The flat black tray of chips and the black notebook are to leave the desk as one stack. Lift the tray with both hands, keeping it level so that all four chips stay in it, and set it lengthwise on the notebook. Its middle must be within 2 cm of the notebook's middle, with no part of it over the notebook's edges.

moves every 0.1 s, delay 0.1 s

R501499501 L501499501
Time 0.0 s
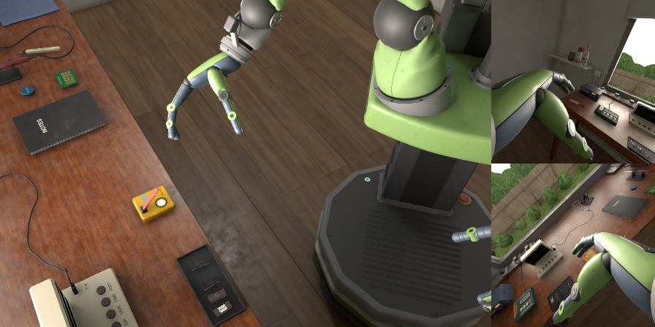C550 R487669410499556417408533523118t515472641i523610644m506610644e556552479 L594672340421560486506530595118t515527641i523390644m506390644e671562392

Rt500499500i500502499
Rt500493496i500509495m500505497
Rt500485491i500517489m500514492
Rt500482488i500518487m500520487
Rt500485487i500515488m500513489
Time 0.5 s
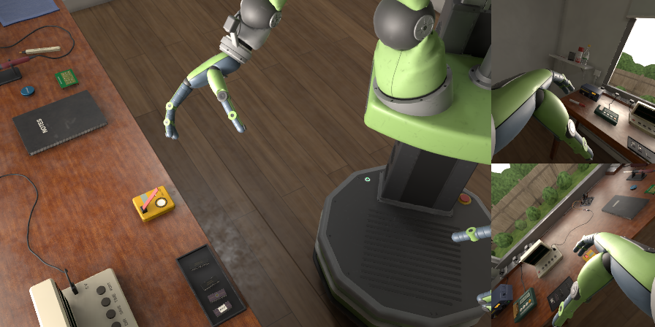C550 R487669410499556417408533523118t515461634i523623636m506620638e556552479 L594672340422560486506530595118t515527641i523390644m506390644e671562392

Rm500511491
Rm500506495
hold
hold
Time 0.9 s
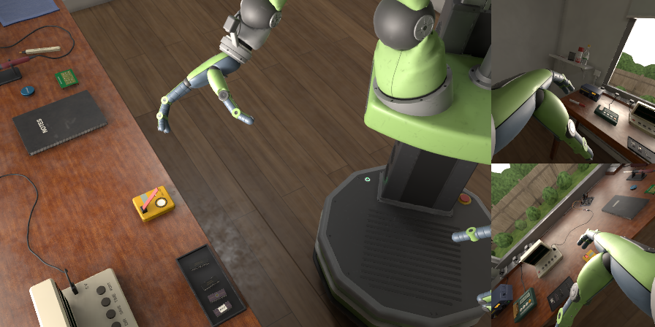C550 R487669410499556417408533523118t515450624i523634627m506634627e556552479 L594672340422560486506530595118t515527641i523390644m506390644e671562392

R496498503501501501500
R486498508502503501500
R472499515503507502500
R459500522504510503500
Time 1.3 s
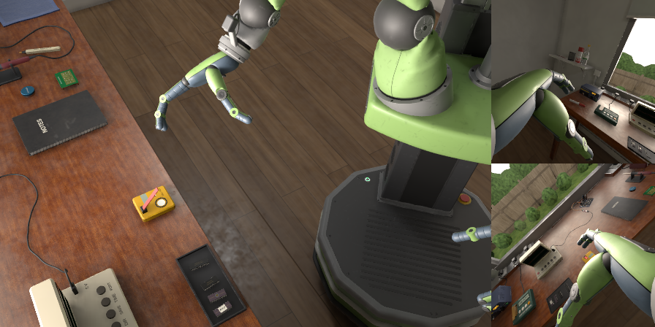C550 R484669412497557418409532525118t515450624i523634626m506635626e555553479 L594672340422560486506530595118t515527641i523390644m506390644e671562392

R450500526506511504500
R446500529506512504500
R446501530506512504500
R446502531506513504500
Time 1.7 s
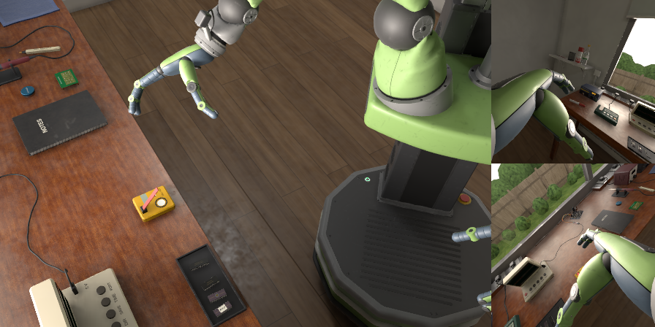C550 R465670421484562423412526540118t515450624i523634626m506635626e550555476 L594672340422560486506530595118t515527641i523390644m506390644e671562392

R447502531507513504500
R447502531507513504500
R447503532506512503500
R447504532506512504500
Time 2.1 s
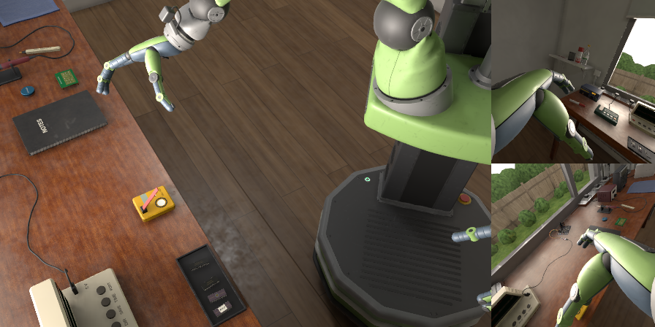C550 R445672433470567432418519555118t515450624i523634626m506635626e541558472 L594672340422560486506530595118t515527641i523390644m506390644e671562392

R448505533506512504500
R449505534507513504500
R449505534506513504500
R449506534506512504500
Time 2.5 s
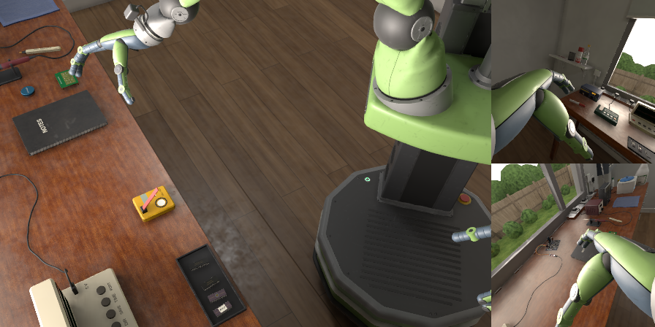C550 R426674446458571443427511567118t515450624i523634626m506635626e531564466 L594672340422560486506530595118t515527641i523390644m506390644e671562392

R449506535506512504500
R449507536507512504500
R450507536507512504500
R450508536506512504500
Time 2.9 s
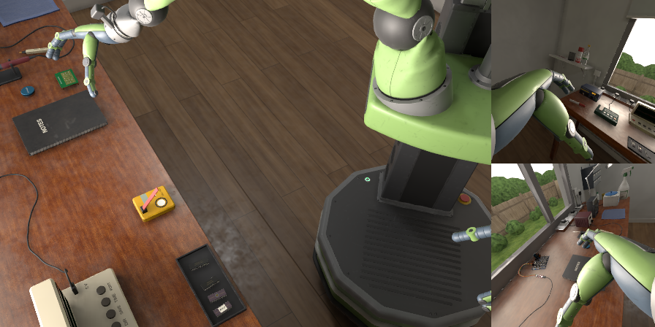C550 R406677459448573455437503578118t515450624i523634626m506635626e520574457 L594672340422560486506530595118t515527641i523390644m506390644e671562392

R453507535505510503500
R456507534
R465506529
R474504523
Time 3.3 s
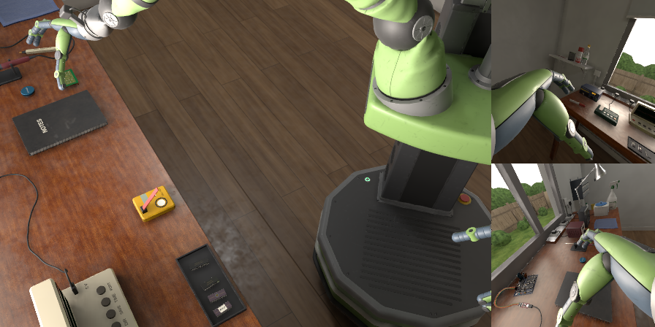C550 R389680472442573465445497584118t515450624i523634626m506635626e510586455 L594672340422560486506530595118t515527641i523390644m506390644e671562392

R485502513
R494500506
hold
R501498501500500501500
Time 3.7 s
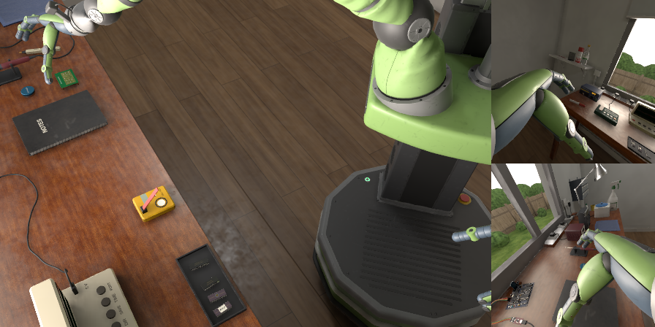C550 R383681477442573465446497584118t515450624i523634626m506635626e507589457 L595672340422560486506530595118t515527641i523390644m506390644e671562392

hold
hold
R502500500 L501501501
R502505500e499507499 L502505500e499507500
R502512500e499514499 L502512500e500513500
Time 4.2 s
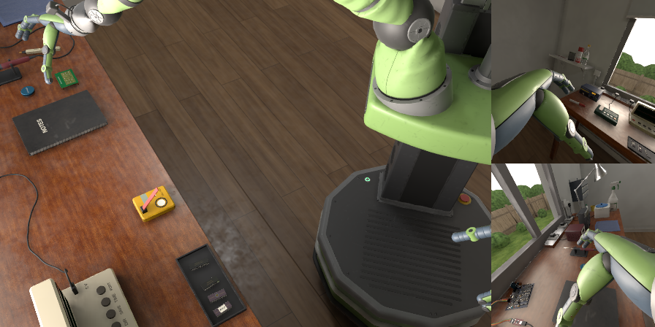C550 R383682477441573465446496584118t515450624i523634626m506635626e507589457 L594673340421560486506530595118t515527641i523390644m506390644e671562392

R501519501e499522500 L502519500e500521500
R501524501e498526500 L501525501e498525498
R501528501e497528501 L501529501e495528497
R501527501e498528500 L501528501e496528497
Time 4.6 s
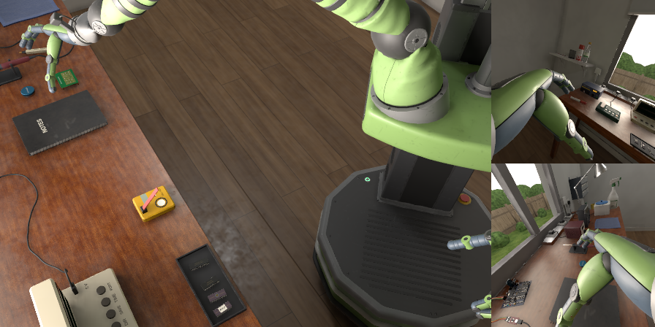C550 R383691477441573465446496584118t515450624i523634626m506635626e507598457 L595681340422560486506530595118t515527641i523390644m506390644e670571391

R501525501e499526500 L501525501e498526499
R501522501e499525500 L501523501e499525500
R501521501e500524500 L501522501e500524501
R501522501e500525500 L501523500e500524501
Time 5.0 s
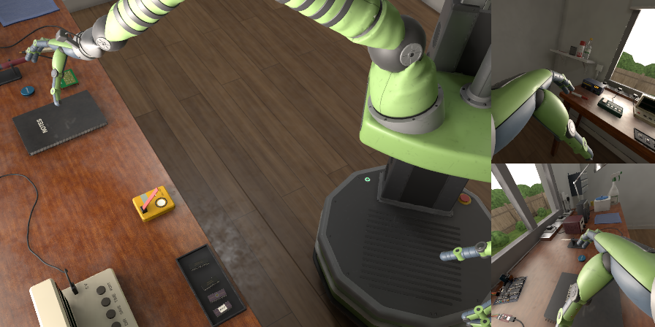C550 R383700477441573465446496584118t515450624i523634626m506635626e507607457 L595691340422560486506530595118t515527641i523390644m506390644e670580391

R501523501e500526500 L501523500e500525501
R501523500e500526500 L501524500e500525500
R501523501e500526500 L501524501e500525500
R501523501e499526500 L502525501e499526500
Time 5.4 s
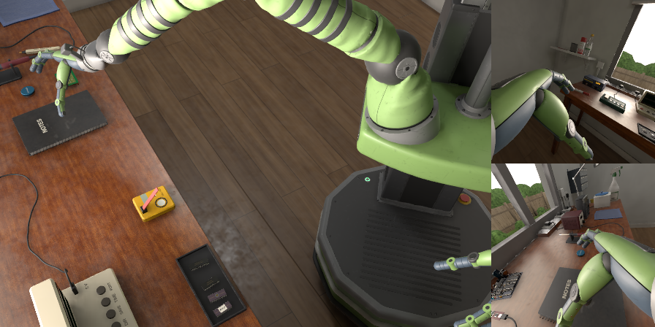C550 R383709477441573465446496584118t515450624i523634626m506635626e507616458 L594699339422560486506530595118t515527641i523390644m506390644e670589391

R502524501e499526500 L502525501e499526500
R501523501e500526500 L501524501e500525501
R501524501e499527499 L501524501e500525500
R501522501e500526499 L501523500e500524501
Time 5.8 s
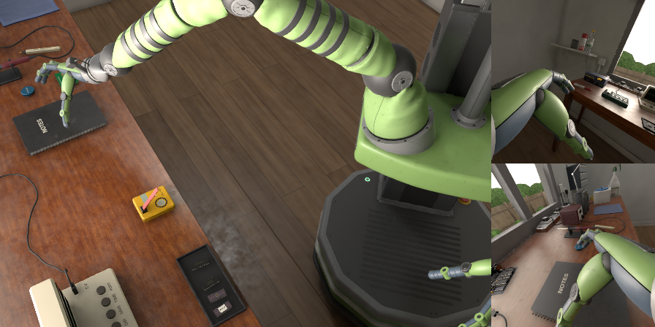C550 R383718477441573465446496584118t515450624i523634626m506635626e507625458 L595709340422560486506530595118t515527641i523390644m506390644e670598391

R501519500e501524499 L501519500e503522503
R501512500e502518500 L501513500e504517504
R501505500
hold
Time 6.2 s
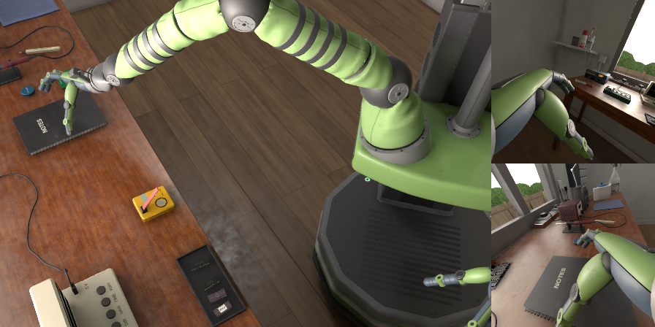C550 R383724477441573465446496584118t515450624i523634626m506635626e507631457 L595714339421560486506530595118t515527641i523390644m506390644e671604392

hold
hold
hold
hold
hold
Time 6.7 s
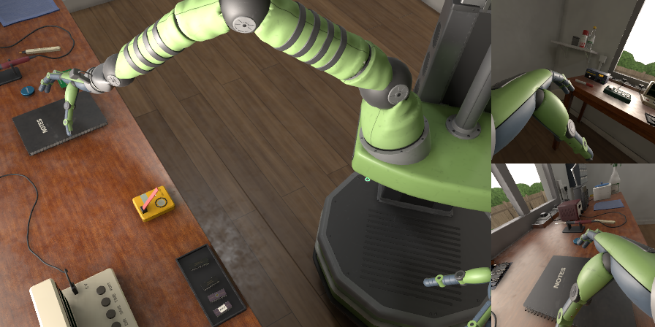C550 R383724477441573465446496584118t515450624i523634626m506635626e507631457 L595714339422560486506530595118t515527641i523390644m506390644e671604392

R501501500
R501503499
R501505498
R500505498
R500505499
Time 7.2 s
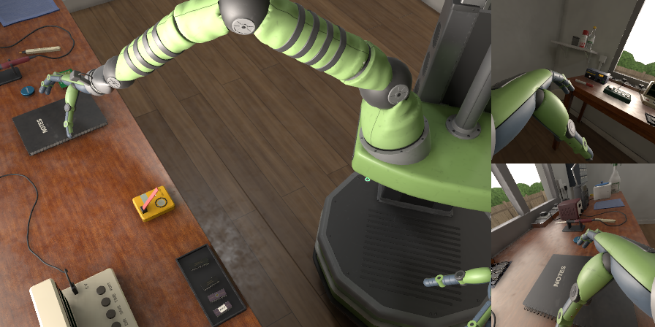C550 R383726476441573465446496584118t515450624i523634626m506635626e507632457 L595714339422560486506530595118t515527641i523390644m506390644e671604392

R500505500
R501506500499499500500
R501506500
R501505501
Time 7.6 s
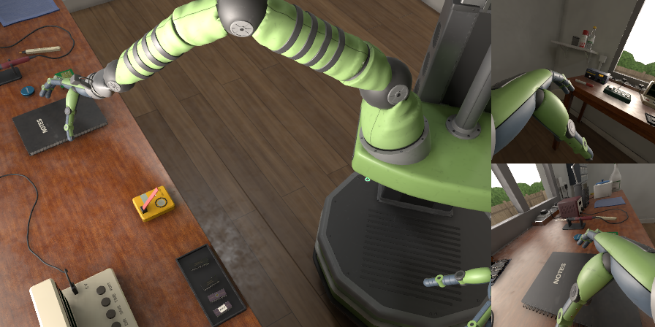C550 R383728476442573464445497584118t515450624i523634626m506635626e506633458 L595714339422560486506530595118t515527641i523390644m506390644e671604392

R501505499
R501505500
R501505500
R501505501
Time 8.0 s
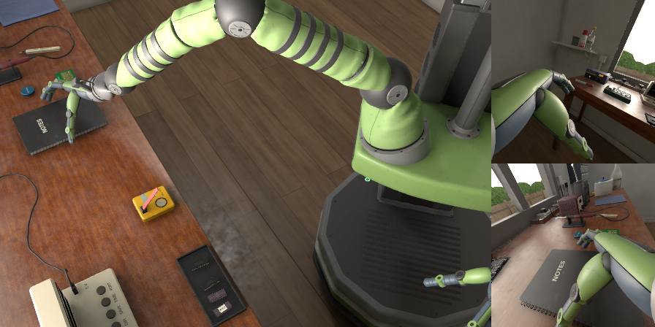C550 R383730475442573464445497583118t515450624i523634626m506635626e505635458 L595714339422560486506530595118t515527641i523390644m506390644e671604392

R501504501
R501504501
R501503500
R501503500
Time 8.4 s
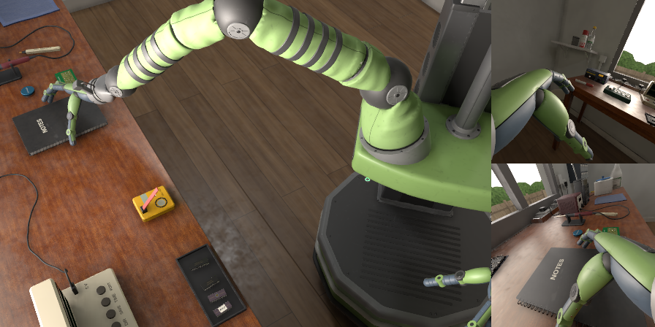C550 R383732476442573464445497583118t515450624i523634626m506635626e504636458 L595714339422560486506530595118t515527641i523390644m506390644e671604392

R501502500
R501503501
R501504501
R501498501t500499499
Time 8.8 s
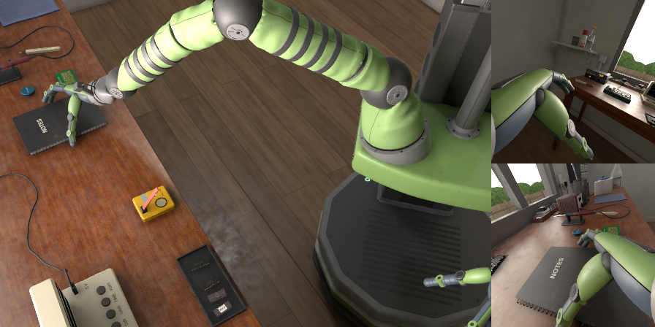C550 R383733476441573464445497583118t516449624i523634626m507635626e504636458 L595714339422560486506530595118t515527641i523390644m506390644e671604392

R501498500
Rm498500501
Rm498499501
Rt499500500
hold
Rt500502503i500497503m499496503
R501497500t500504505i500495505m500494505
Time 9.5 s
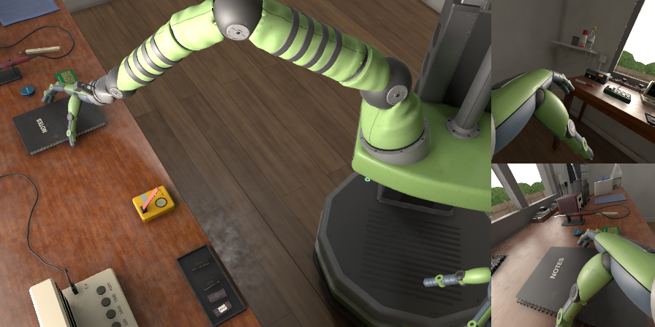C550 R383733476441573464445496583118t515449624i523634627m506635627e504636458 L595714339422560486506530595118t515527641i523390644m506390644e671604392

R501496500t500504505
R501496500t500502502i500495504m500494504
Ri500498500m500498500
Rt500502501i500497500m500498499
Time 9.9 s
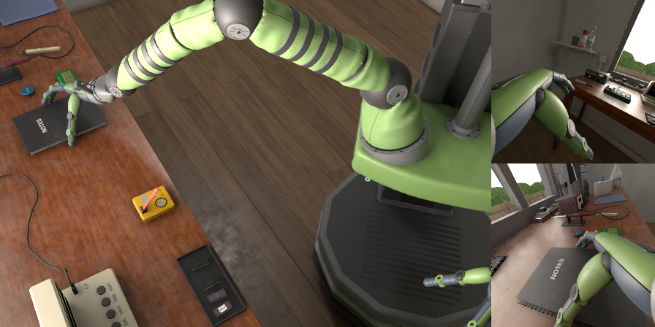C550 R383732476442573464445497583118t516453628i523628632m507630631e504636458 L595714340422560486506530595118t515527641i523390644m506390644e671604392

Rt499505504i500496501m500497500
hold
Rt499505503i500496502m500496502
Rt500505503i499497502m500495502
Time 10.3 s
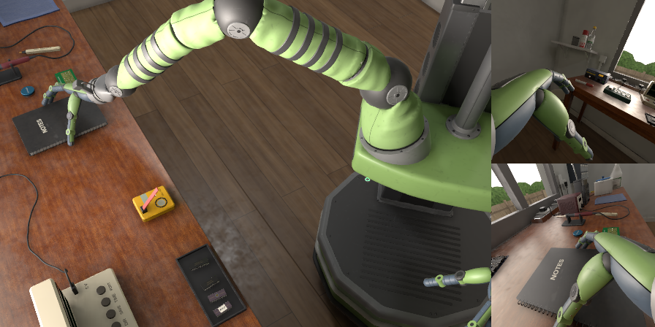C550 R383731476442573464445497583118t516456631i523624634m506629631e504635458 L595714339422560486506530595118t515527641i523390644m506390644e671604392

hold
R501499500
Rt499506503i499497501m500495502
R501499500t499511507i499493503m500493503
Rt499511507i499492503m500492503
R503499499500497500500t498511506m501491502
R506500498500495500500t498511506i500494502m501489503
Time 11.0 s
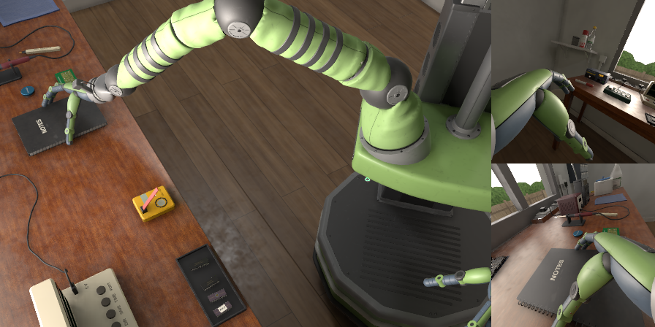C550 R383731475442573464445497583118t516459633i523620635m506628632e505635459 L595714339422560486506530595118t515527641i523390644m506390644e671604392

R511500496501491500500
R515501494501489500500t496509505
R518501493501485500500i499493502
R521501491501483500500
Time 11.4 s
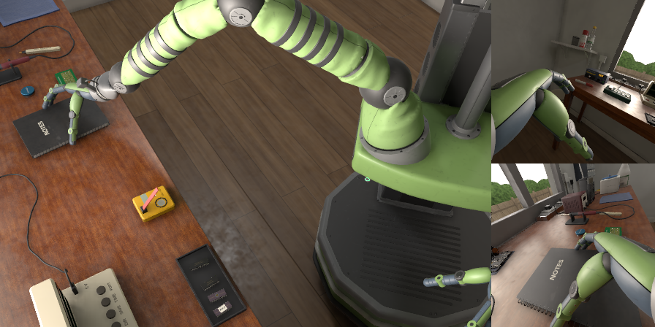C550 R386731474446573458437498577118t518461634i523620636m506628633e507631469 L595714339422560486506530595118t515527641i523390644m506390644e671604392

R522501490501480500500
R524501489500479500500t493508504m501488503
R524501490500479501500
R524501489500479501500
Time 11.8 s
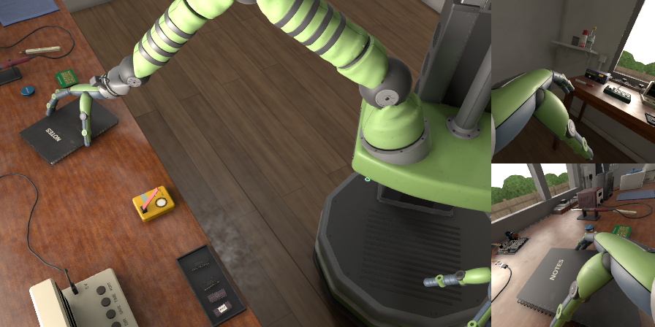C550 R394731469457573447421498561118t517461634i523620636m506628633e511629486 L595714339421560486506530595118t515527641i523390644m506390644e671604392

R524501489500479501500
R524501490500479500500
R522501491500481501500
R520501492500482501500t494507503i500494502m502488503e509516544
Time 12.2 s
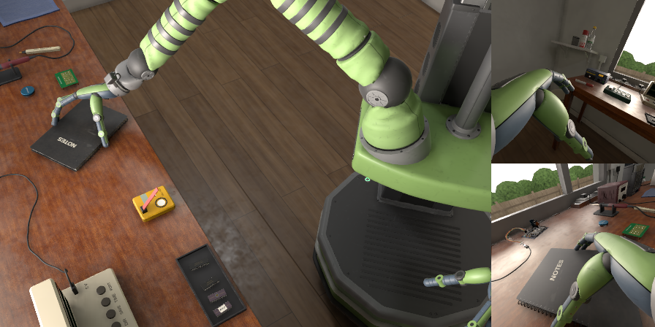C550 R403731464471573438409498540118t516461634i523620636m506628633e515631503 L595714340421560486506530595118t515527641i523390644m506390644e671604392

R519500492500483501500e507514534
R519500493500483501500e505509520
R519501493500483501500t495510505i499494502m501488503e501501502
R520501492500481501500e497497490
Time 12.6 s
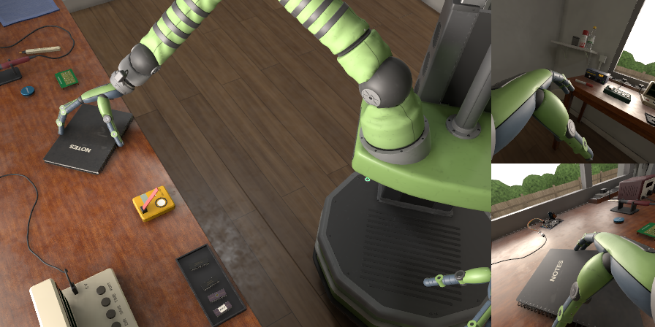C550 R409731461484573434402498522118t515459633i524619636m507627634e517634510 L595714340422560486506530595118t515527641i523390644m506390644e671604392

R521501491500480501500
R522501491500480501500
R523501491500480502500
R523501490500480502500
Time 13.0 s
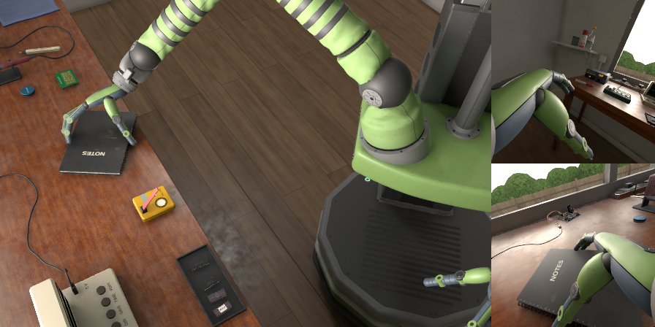C550 R417731458500573431400498499118t515460634i524619637m507627634e516633506 L595714340422560486506530595118t515527641i523390644m506390644e671604392

R523501490500479501500t496508504m501487503
R522501489500480501500
R522501489500480501500
R522501490500481501500
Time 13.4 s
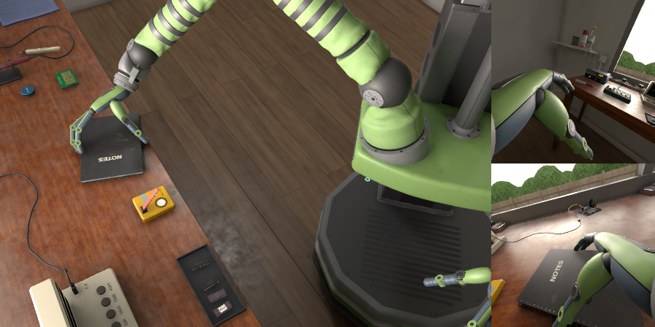C550 R425731454516573434403498474118t514459634i524619637m507627634e514634504 L595714340422560486506530595118t515527641i523390644m506390644e671604392

R520501491499482501500t498509505e495508502
R518501492499485501500
R515501493499487501500
R512501495500490501500t499512506i498495502m501488503
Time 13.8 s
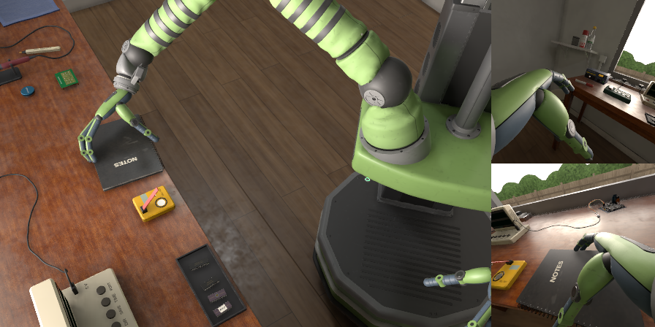C550 R432731451529573438411498455118t514458633i524617637m507625635e513635504 L595714340422560486506530595118t515527641i523390644m506390644e671604392

R509501496499493501500
hold
Rt499510505i499496501m501488503
hold
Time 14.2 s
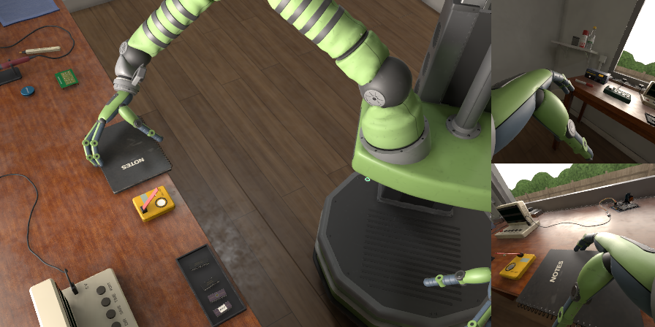C550 R435731450533573440414498449118t515459633i523618638m506626635e512636504 L595714340422560486506530595118t515527641i523390644m506390644e671604392

hold
R502498499t499506504i499498501m501492502
R502495499t500502501i500499500m500498501
R502487499t500500499i500501499m500501499
R501479500t500499498i500503498m500502498
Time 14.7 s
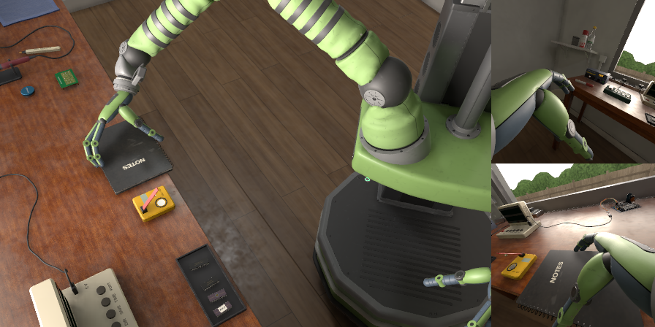C550 R435729449534573440414497449118t515459633i523617638m506626635e513635503 L595714339422560486506530595118t515527641i523390644m506390644e671604392

R502472499t500497498i500504498m500503498
R503472497t500493494i500510493m500506494e509485495
R503480497t500494495i500510494m500504495e507490497
Ri500508495e503496499
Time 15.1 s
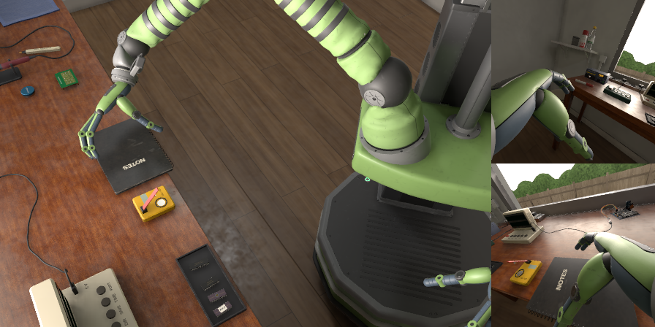C550 R436720448533573440414497449118t515452627i523627631m506631630e516629501 L595714339422560486506530595118t515527641i523390644m506390644e671604392

R502497500i500504498
R501498500
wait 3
R502498501
hold
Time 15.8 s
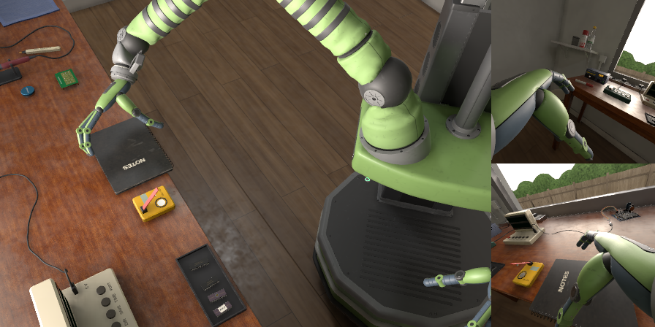C550 R436720448533573440414497449118t515452627i523631629m506632629e516629501 L595714340422560486506530595118t515527641i523390644m506390644e671604392

hold
hold
R503492494t500502502i500498502m500498502 L490497503501502500500
R505485486t500507507i500493507m500492507 L477494505502504500500
R511476473t500511508i500489509m500488509 L460491508504507500500
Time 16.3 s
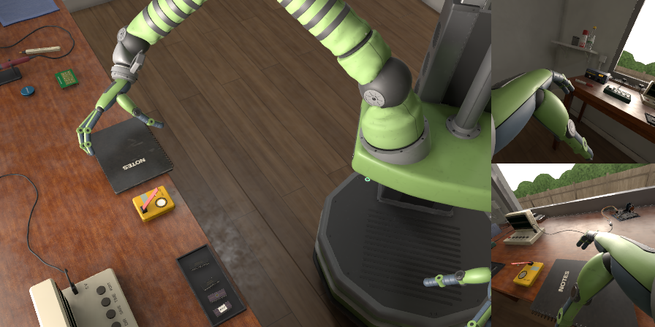C550 R436718447533573440414497449118t515453628i523630631m506630630e517627500 L593714340421561487507529595118t515527641i523390644m506390644e670604392

R516473463t500512508i500487509m500488509 L451490510505509500500
R523471455500501500500t500511507i500486508m500488508e519472481 L446489511505511501500
R527473452500503499500i500487505m500488505e523471480 L447490510505511501500
R531476451499507498500i500487503m500487503e527469478 L449492509505511501500
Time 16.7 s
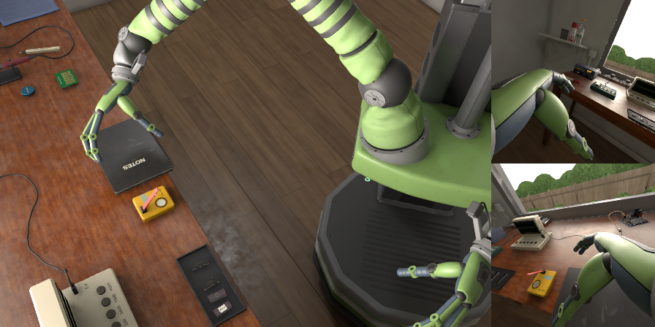C550 R442709434533573440414497449118t515468638i523613642m506615642e523618493 L575711344421561500518524595118t515527641i523390644m506390644e667605393

R534480452499511498500i500489501m500488501e530468475 L451494508505511500500
R536484452499514498500t500502501i500488500m500489500 L453495508505511500500
R538488452499515497500t500504502i500489500m500488500 L455496507505511501500e486514487
R539493452498516497500t500509503i500489500m500488500 L455498506506511501500
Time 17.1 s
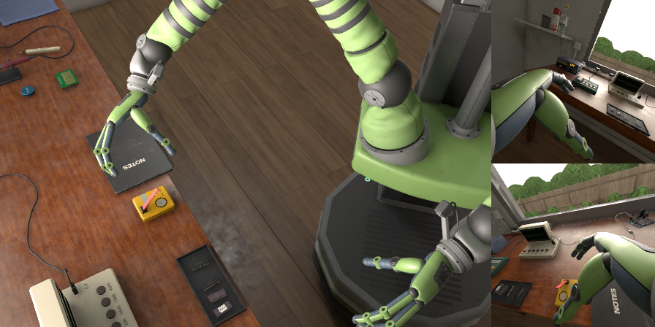C550 R453703416526572435408499462111t515471640i523597644m506599643e535606483 L557709348422560515531518593118t515527641i523390644m506390644e663610389

R540496454498516497500t500510502i500488500m500488500 L455500505506511501500
R537501460498515498500t500510501i500488500m500488500 L460502503505510501500
R532503467499513498500t499507503i500488500m500488500 L466503503505510501500
R528506472499512497500t500512501i500488500m500488500 L469503503504509501500
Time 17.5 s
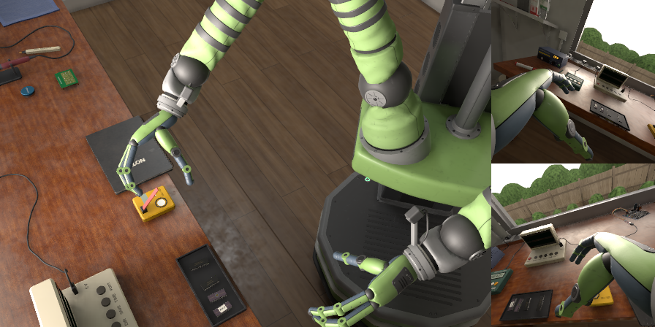C550 R465702399515569429402501480084t515483643i523582644m506583644e544599474 L541709351424558529543511589118t515527641i523390644m506390644e659617380

R524507476499512497500t500509500i500488500m500488500 L472503502504508501500
R521509480498511498500t500512499i500488500m500488500 L475504502504508501500
R518510484498511498500t500509500i500495500m500490500 L478506501504508500500
R518511485498511498500t500508501i500494500m500495500 L479506500504508500500
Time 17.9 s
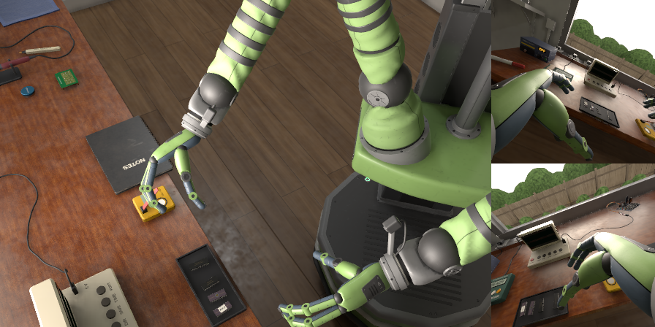C550 R473705390507568427400504494057t515495644i523566644m506567644e546598472 L531711352428556541553507585118t515527641i523390644m506390644e658627370

R517512487499511498500t500511502m500497500 L479506500504508501500
R515514490499511498500t500512502 L479508500504508501500e504546465
R512516492499512498500t500512501 L479510501504508501500e506557462
R511517494499512498500t500511501 L479511500504508500500
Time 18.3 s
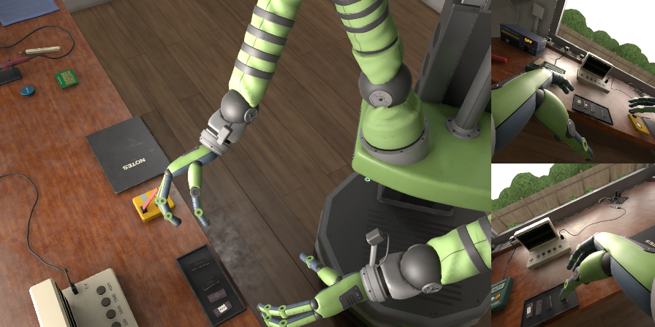C550 R478710385499566425400507507039t515508646i523562644m506563644e542600472 L523714353433554550561503579118t515527641i523390644m506390644e659643358

R509517496499511498500t500501500i500499500m500499500 L482510498504508501500
R508517498499511498500t500510501i499493497m500496498e481510495 L484508494504507501500
R506516500500509498500t500504500i500501500m501500500e481510495 L487508494504506502500
R504514500m500501501e483510496 L489508496503504501500
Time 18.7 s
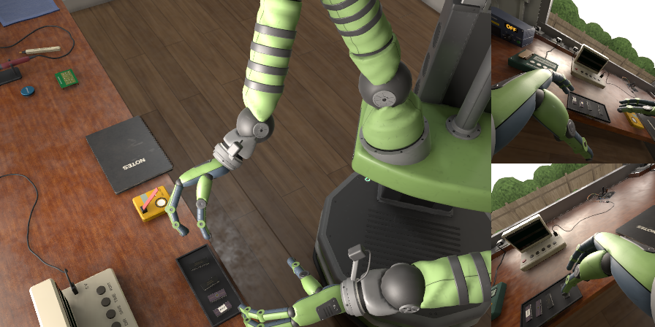C550 R480717383490566425403509521026t515518647i523558642m506560643e536604471 L516718353438552559569499573118t515527641i523390644m506390644e662674345

R501510501t500506500i500499500m500499500 L492507499502503501500
R501505501t500501500i500501500m500501500
Rm500501500
hold
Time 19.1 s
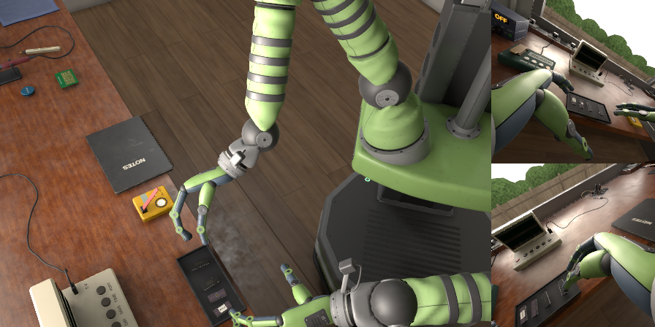C550 R481720383489566426403510524025t515521647i523561643m506561643e533606471 L514721352440550563571498570118t515527641i523390644m506390644e660682345

L501499501
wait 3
R500498501 L502498502
hold
hold
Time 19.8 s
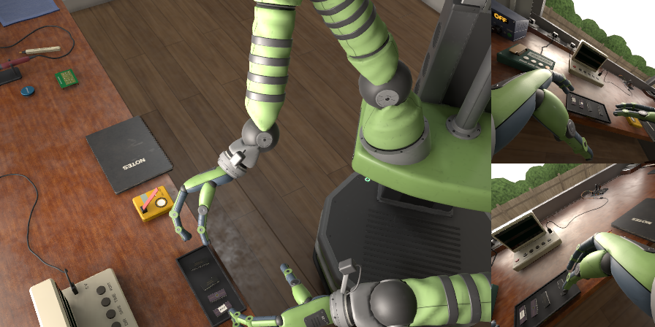C550 R481720383488566426403510524027t515520647i523562644m506562644e533606471 L514720352440550563571498570118t515527641i523390644m506390644e660682345

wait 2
R501500500 L501500500
R502502500 L501502500
R502504500 L501504500
R502505501 L501504501
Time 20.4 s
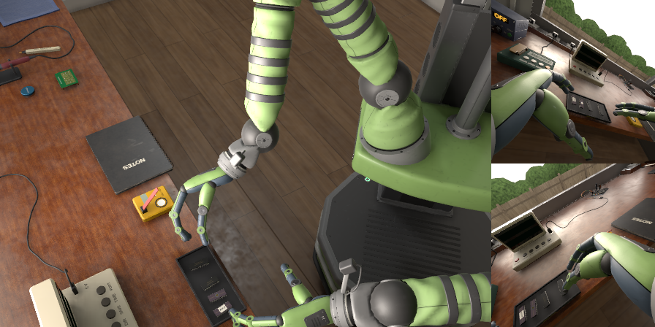C550 R481721383488566426403510524027t515520647i523562644m506562644e532607471 L514721352440550562571498570118t515527641i523390644m506390644e660683345

R501505501499500501500 L501505501
R501505501 L501505501
R501505501 L500505501
R501505501500501500500 L500504500
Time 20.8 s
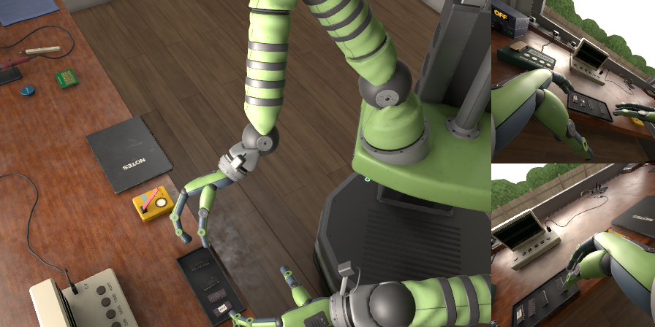C550 R481723383488565425403510524027t515520647i523562644m506562644e529609471 L514724352440550562571498570118t515527641i523390644m506390644e660684345

R502505501 L501504501
R502505500 L501504501
R501504500 L501505501
R501504500 L501504501
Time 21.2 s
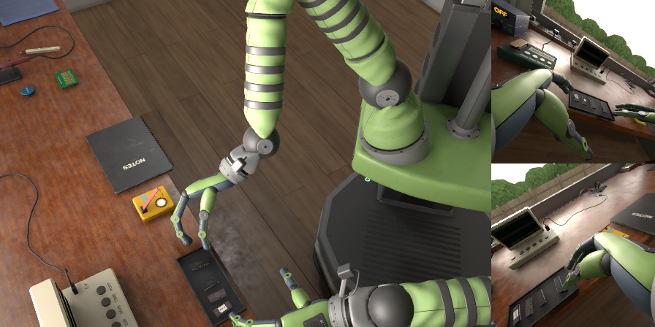C550 R481726383487566426404510525027t515520647i523562644m506562644e527610471 L514726352440550563571498570118t515527641i523390644m506390644e660685345

R501504501 L501504500
R501504501 L501503501
R501503501 L501504501
R501503500 L501503501
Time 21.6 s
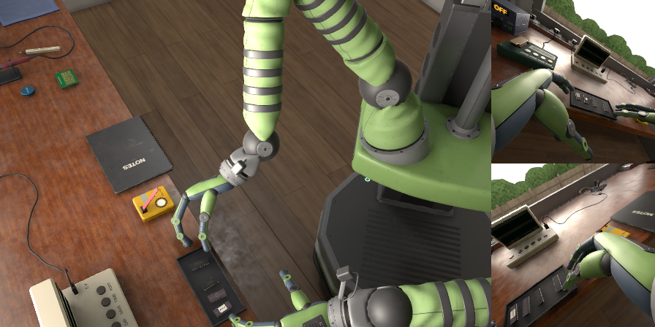C550 R481727383487566426404510525027t515520647i523562644m506562644e525612471 L514727352440550562571498570118t515527641i523390644m506390644e660686345

R501503500 L501503501
R501503500 L501503500
R501503501 L501503501
R501499501 L501499501
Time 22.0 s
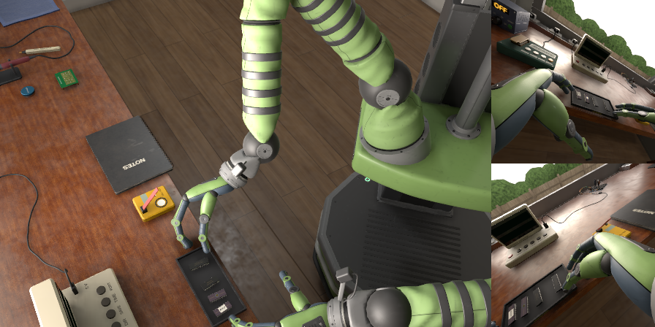C550 R481728383487565425404509525027t515520647i523562644m506562643e523613471 L514729352440550562571498570118t515527641i523390644m507390644e660687345

L501498501
hold
Rm500501501
Lm499500500
hold
R501499500m499502501
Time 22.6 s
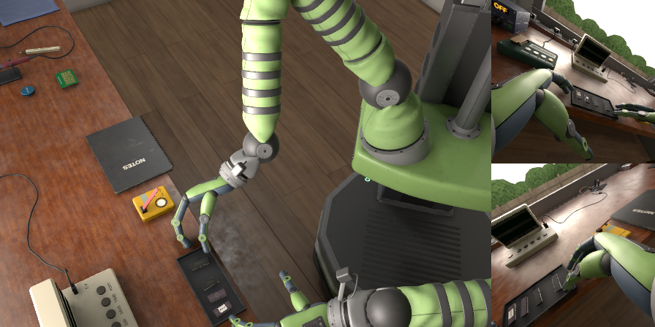C550 R481728383487566426404510525027t515520647i523562644m506562644e524613471 L514728352440550562571498570118t515528641i523390644m506390644e660687345

R503499498 L499499504
R505499495 L497499508m499499500
R506499493 L496499509
R505500494 L497500508
R503500496m500501501 L499500505
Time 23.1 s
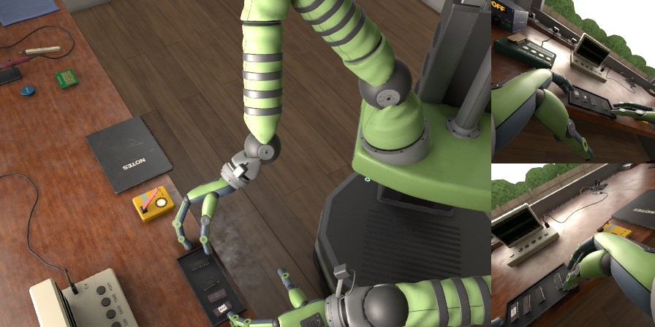C550 R482728381487566426404510525028t515520647i523562644m506563644e523613470 L512728354440550562571498570118t515528641i523390644m506389643e658685346

R503500497 L499499505500500500500m499501501
R503500496
Rm501499501 L499499505m500502501
R503498497 L499498505
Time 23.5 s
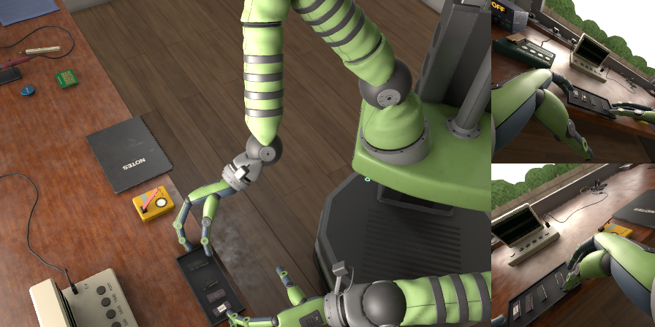C550 R482728381487566426404509525028t515520647i523562644m506565644e523613469 L512728354439550562570498571118t515528641i523390644m505387643e658683346

R503496497 L499496505500501500500m501503501
R503491497m500497500 L499491505m502504501
R503486498 L500486505
R502482498m500494498 L500482505m503505501
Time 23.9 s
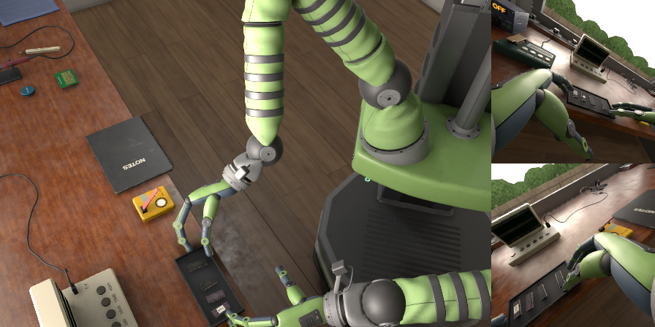C550 R482727381487566426404510526029t515520647i523562644m506567645e526611469 L512727354439550561570498572118t515528641i523390644m504387643e658680347

R502482498 L500482506m503506501
R502486498m500493498 L500487505
Rm500493498 L500492506m503506501
Rm500493498 Lm503506501
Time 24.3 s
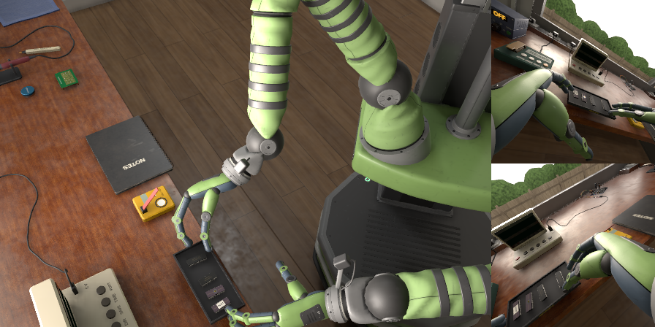C550 R482722381487566426404510526029t515520647i523562644m506565645e531607469 L512722354439550561570498572118t515528641i523390644m505388643e658677347

Rm500493498
Lm502506501
R503497498m501493498 L499498506
R502491498m501493498 L499491507m502506502
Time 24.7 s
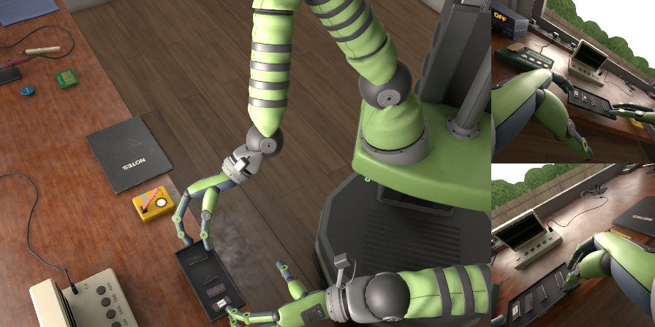C550 R482721381487566426404510526028t515520647i523562644m506563644e531607469 L512722354438550561569498572118t515528641i523390644m506389643e658676347

R501482500 L498482508m502506502
R500470502 L496469512
R498461505m500494498 L494461515
R492456514 L488456524m502506501e490478510
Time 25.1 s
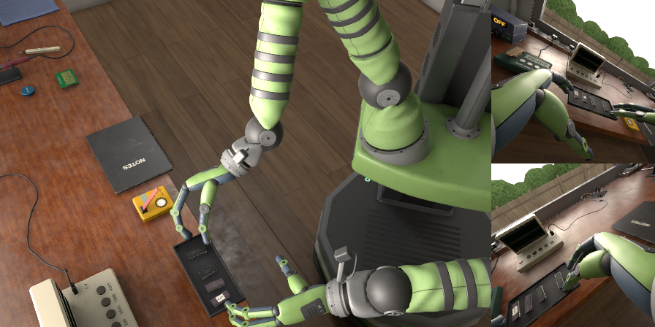C550 R481713382487566426404510526027t515520647i523562644m507562643e541601470 L511713355438550561569498572118t515528641i523390644m506389644e658671348

R485456524 L482457535e483475515
R477466537 L474467547
R473479544 L470479554
R470491548m500495499 L467490559m503506501
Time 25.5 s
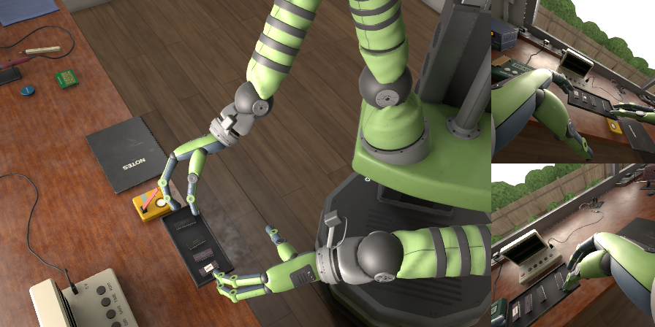C550 R474701394487566426404510526027t515520647i523562644m506562643e557594470 L504701367438550561569498572118t515528641i523390644m506390644e651659356

R469496550 L466495560
R469498550499498500500 L466497561
R469498550 L466498561
R469499550m500495499 L466499561500501500500
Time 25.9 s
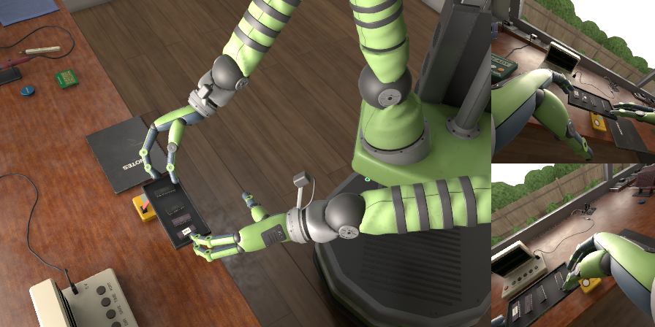C550 R462700413488565425404510525027t515520647i523562644m506562643e556595474 L492700386438550561569498572118t515528641i523390644m506390643e637649371

R469498550 L466500561
R469498550 L466499561
R469499549 L467499561500502501500m502505502
R469499549m500495499 L467499561
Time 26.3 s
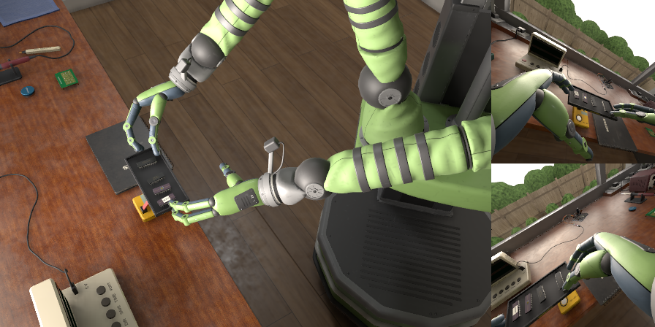C550 R451700432488565425404510525027t515520647i523562644m506562643e550597475 L480700405438551560569498573118t515528641i523390644m506390644e624645390

R469499549500498500500 L467499561
R469498549 L467499561
R469499549 L467501560m502507501
R470505548 L468506559e472539536
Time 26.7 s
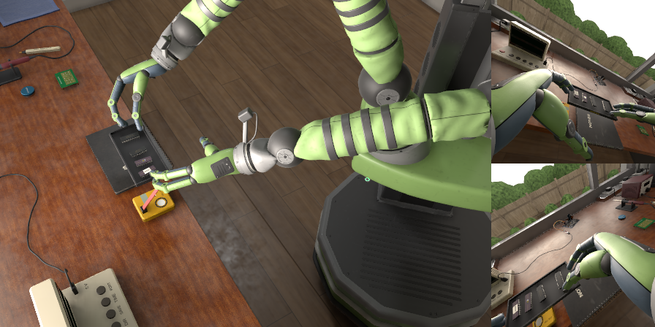C550 R439700451488566426403510524028t515520647i523562644m506563644e542601477 L469700424438551560569498573118t515528641i523390644m506389644e614651407

R471513545e465523513 L470513557e473548536
R476526537e463526515 L475526549e476551533
R482537528 L481537539e480554528
R489540516m500494499 L489542527e486547519
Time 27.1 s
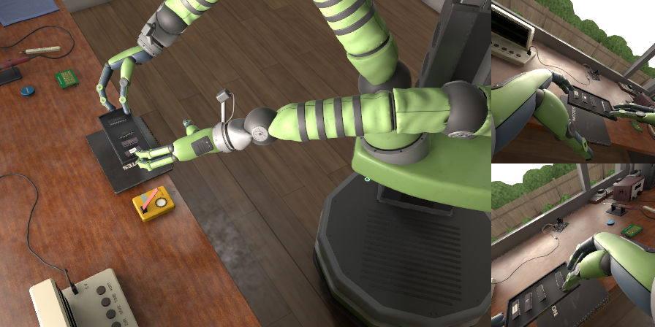C550 R429708467488566426403510524028t515520647i523562644m506563644e530609482 L459708440438551560569498573118t515528641i523390644m506389644e606666419

R495538507 L495539518501502501500e491537513
R499528500 L499529512e495527507
R501519498 L501520510m503507501e496520504
R501510496 L502511508e497514501
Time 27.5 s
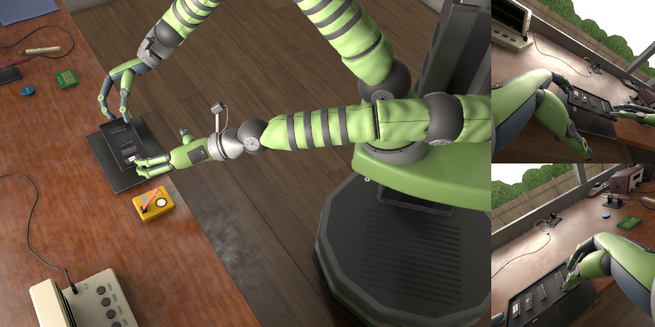C550 R428720470488566426403510524028t515520647i523562644m506564644e523615485 L457720443437550560568498573118t515528641i523390644m506389644e604676423

Rm500493498 Le499508499
hold
R502499495m501492498
hold
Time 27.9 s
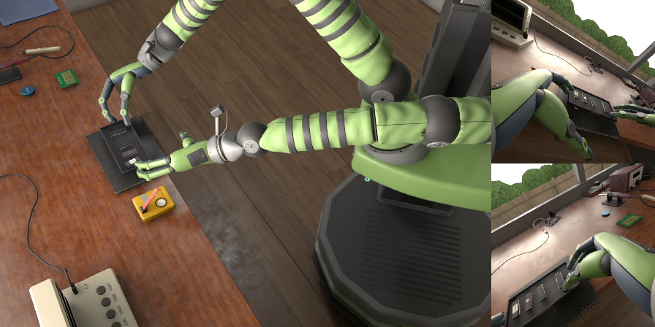C550 R427721470488566426403510524028t515520647i523562644m506563644e522616485 L457721443437550559568498573118t515528641i523390644m506390644e604677424

hold
R503500495m500492497 L504501508
R503502494499498500500 L505503508500502500500
R503503494499497500500 L506504509500501500500m503506501
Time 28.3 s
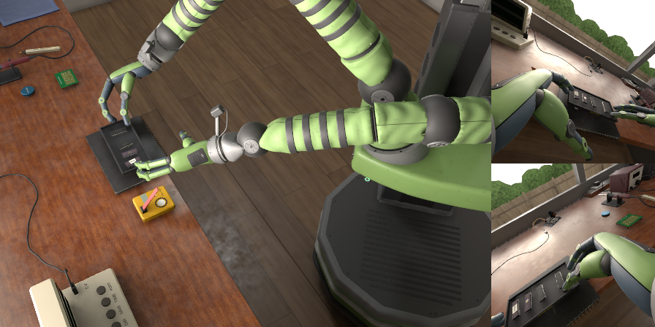C550 R427721470488566426403510524027t515520647i523562644m506562643e522616485 L457721443437550559568498573118t515528641i523390644m506390644e604677424

R503504494 L506504509
R503504495499497500500 L505504509501501501500
R503504495m501494499 L505504507
R502504495 L504505508
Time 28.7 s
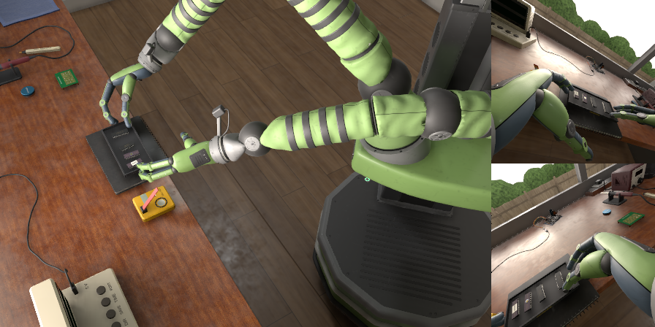C550 R428723470490566426403510522027t515520647i523562644m506562643e521618486 L457723444436550558566498575118t515528641i523390644m506389643e604674427

R502503495 L504505507
R502503494m500494499 L503504507
R502503494 L503504507m502508502
R502503494 L503504507
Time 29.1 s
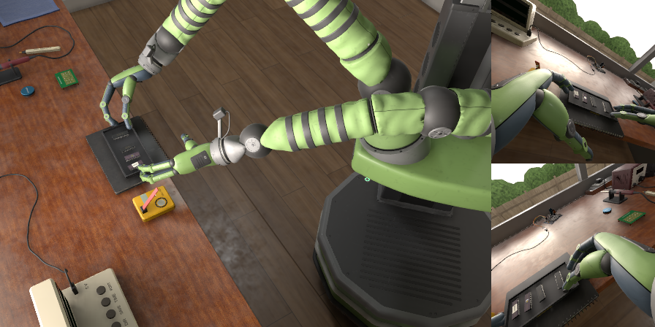C550 R428725470490566426403510522027t515520647i523562644m507562644e520618486 L457725444436550558566498575118t515528641i523390644m506389643e604675428

R502503495m500494499 L503504507
R501498500500500500500 L502499501500500500500
hold
Rm499495499
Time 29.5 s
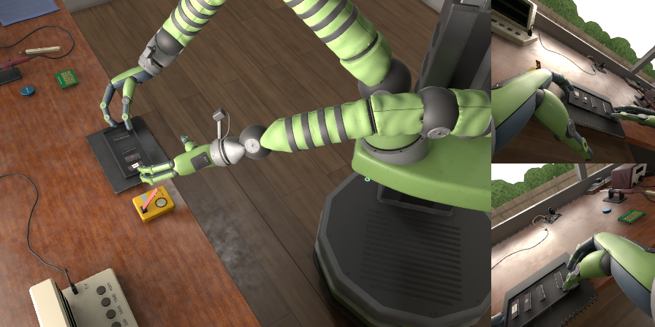C550 R428725471489566426403510523026t515520647i523562644m507560643e520618486 L457725443435551557565498576118t515528641i523390644m507393645e603675429

hold
Rm500499499 Lm501503500
Rm500499500 Lm501502500
Lm500501500
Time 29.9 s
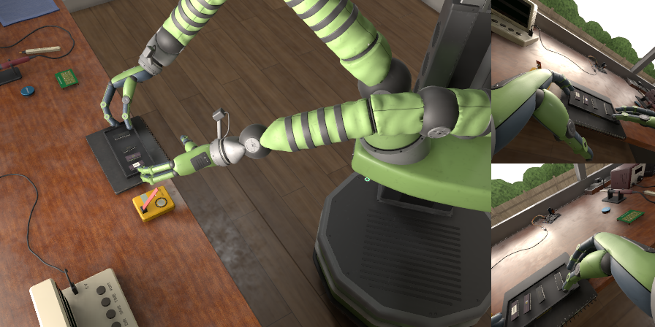C550 R428725471489566426403510523026t515520647i523562644m506560643e520618486 L457725443435551557565498576118t515528641i523390644m507393644e604675428

Rm500499500 Lm501500500
Rt500497500i500502500m500502500 Lm500499500
R500498500t500491499i500508500m500509500 L504498500
R499498503t500486499i500513500m500515500 L505498498
R497496506t500484498i500516500m500518500 L505497496m500499500
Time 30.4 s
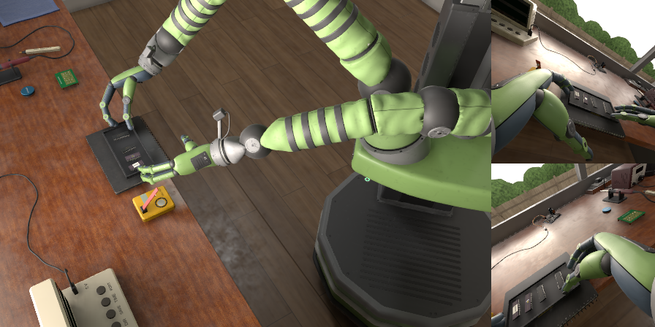C550 R428725471490566426403510522043t515512646i523570644m506569643e520619486 L458725443436550558566498575118t515528641i523390644m507392644e604674428

R497494507t500483497i500517500m500523499 L505496496m499498500
R498490504500499500500t500483497i500517500m500526499 L506491497
R499485502500497501500t500484500i500517500m500518500 L507486497
R499483500501493502500t500484500i500517500m500513501 L508484499
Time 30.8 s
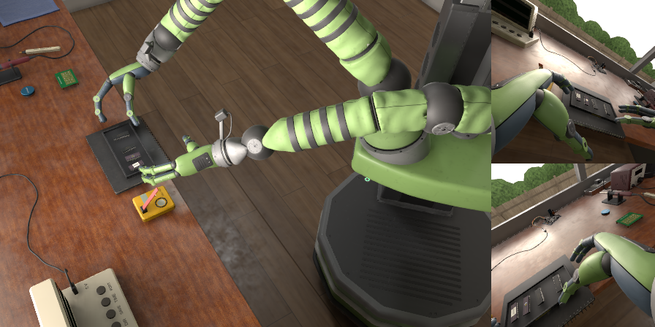C550 R426722472491566426403510521089t515491644i523593644m506598643e520618486 L459722442436550558566498575118t515528641i523390644m506390644e605669427

R500484498501488503500t500481497i500517500m500511501 L508484499
R501485494501484503500t500480493i500517497m500514498 L511481499
R502485490501481503500t500480491i500516494m500516494 L514477498
R505485485502480504500t500482489i500516490m500516491 L520473497
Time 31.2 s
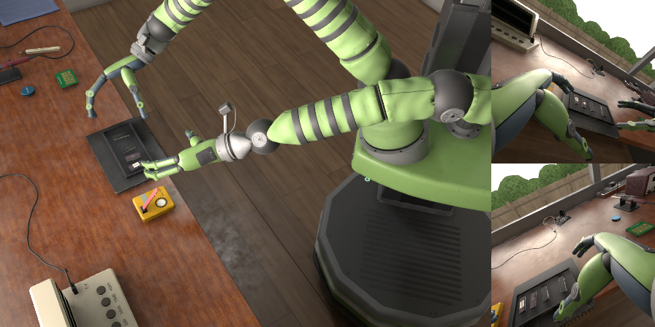C550 R427717471501567426400506504118t515468639i523615641m506615641e520619486 L462716441436550558566498575118t515528641i523390644m506390644e607660428

R507488481502479504500t500483488i500517488m500516488 L525471495
R510493476502479504500t500488489i500514489m500513489 L532470492
R511498472501479504500m500509493 L538469488
R512503469501479504500t500497496 L546471486e529447510
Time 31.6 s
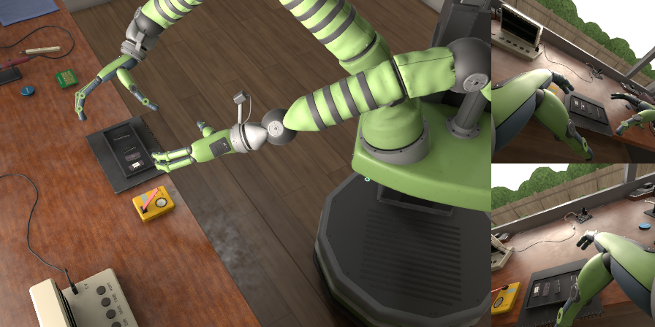C550 R430714463517570430403501478118t515450625i523633628m506633628e518621485 L472706438435550558566498575118t515528641i523390644m506390644e614643432

R512506469501480504500 L552473483e532448509
R511509472501482503500 L556478482e534452507
R509511476501485503500 L557481480e534456502
R507511481501487502500 L556486480
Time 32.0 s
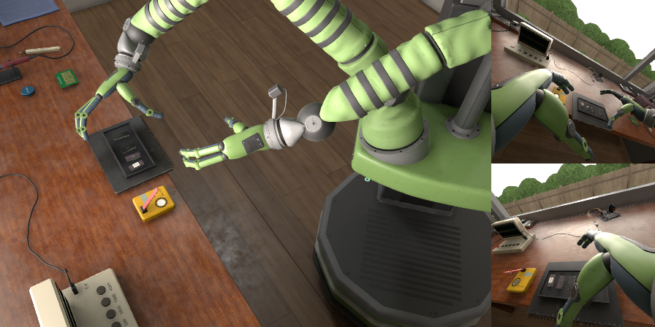C550 R435718453530571437410498456118t515449624i523634627m506634627e514624484 L491697431435550558566498575118t515528641i523390644m506390644e626624435

R505511486501489502500 L553489481
R504509491501493501500 L547493483
R503507494 L540495486e522480495
R502506497500499501500 L531497489e516486497
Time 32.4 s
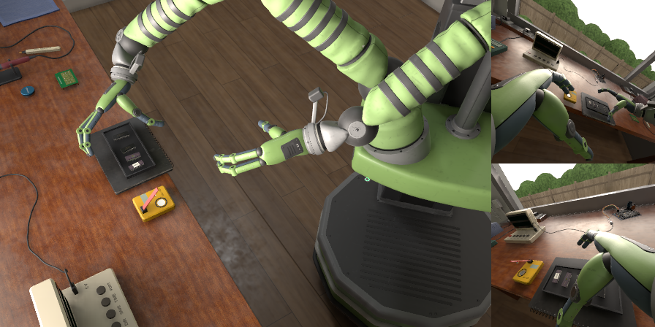C550 R436722449535573441415497447118t515449624i523634627m506634627e511627483 L508694424435550558566498575118t515528641i523390644m506390644e636614434

R501504499 L523498492
L513499495
hold
hold
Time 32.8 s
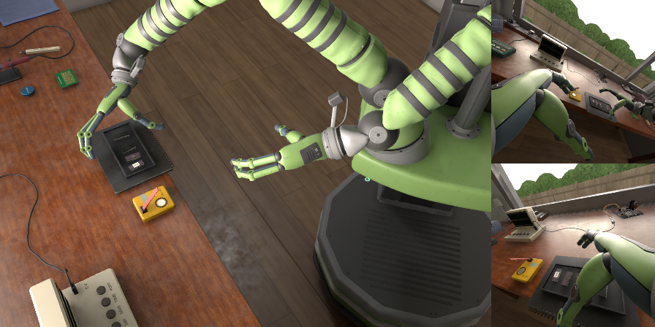C550 R436723448535573441416496446118t515449624i523634627m506634627e511628483 L514694422436550558566498575118t515528641i523390644m506390644e640611433

L501499501
hold
hold
hold
R502499500
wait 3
R501504501
R501509501
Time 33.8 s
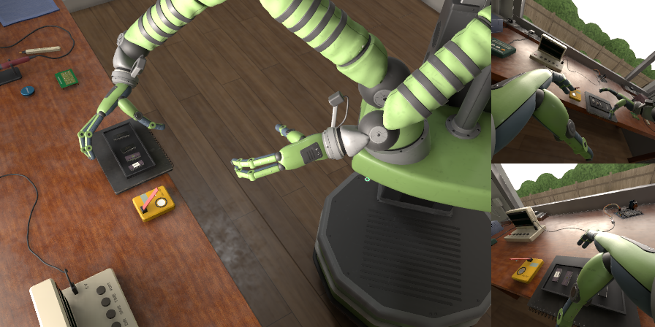C550 R436723448534573441416496446118t515449624i523634627m506634627e511628483 L514694422436550558566498575118t515528641i523390644m506390644e640611433

R501515502
R500516502501500500500
R501516502
R501513501
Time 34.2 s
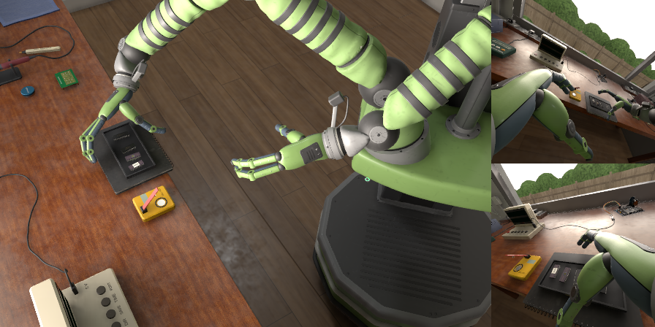C550 R436728449535573441416497447118t515449624i523634627m506634627e509631483 L514694422436550558566498575118t515528641i523390644m506390644e640611433

R501509500500500500500e496508505
R501506500
R501503500
hold
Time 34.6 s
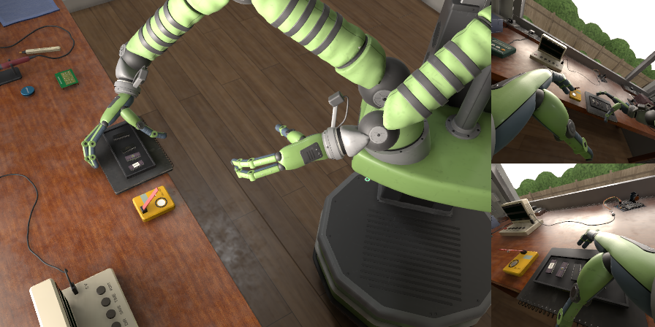C550 R436732449535573441416497446118t515449624i523634627m506634627e508633484 L514694422436550558566498575118t515528641i523390644m506390644e640611433

hold
hold
R501497501t500505505i500494505m500494505
R501495501t500510510i500489509m500488509
R501495501t500504505i500499500m500499500
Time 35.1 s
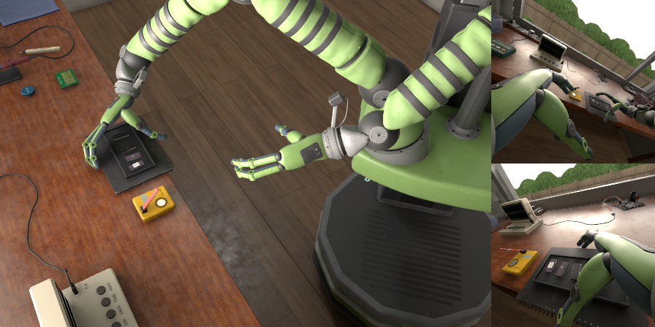C550 R436732449535573441416497446118t515454629i523629632m507630632e508633484 L514694422436550558566498575118t515528641i523390644m506390644e640611433

R501497500t500502501i500500499m500500498
Ri500501498m500500498
R500497500t500506504i500494504m500494504
R499498501500502500500i500494504
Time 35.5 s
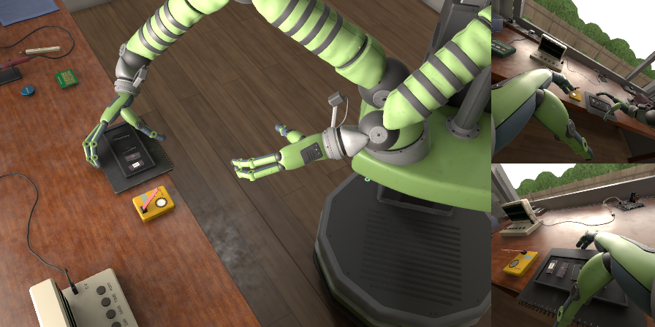C550 R436731449535573441416497446118t515456630i523627632m506629631e508632484 L514694422436550558566498575118t515528641i523390644m506390644e640611433

R497498502500504500500t499506504i500495503
R494499504500507500500t499505503i500496501m500496501
R491499506500509500500t499507504i500497501m500496501
R487500508500513500500i500497501
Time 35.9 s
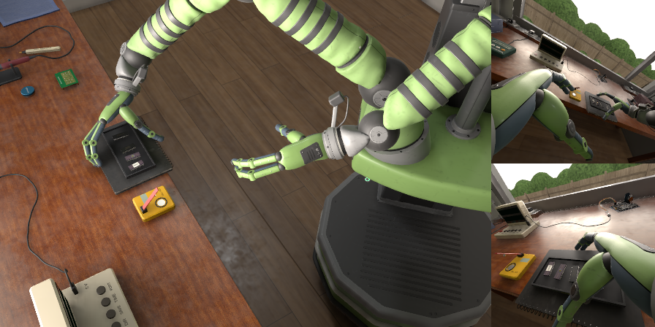C550 R434731450531573439412498453118t516458632i523621635m507627633e509631484 L514694422436550558566498575118t515528641i523390644m506390644e640611433

R484500509500516501500t498507504m499496501
R481500511500518501500t498507504i500498501m499495501
R480500512500519501500t498508504i500497501m499494501
R478500513500520501500t498508505i500497502m499493502
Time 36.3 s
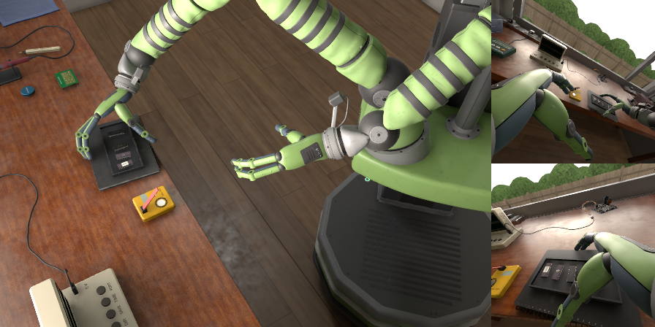C550 R427731453518573434404498471118t516459633i523619636m507627633e510630485 L514694422436550558566498575118t515528641i523390644m506390644e640611433

R478500513500521501500t497509505
R478500512500521501500t497510505i499497501m500492502
R479500512500521501500t497511506i499495501m500491502
R478500512500521501500t497512506
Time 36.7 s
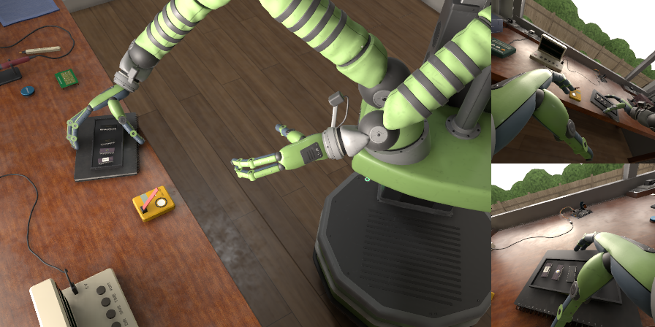C550 R418731457501573432400498496118t516460633i523617637m506627634e511628484 L514694422436550558566498575118t515528641i523390644m506390644e640611433

R478500512500521501500t497513507i500495502
R478500512500521501500
R478500512501521501500
R478500511501521501500
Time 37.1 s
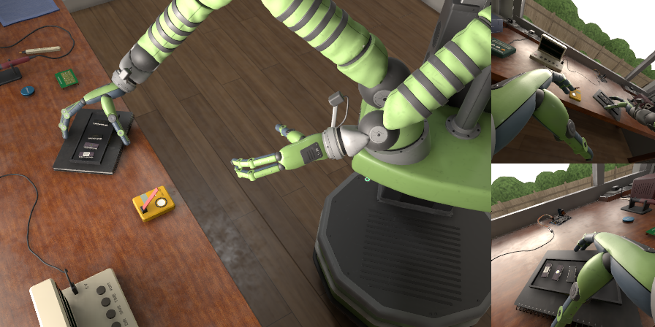C550 R409730462484573433402498521118t516460634i523617637m507627634e512627483 L514694422436550558566498575118t515528641i523390644m506390644e640611433

R478501511501520501500
R478501511500520501500t497511505i500494501
R478501512500521501500
R477501512501521501500
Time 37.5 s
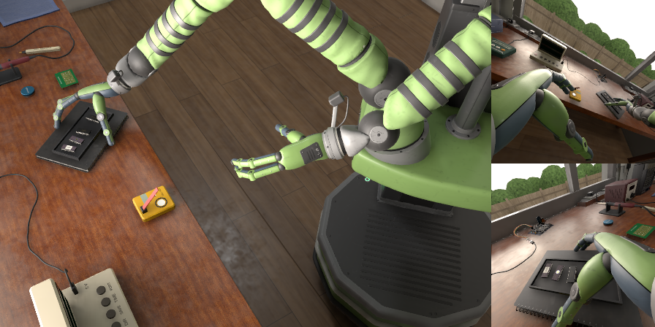C550 R401730466469573439410498544118t515459633i524616637m507626634e511628481 L514694422436550558566498575118t515528641i523390644m506390644e640611433

R477501512501521501500
R477501511501521501500
R477501511501521501500
R478501511501520501500
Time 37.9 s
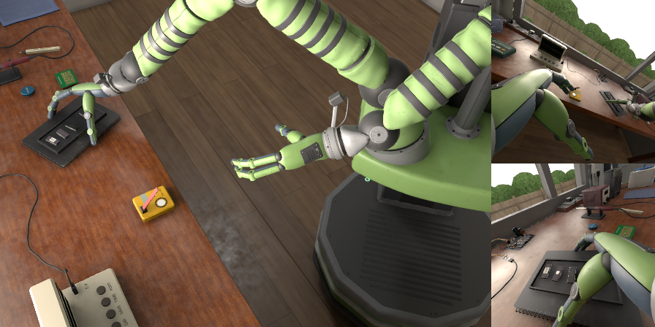C550 R392730471455573449424499565118t515459633i524616637m507626634e509629472 L514694422436550558566498575118t515528641i523390644m506390644e640611433

R479501510501519501500
R482502509501517501500
R485501507501514501500t500512507
R489501506501511501500
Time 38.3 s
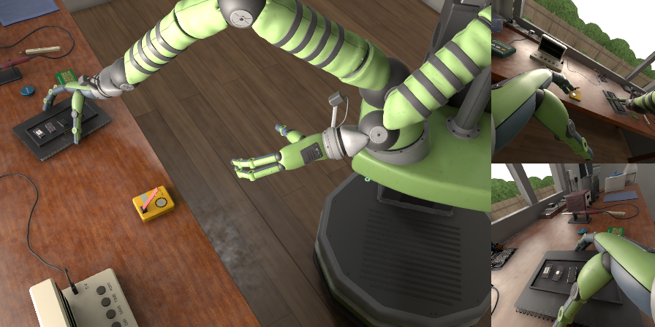C550 R385730475446573459439499579118t514459633i524616637m507626634e506634460 L514694422436550558566498575118t515528641i523390644m506390644e640611433

R492501504501508501500
R496501502t500514507i499495502m499493502
hold
hold
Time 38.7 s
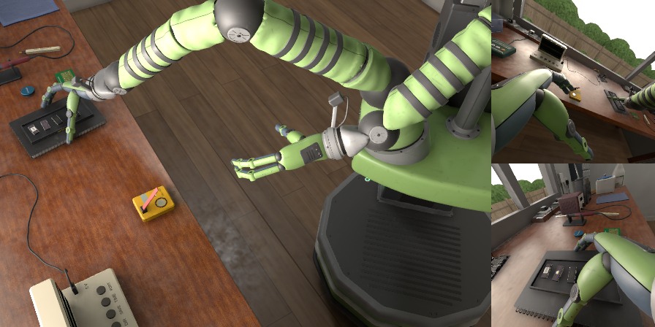C550 R383730476443573463444498583118t515459634i524616638m507625634e505636456 L514694422436550558566498575118t515528641i523390644m506390644e640611433

hold
R500498501t500507504i500497501m500496501
R500494501t500499500i500499500m500499500
R500487500t500499499i500501499m500501499
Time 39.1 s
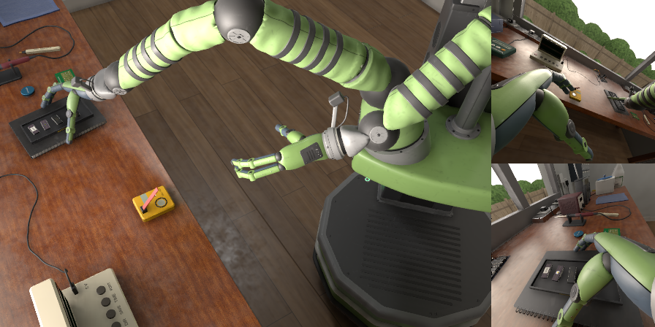C550 R383730476443573463444498583118t515459634i523616638m507626634e505636455 L514694422436550558566498575118t515528641i523390644m506390644e640611433

R502477500t500498497i500502498m500502498
R506468500t499496496i500503498m500502498 L502499500
R511460501t500493493i500511493m500507494
R519454499t500492492i500514491m500507494
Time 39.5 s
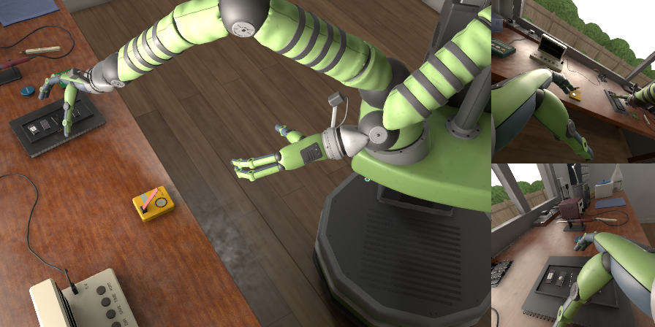C550 R384721476442573463444498583118t515455630i524621634m507630631e509630456 L514694422436550558566498575118t515528641i523390644m506390644e640611433

R529451500i500512493
R539454498i500507496
R546460499
R548469499
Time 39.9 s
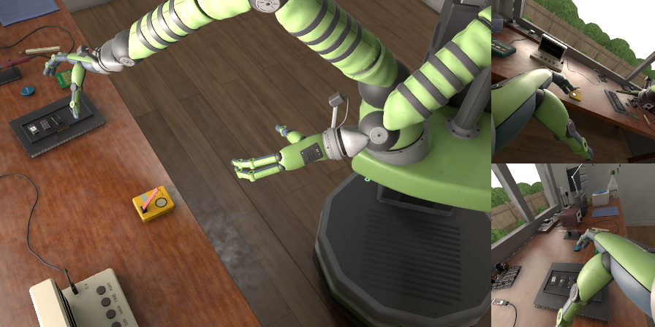C550 R396704475442573464444497583118t515449623i524633627m507635627e522615455 L514694422436550558566498575118t515528641i523390644m506390644e640611433

R547476499
R544483499e534474502
R540487499e531478505
R535491500e526482507
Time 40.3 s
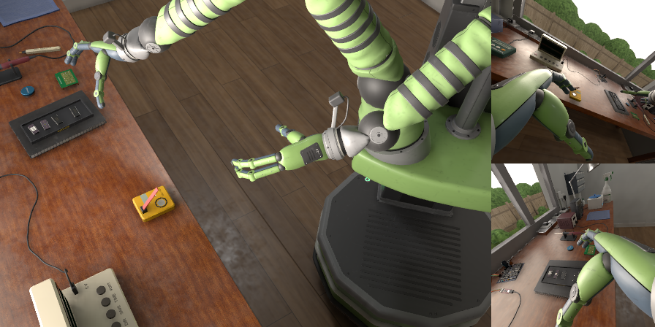C550 R412697475442573464445497583118t515449623i524634627m507635627e536605455 L514694422436550558566498575118t515528641i523390644m506390644e640611433

R529494500e521487506
R520496500e514492504
R511497499e507496502
Re502499501
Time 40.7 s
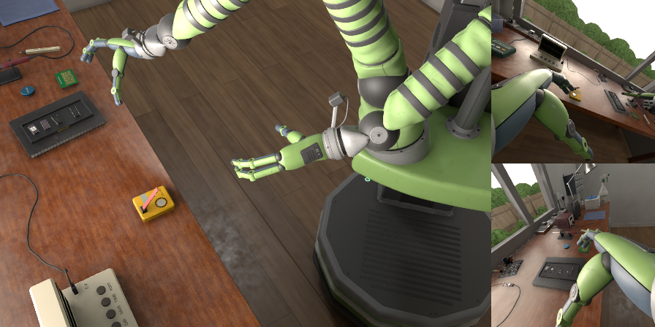C550 R420696474442573464444497583118t515449623i524634627m507635627e542601457 L514694422436550558566498575118t515528641i523390644m506390644e640611433

hold
R501498501
hold
hold
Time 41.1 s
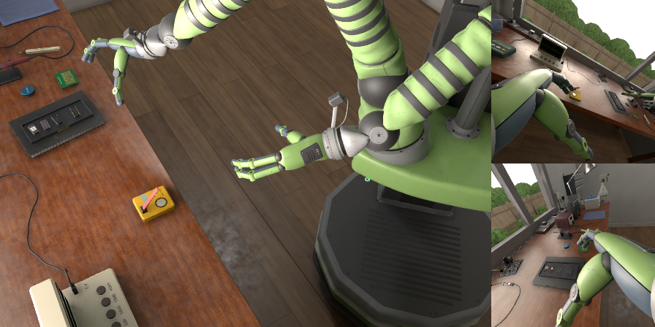C550 R420696474442573464444498583118t515449623i524634627m507635627e542601457 L514694422436550558566498575118t515528641i523390644m506390644e640611433

hold
hold
hold
hold
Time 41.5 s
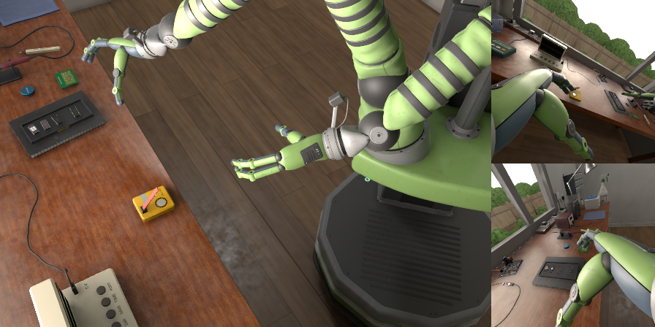C550 R420696474442573464444498583118t515449623i524634627m507635627e542601457 L514694422436550558566498575118t515528641i523390644m506390644e640611433

hold
hold
hold
hold
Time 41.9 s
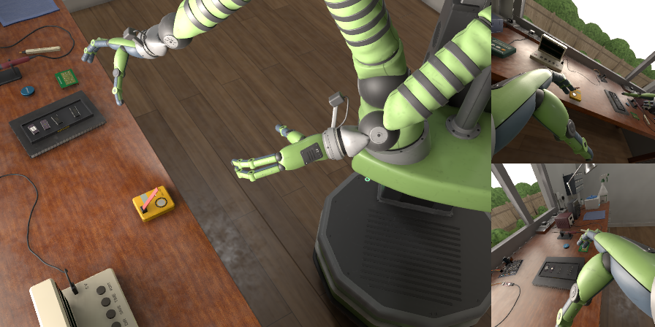C550 R420696474442573464444498583118t515449623i524634627m507635627e542601457 L514694422436550558566498575118t515528641i523390644m506390644e640611433

done
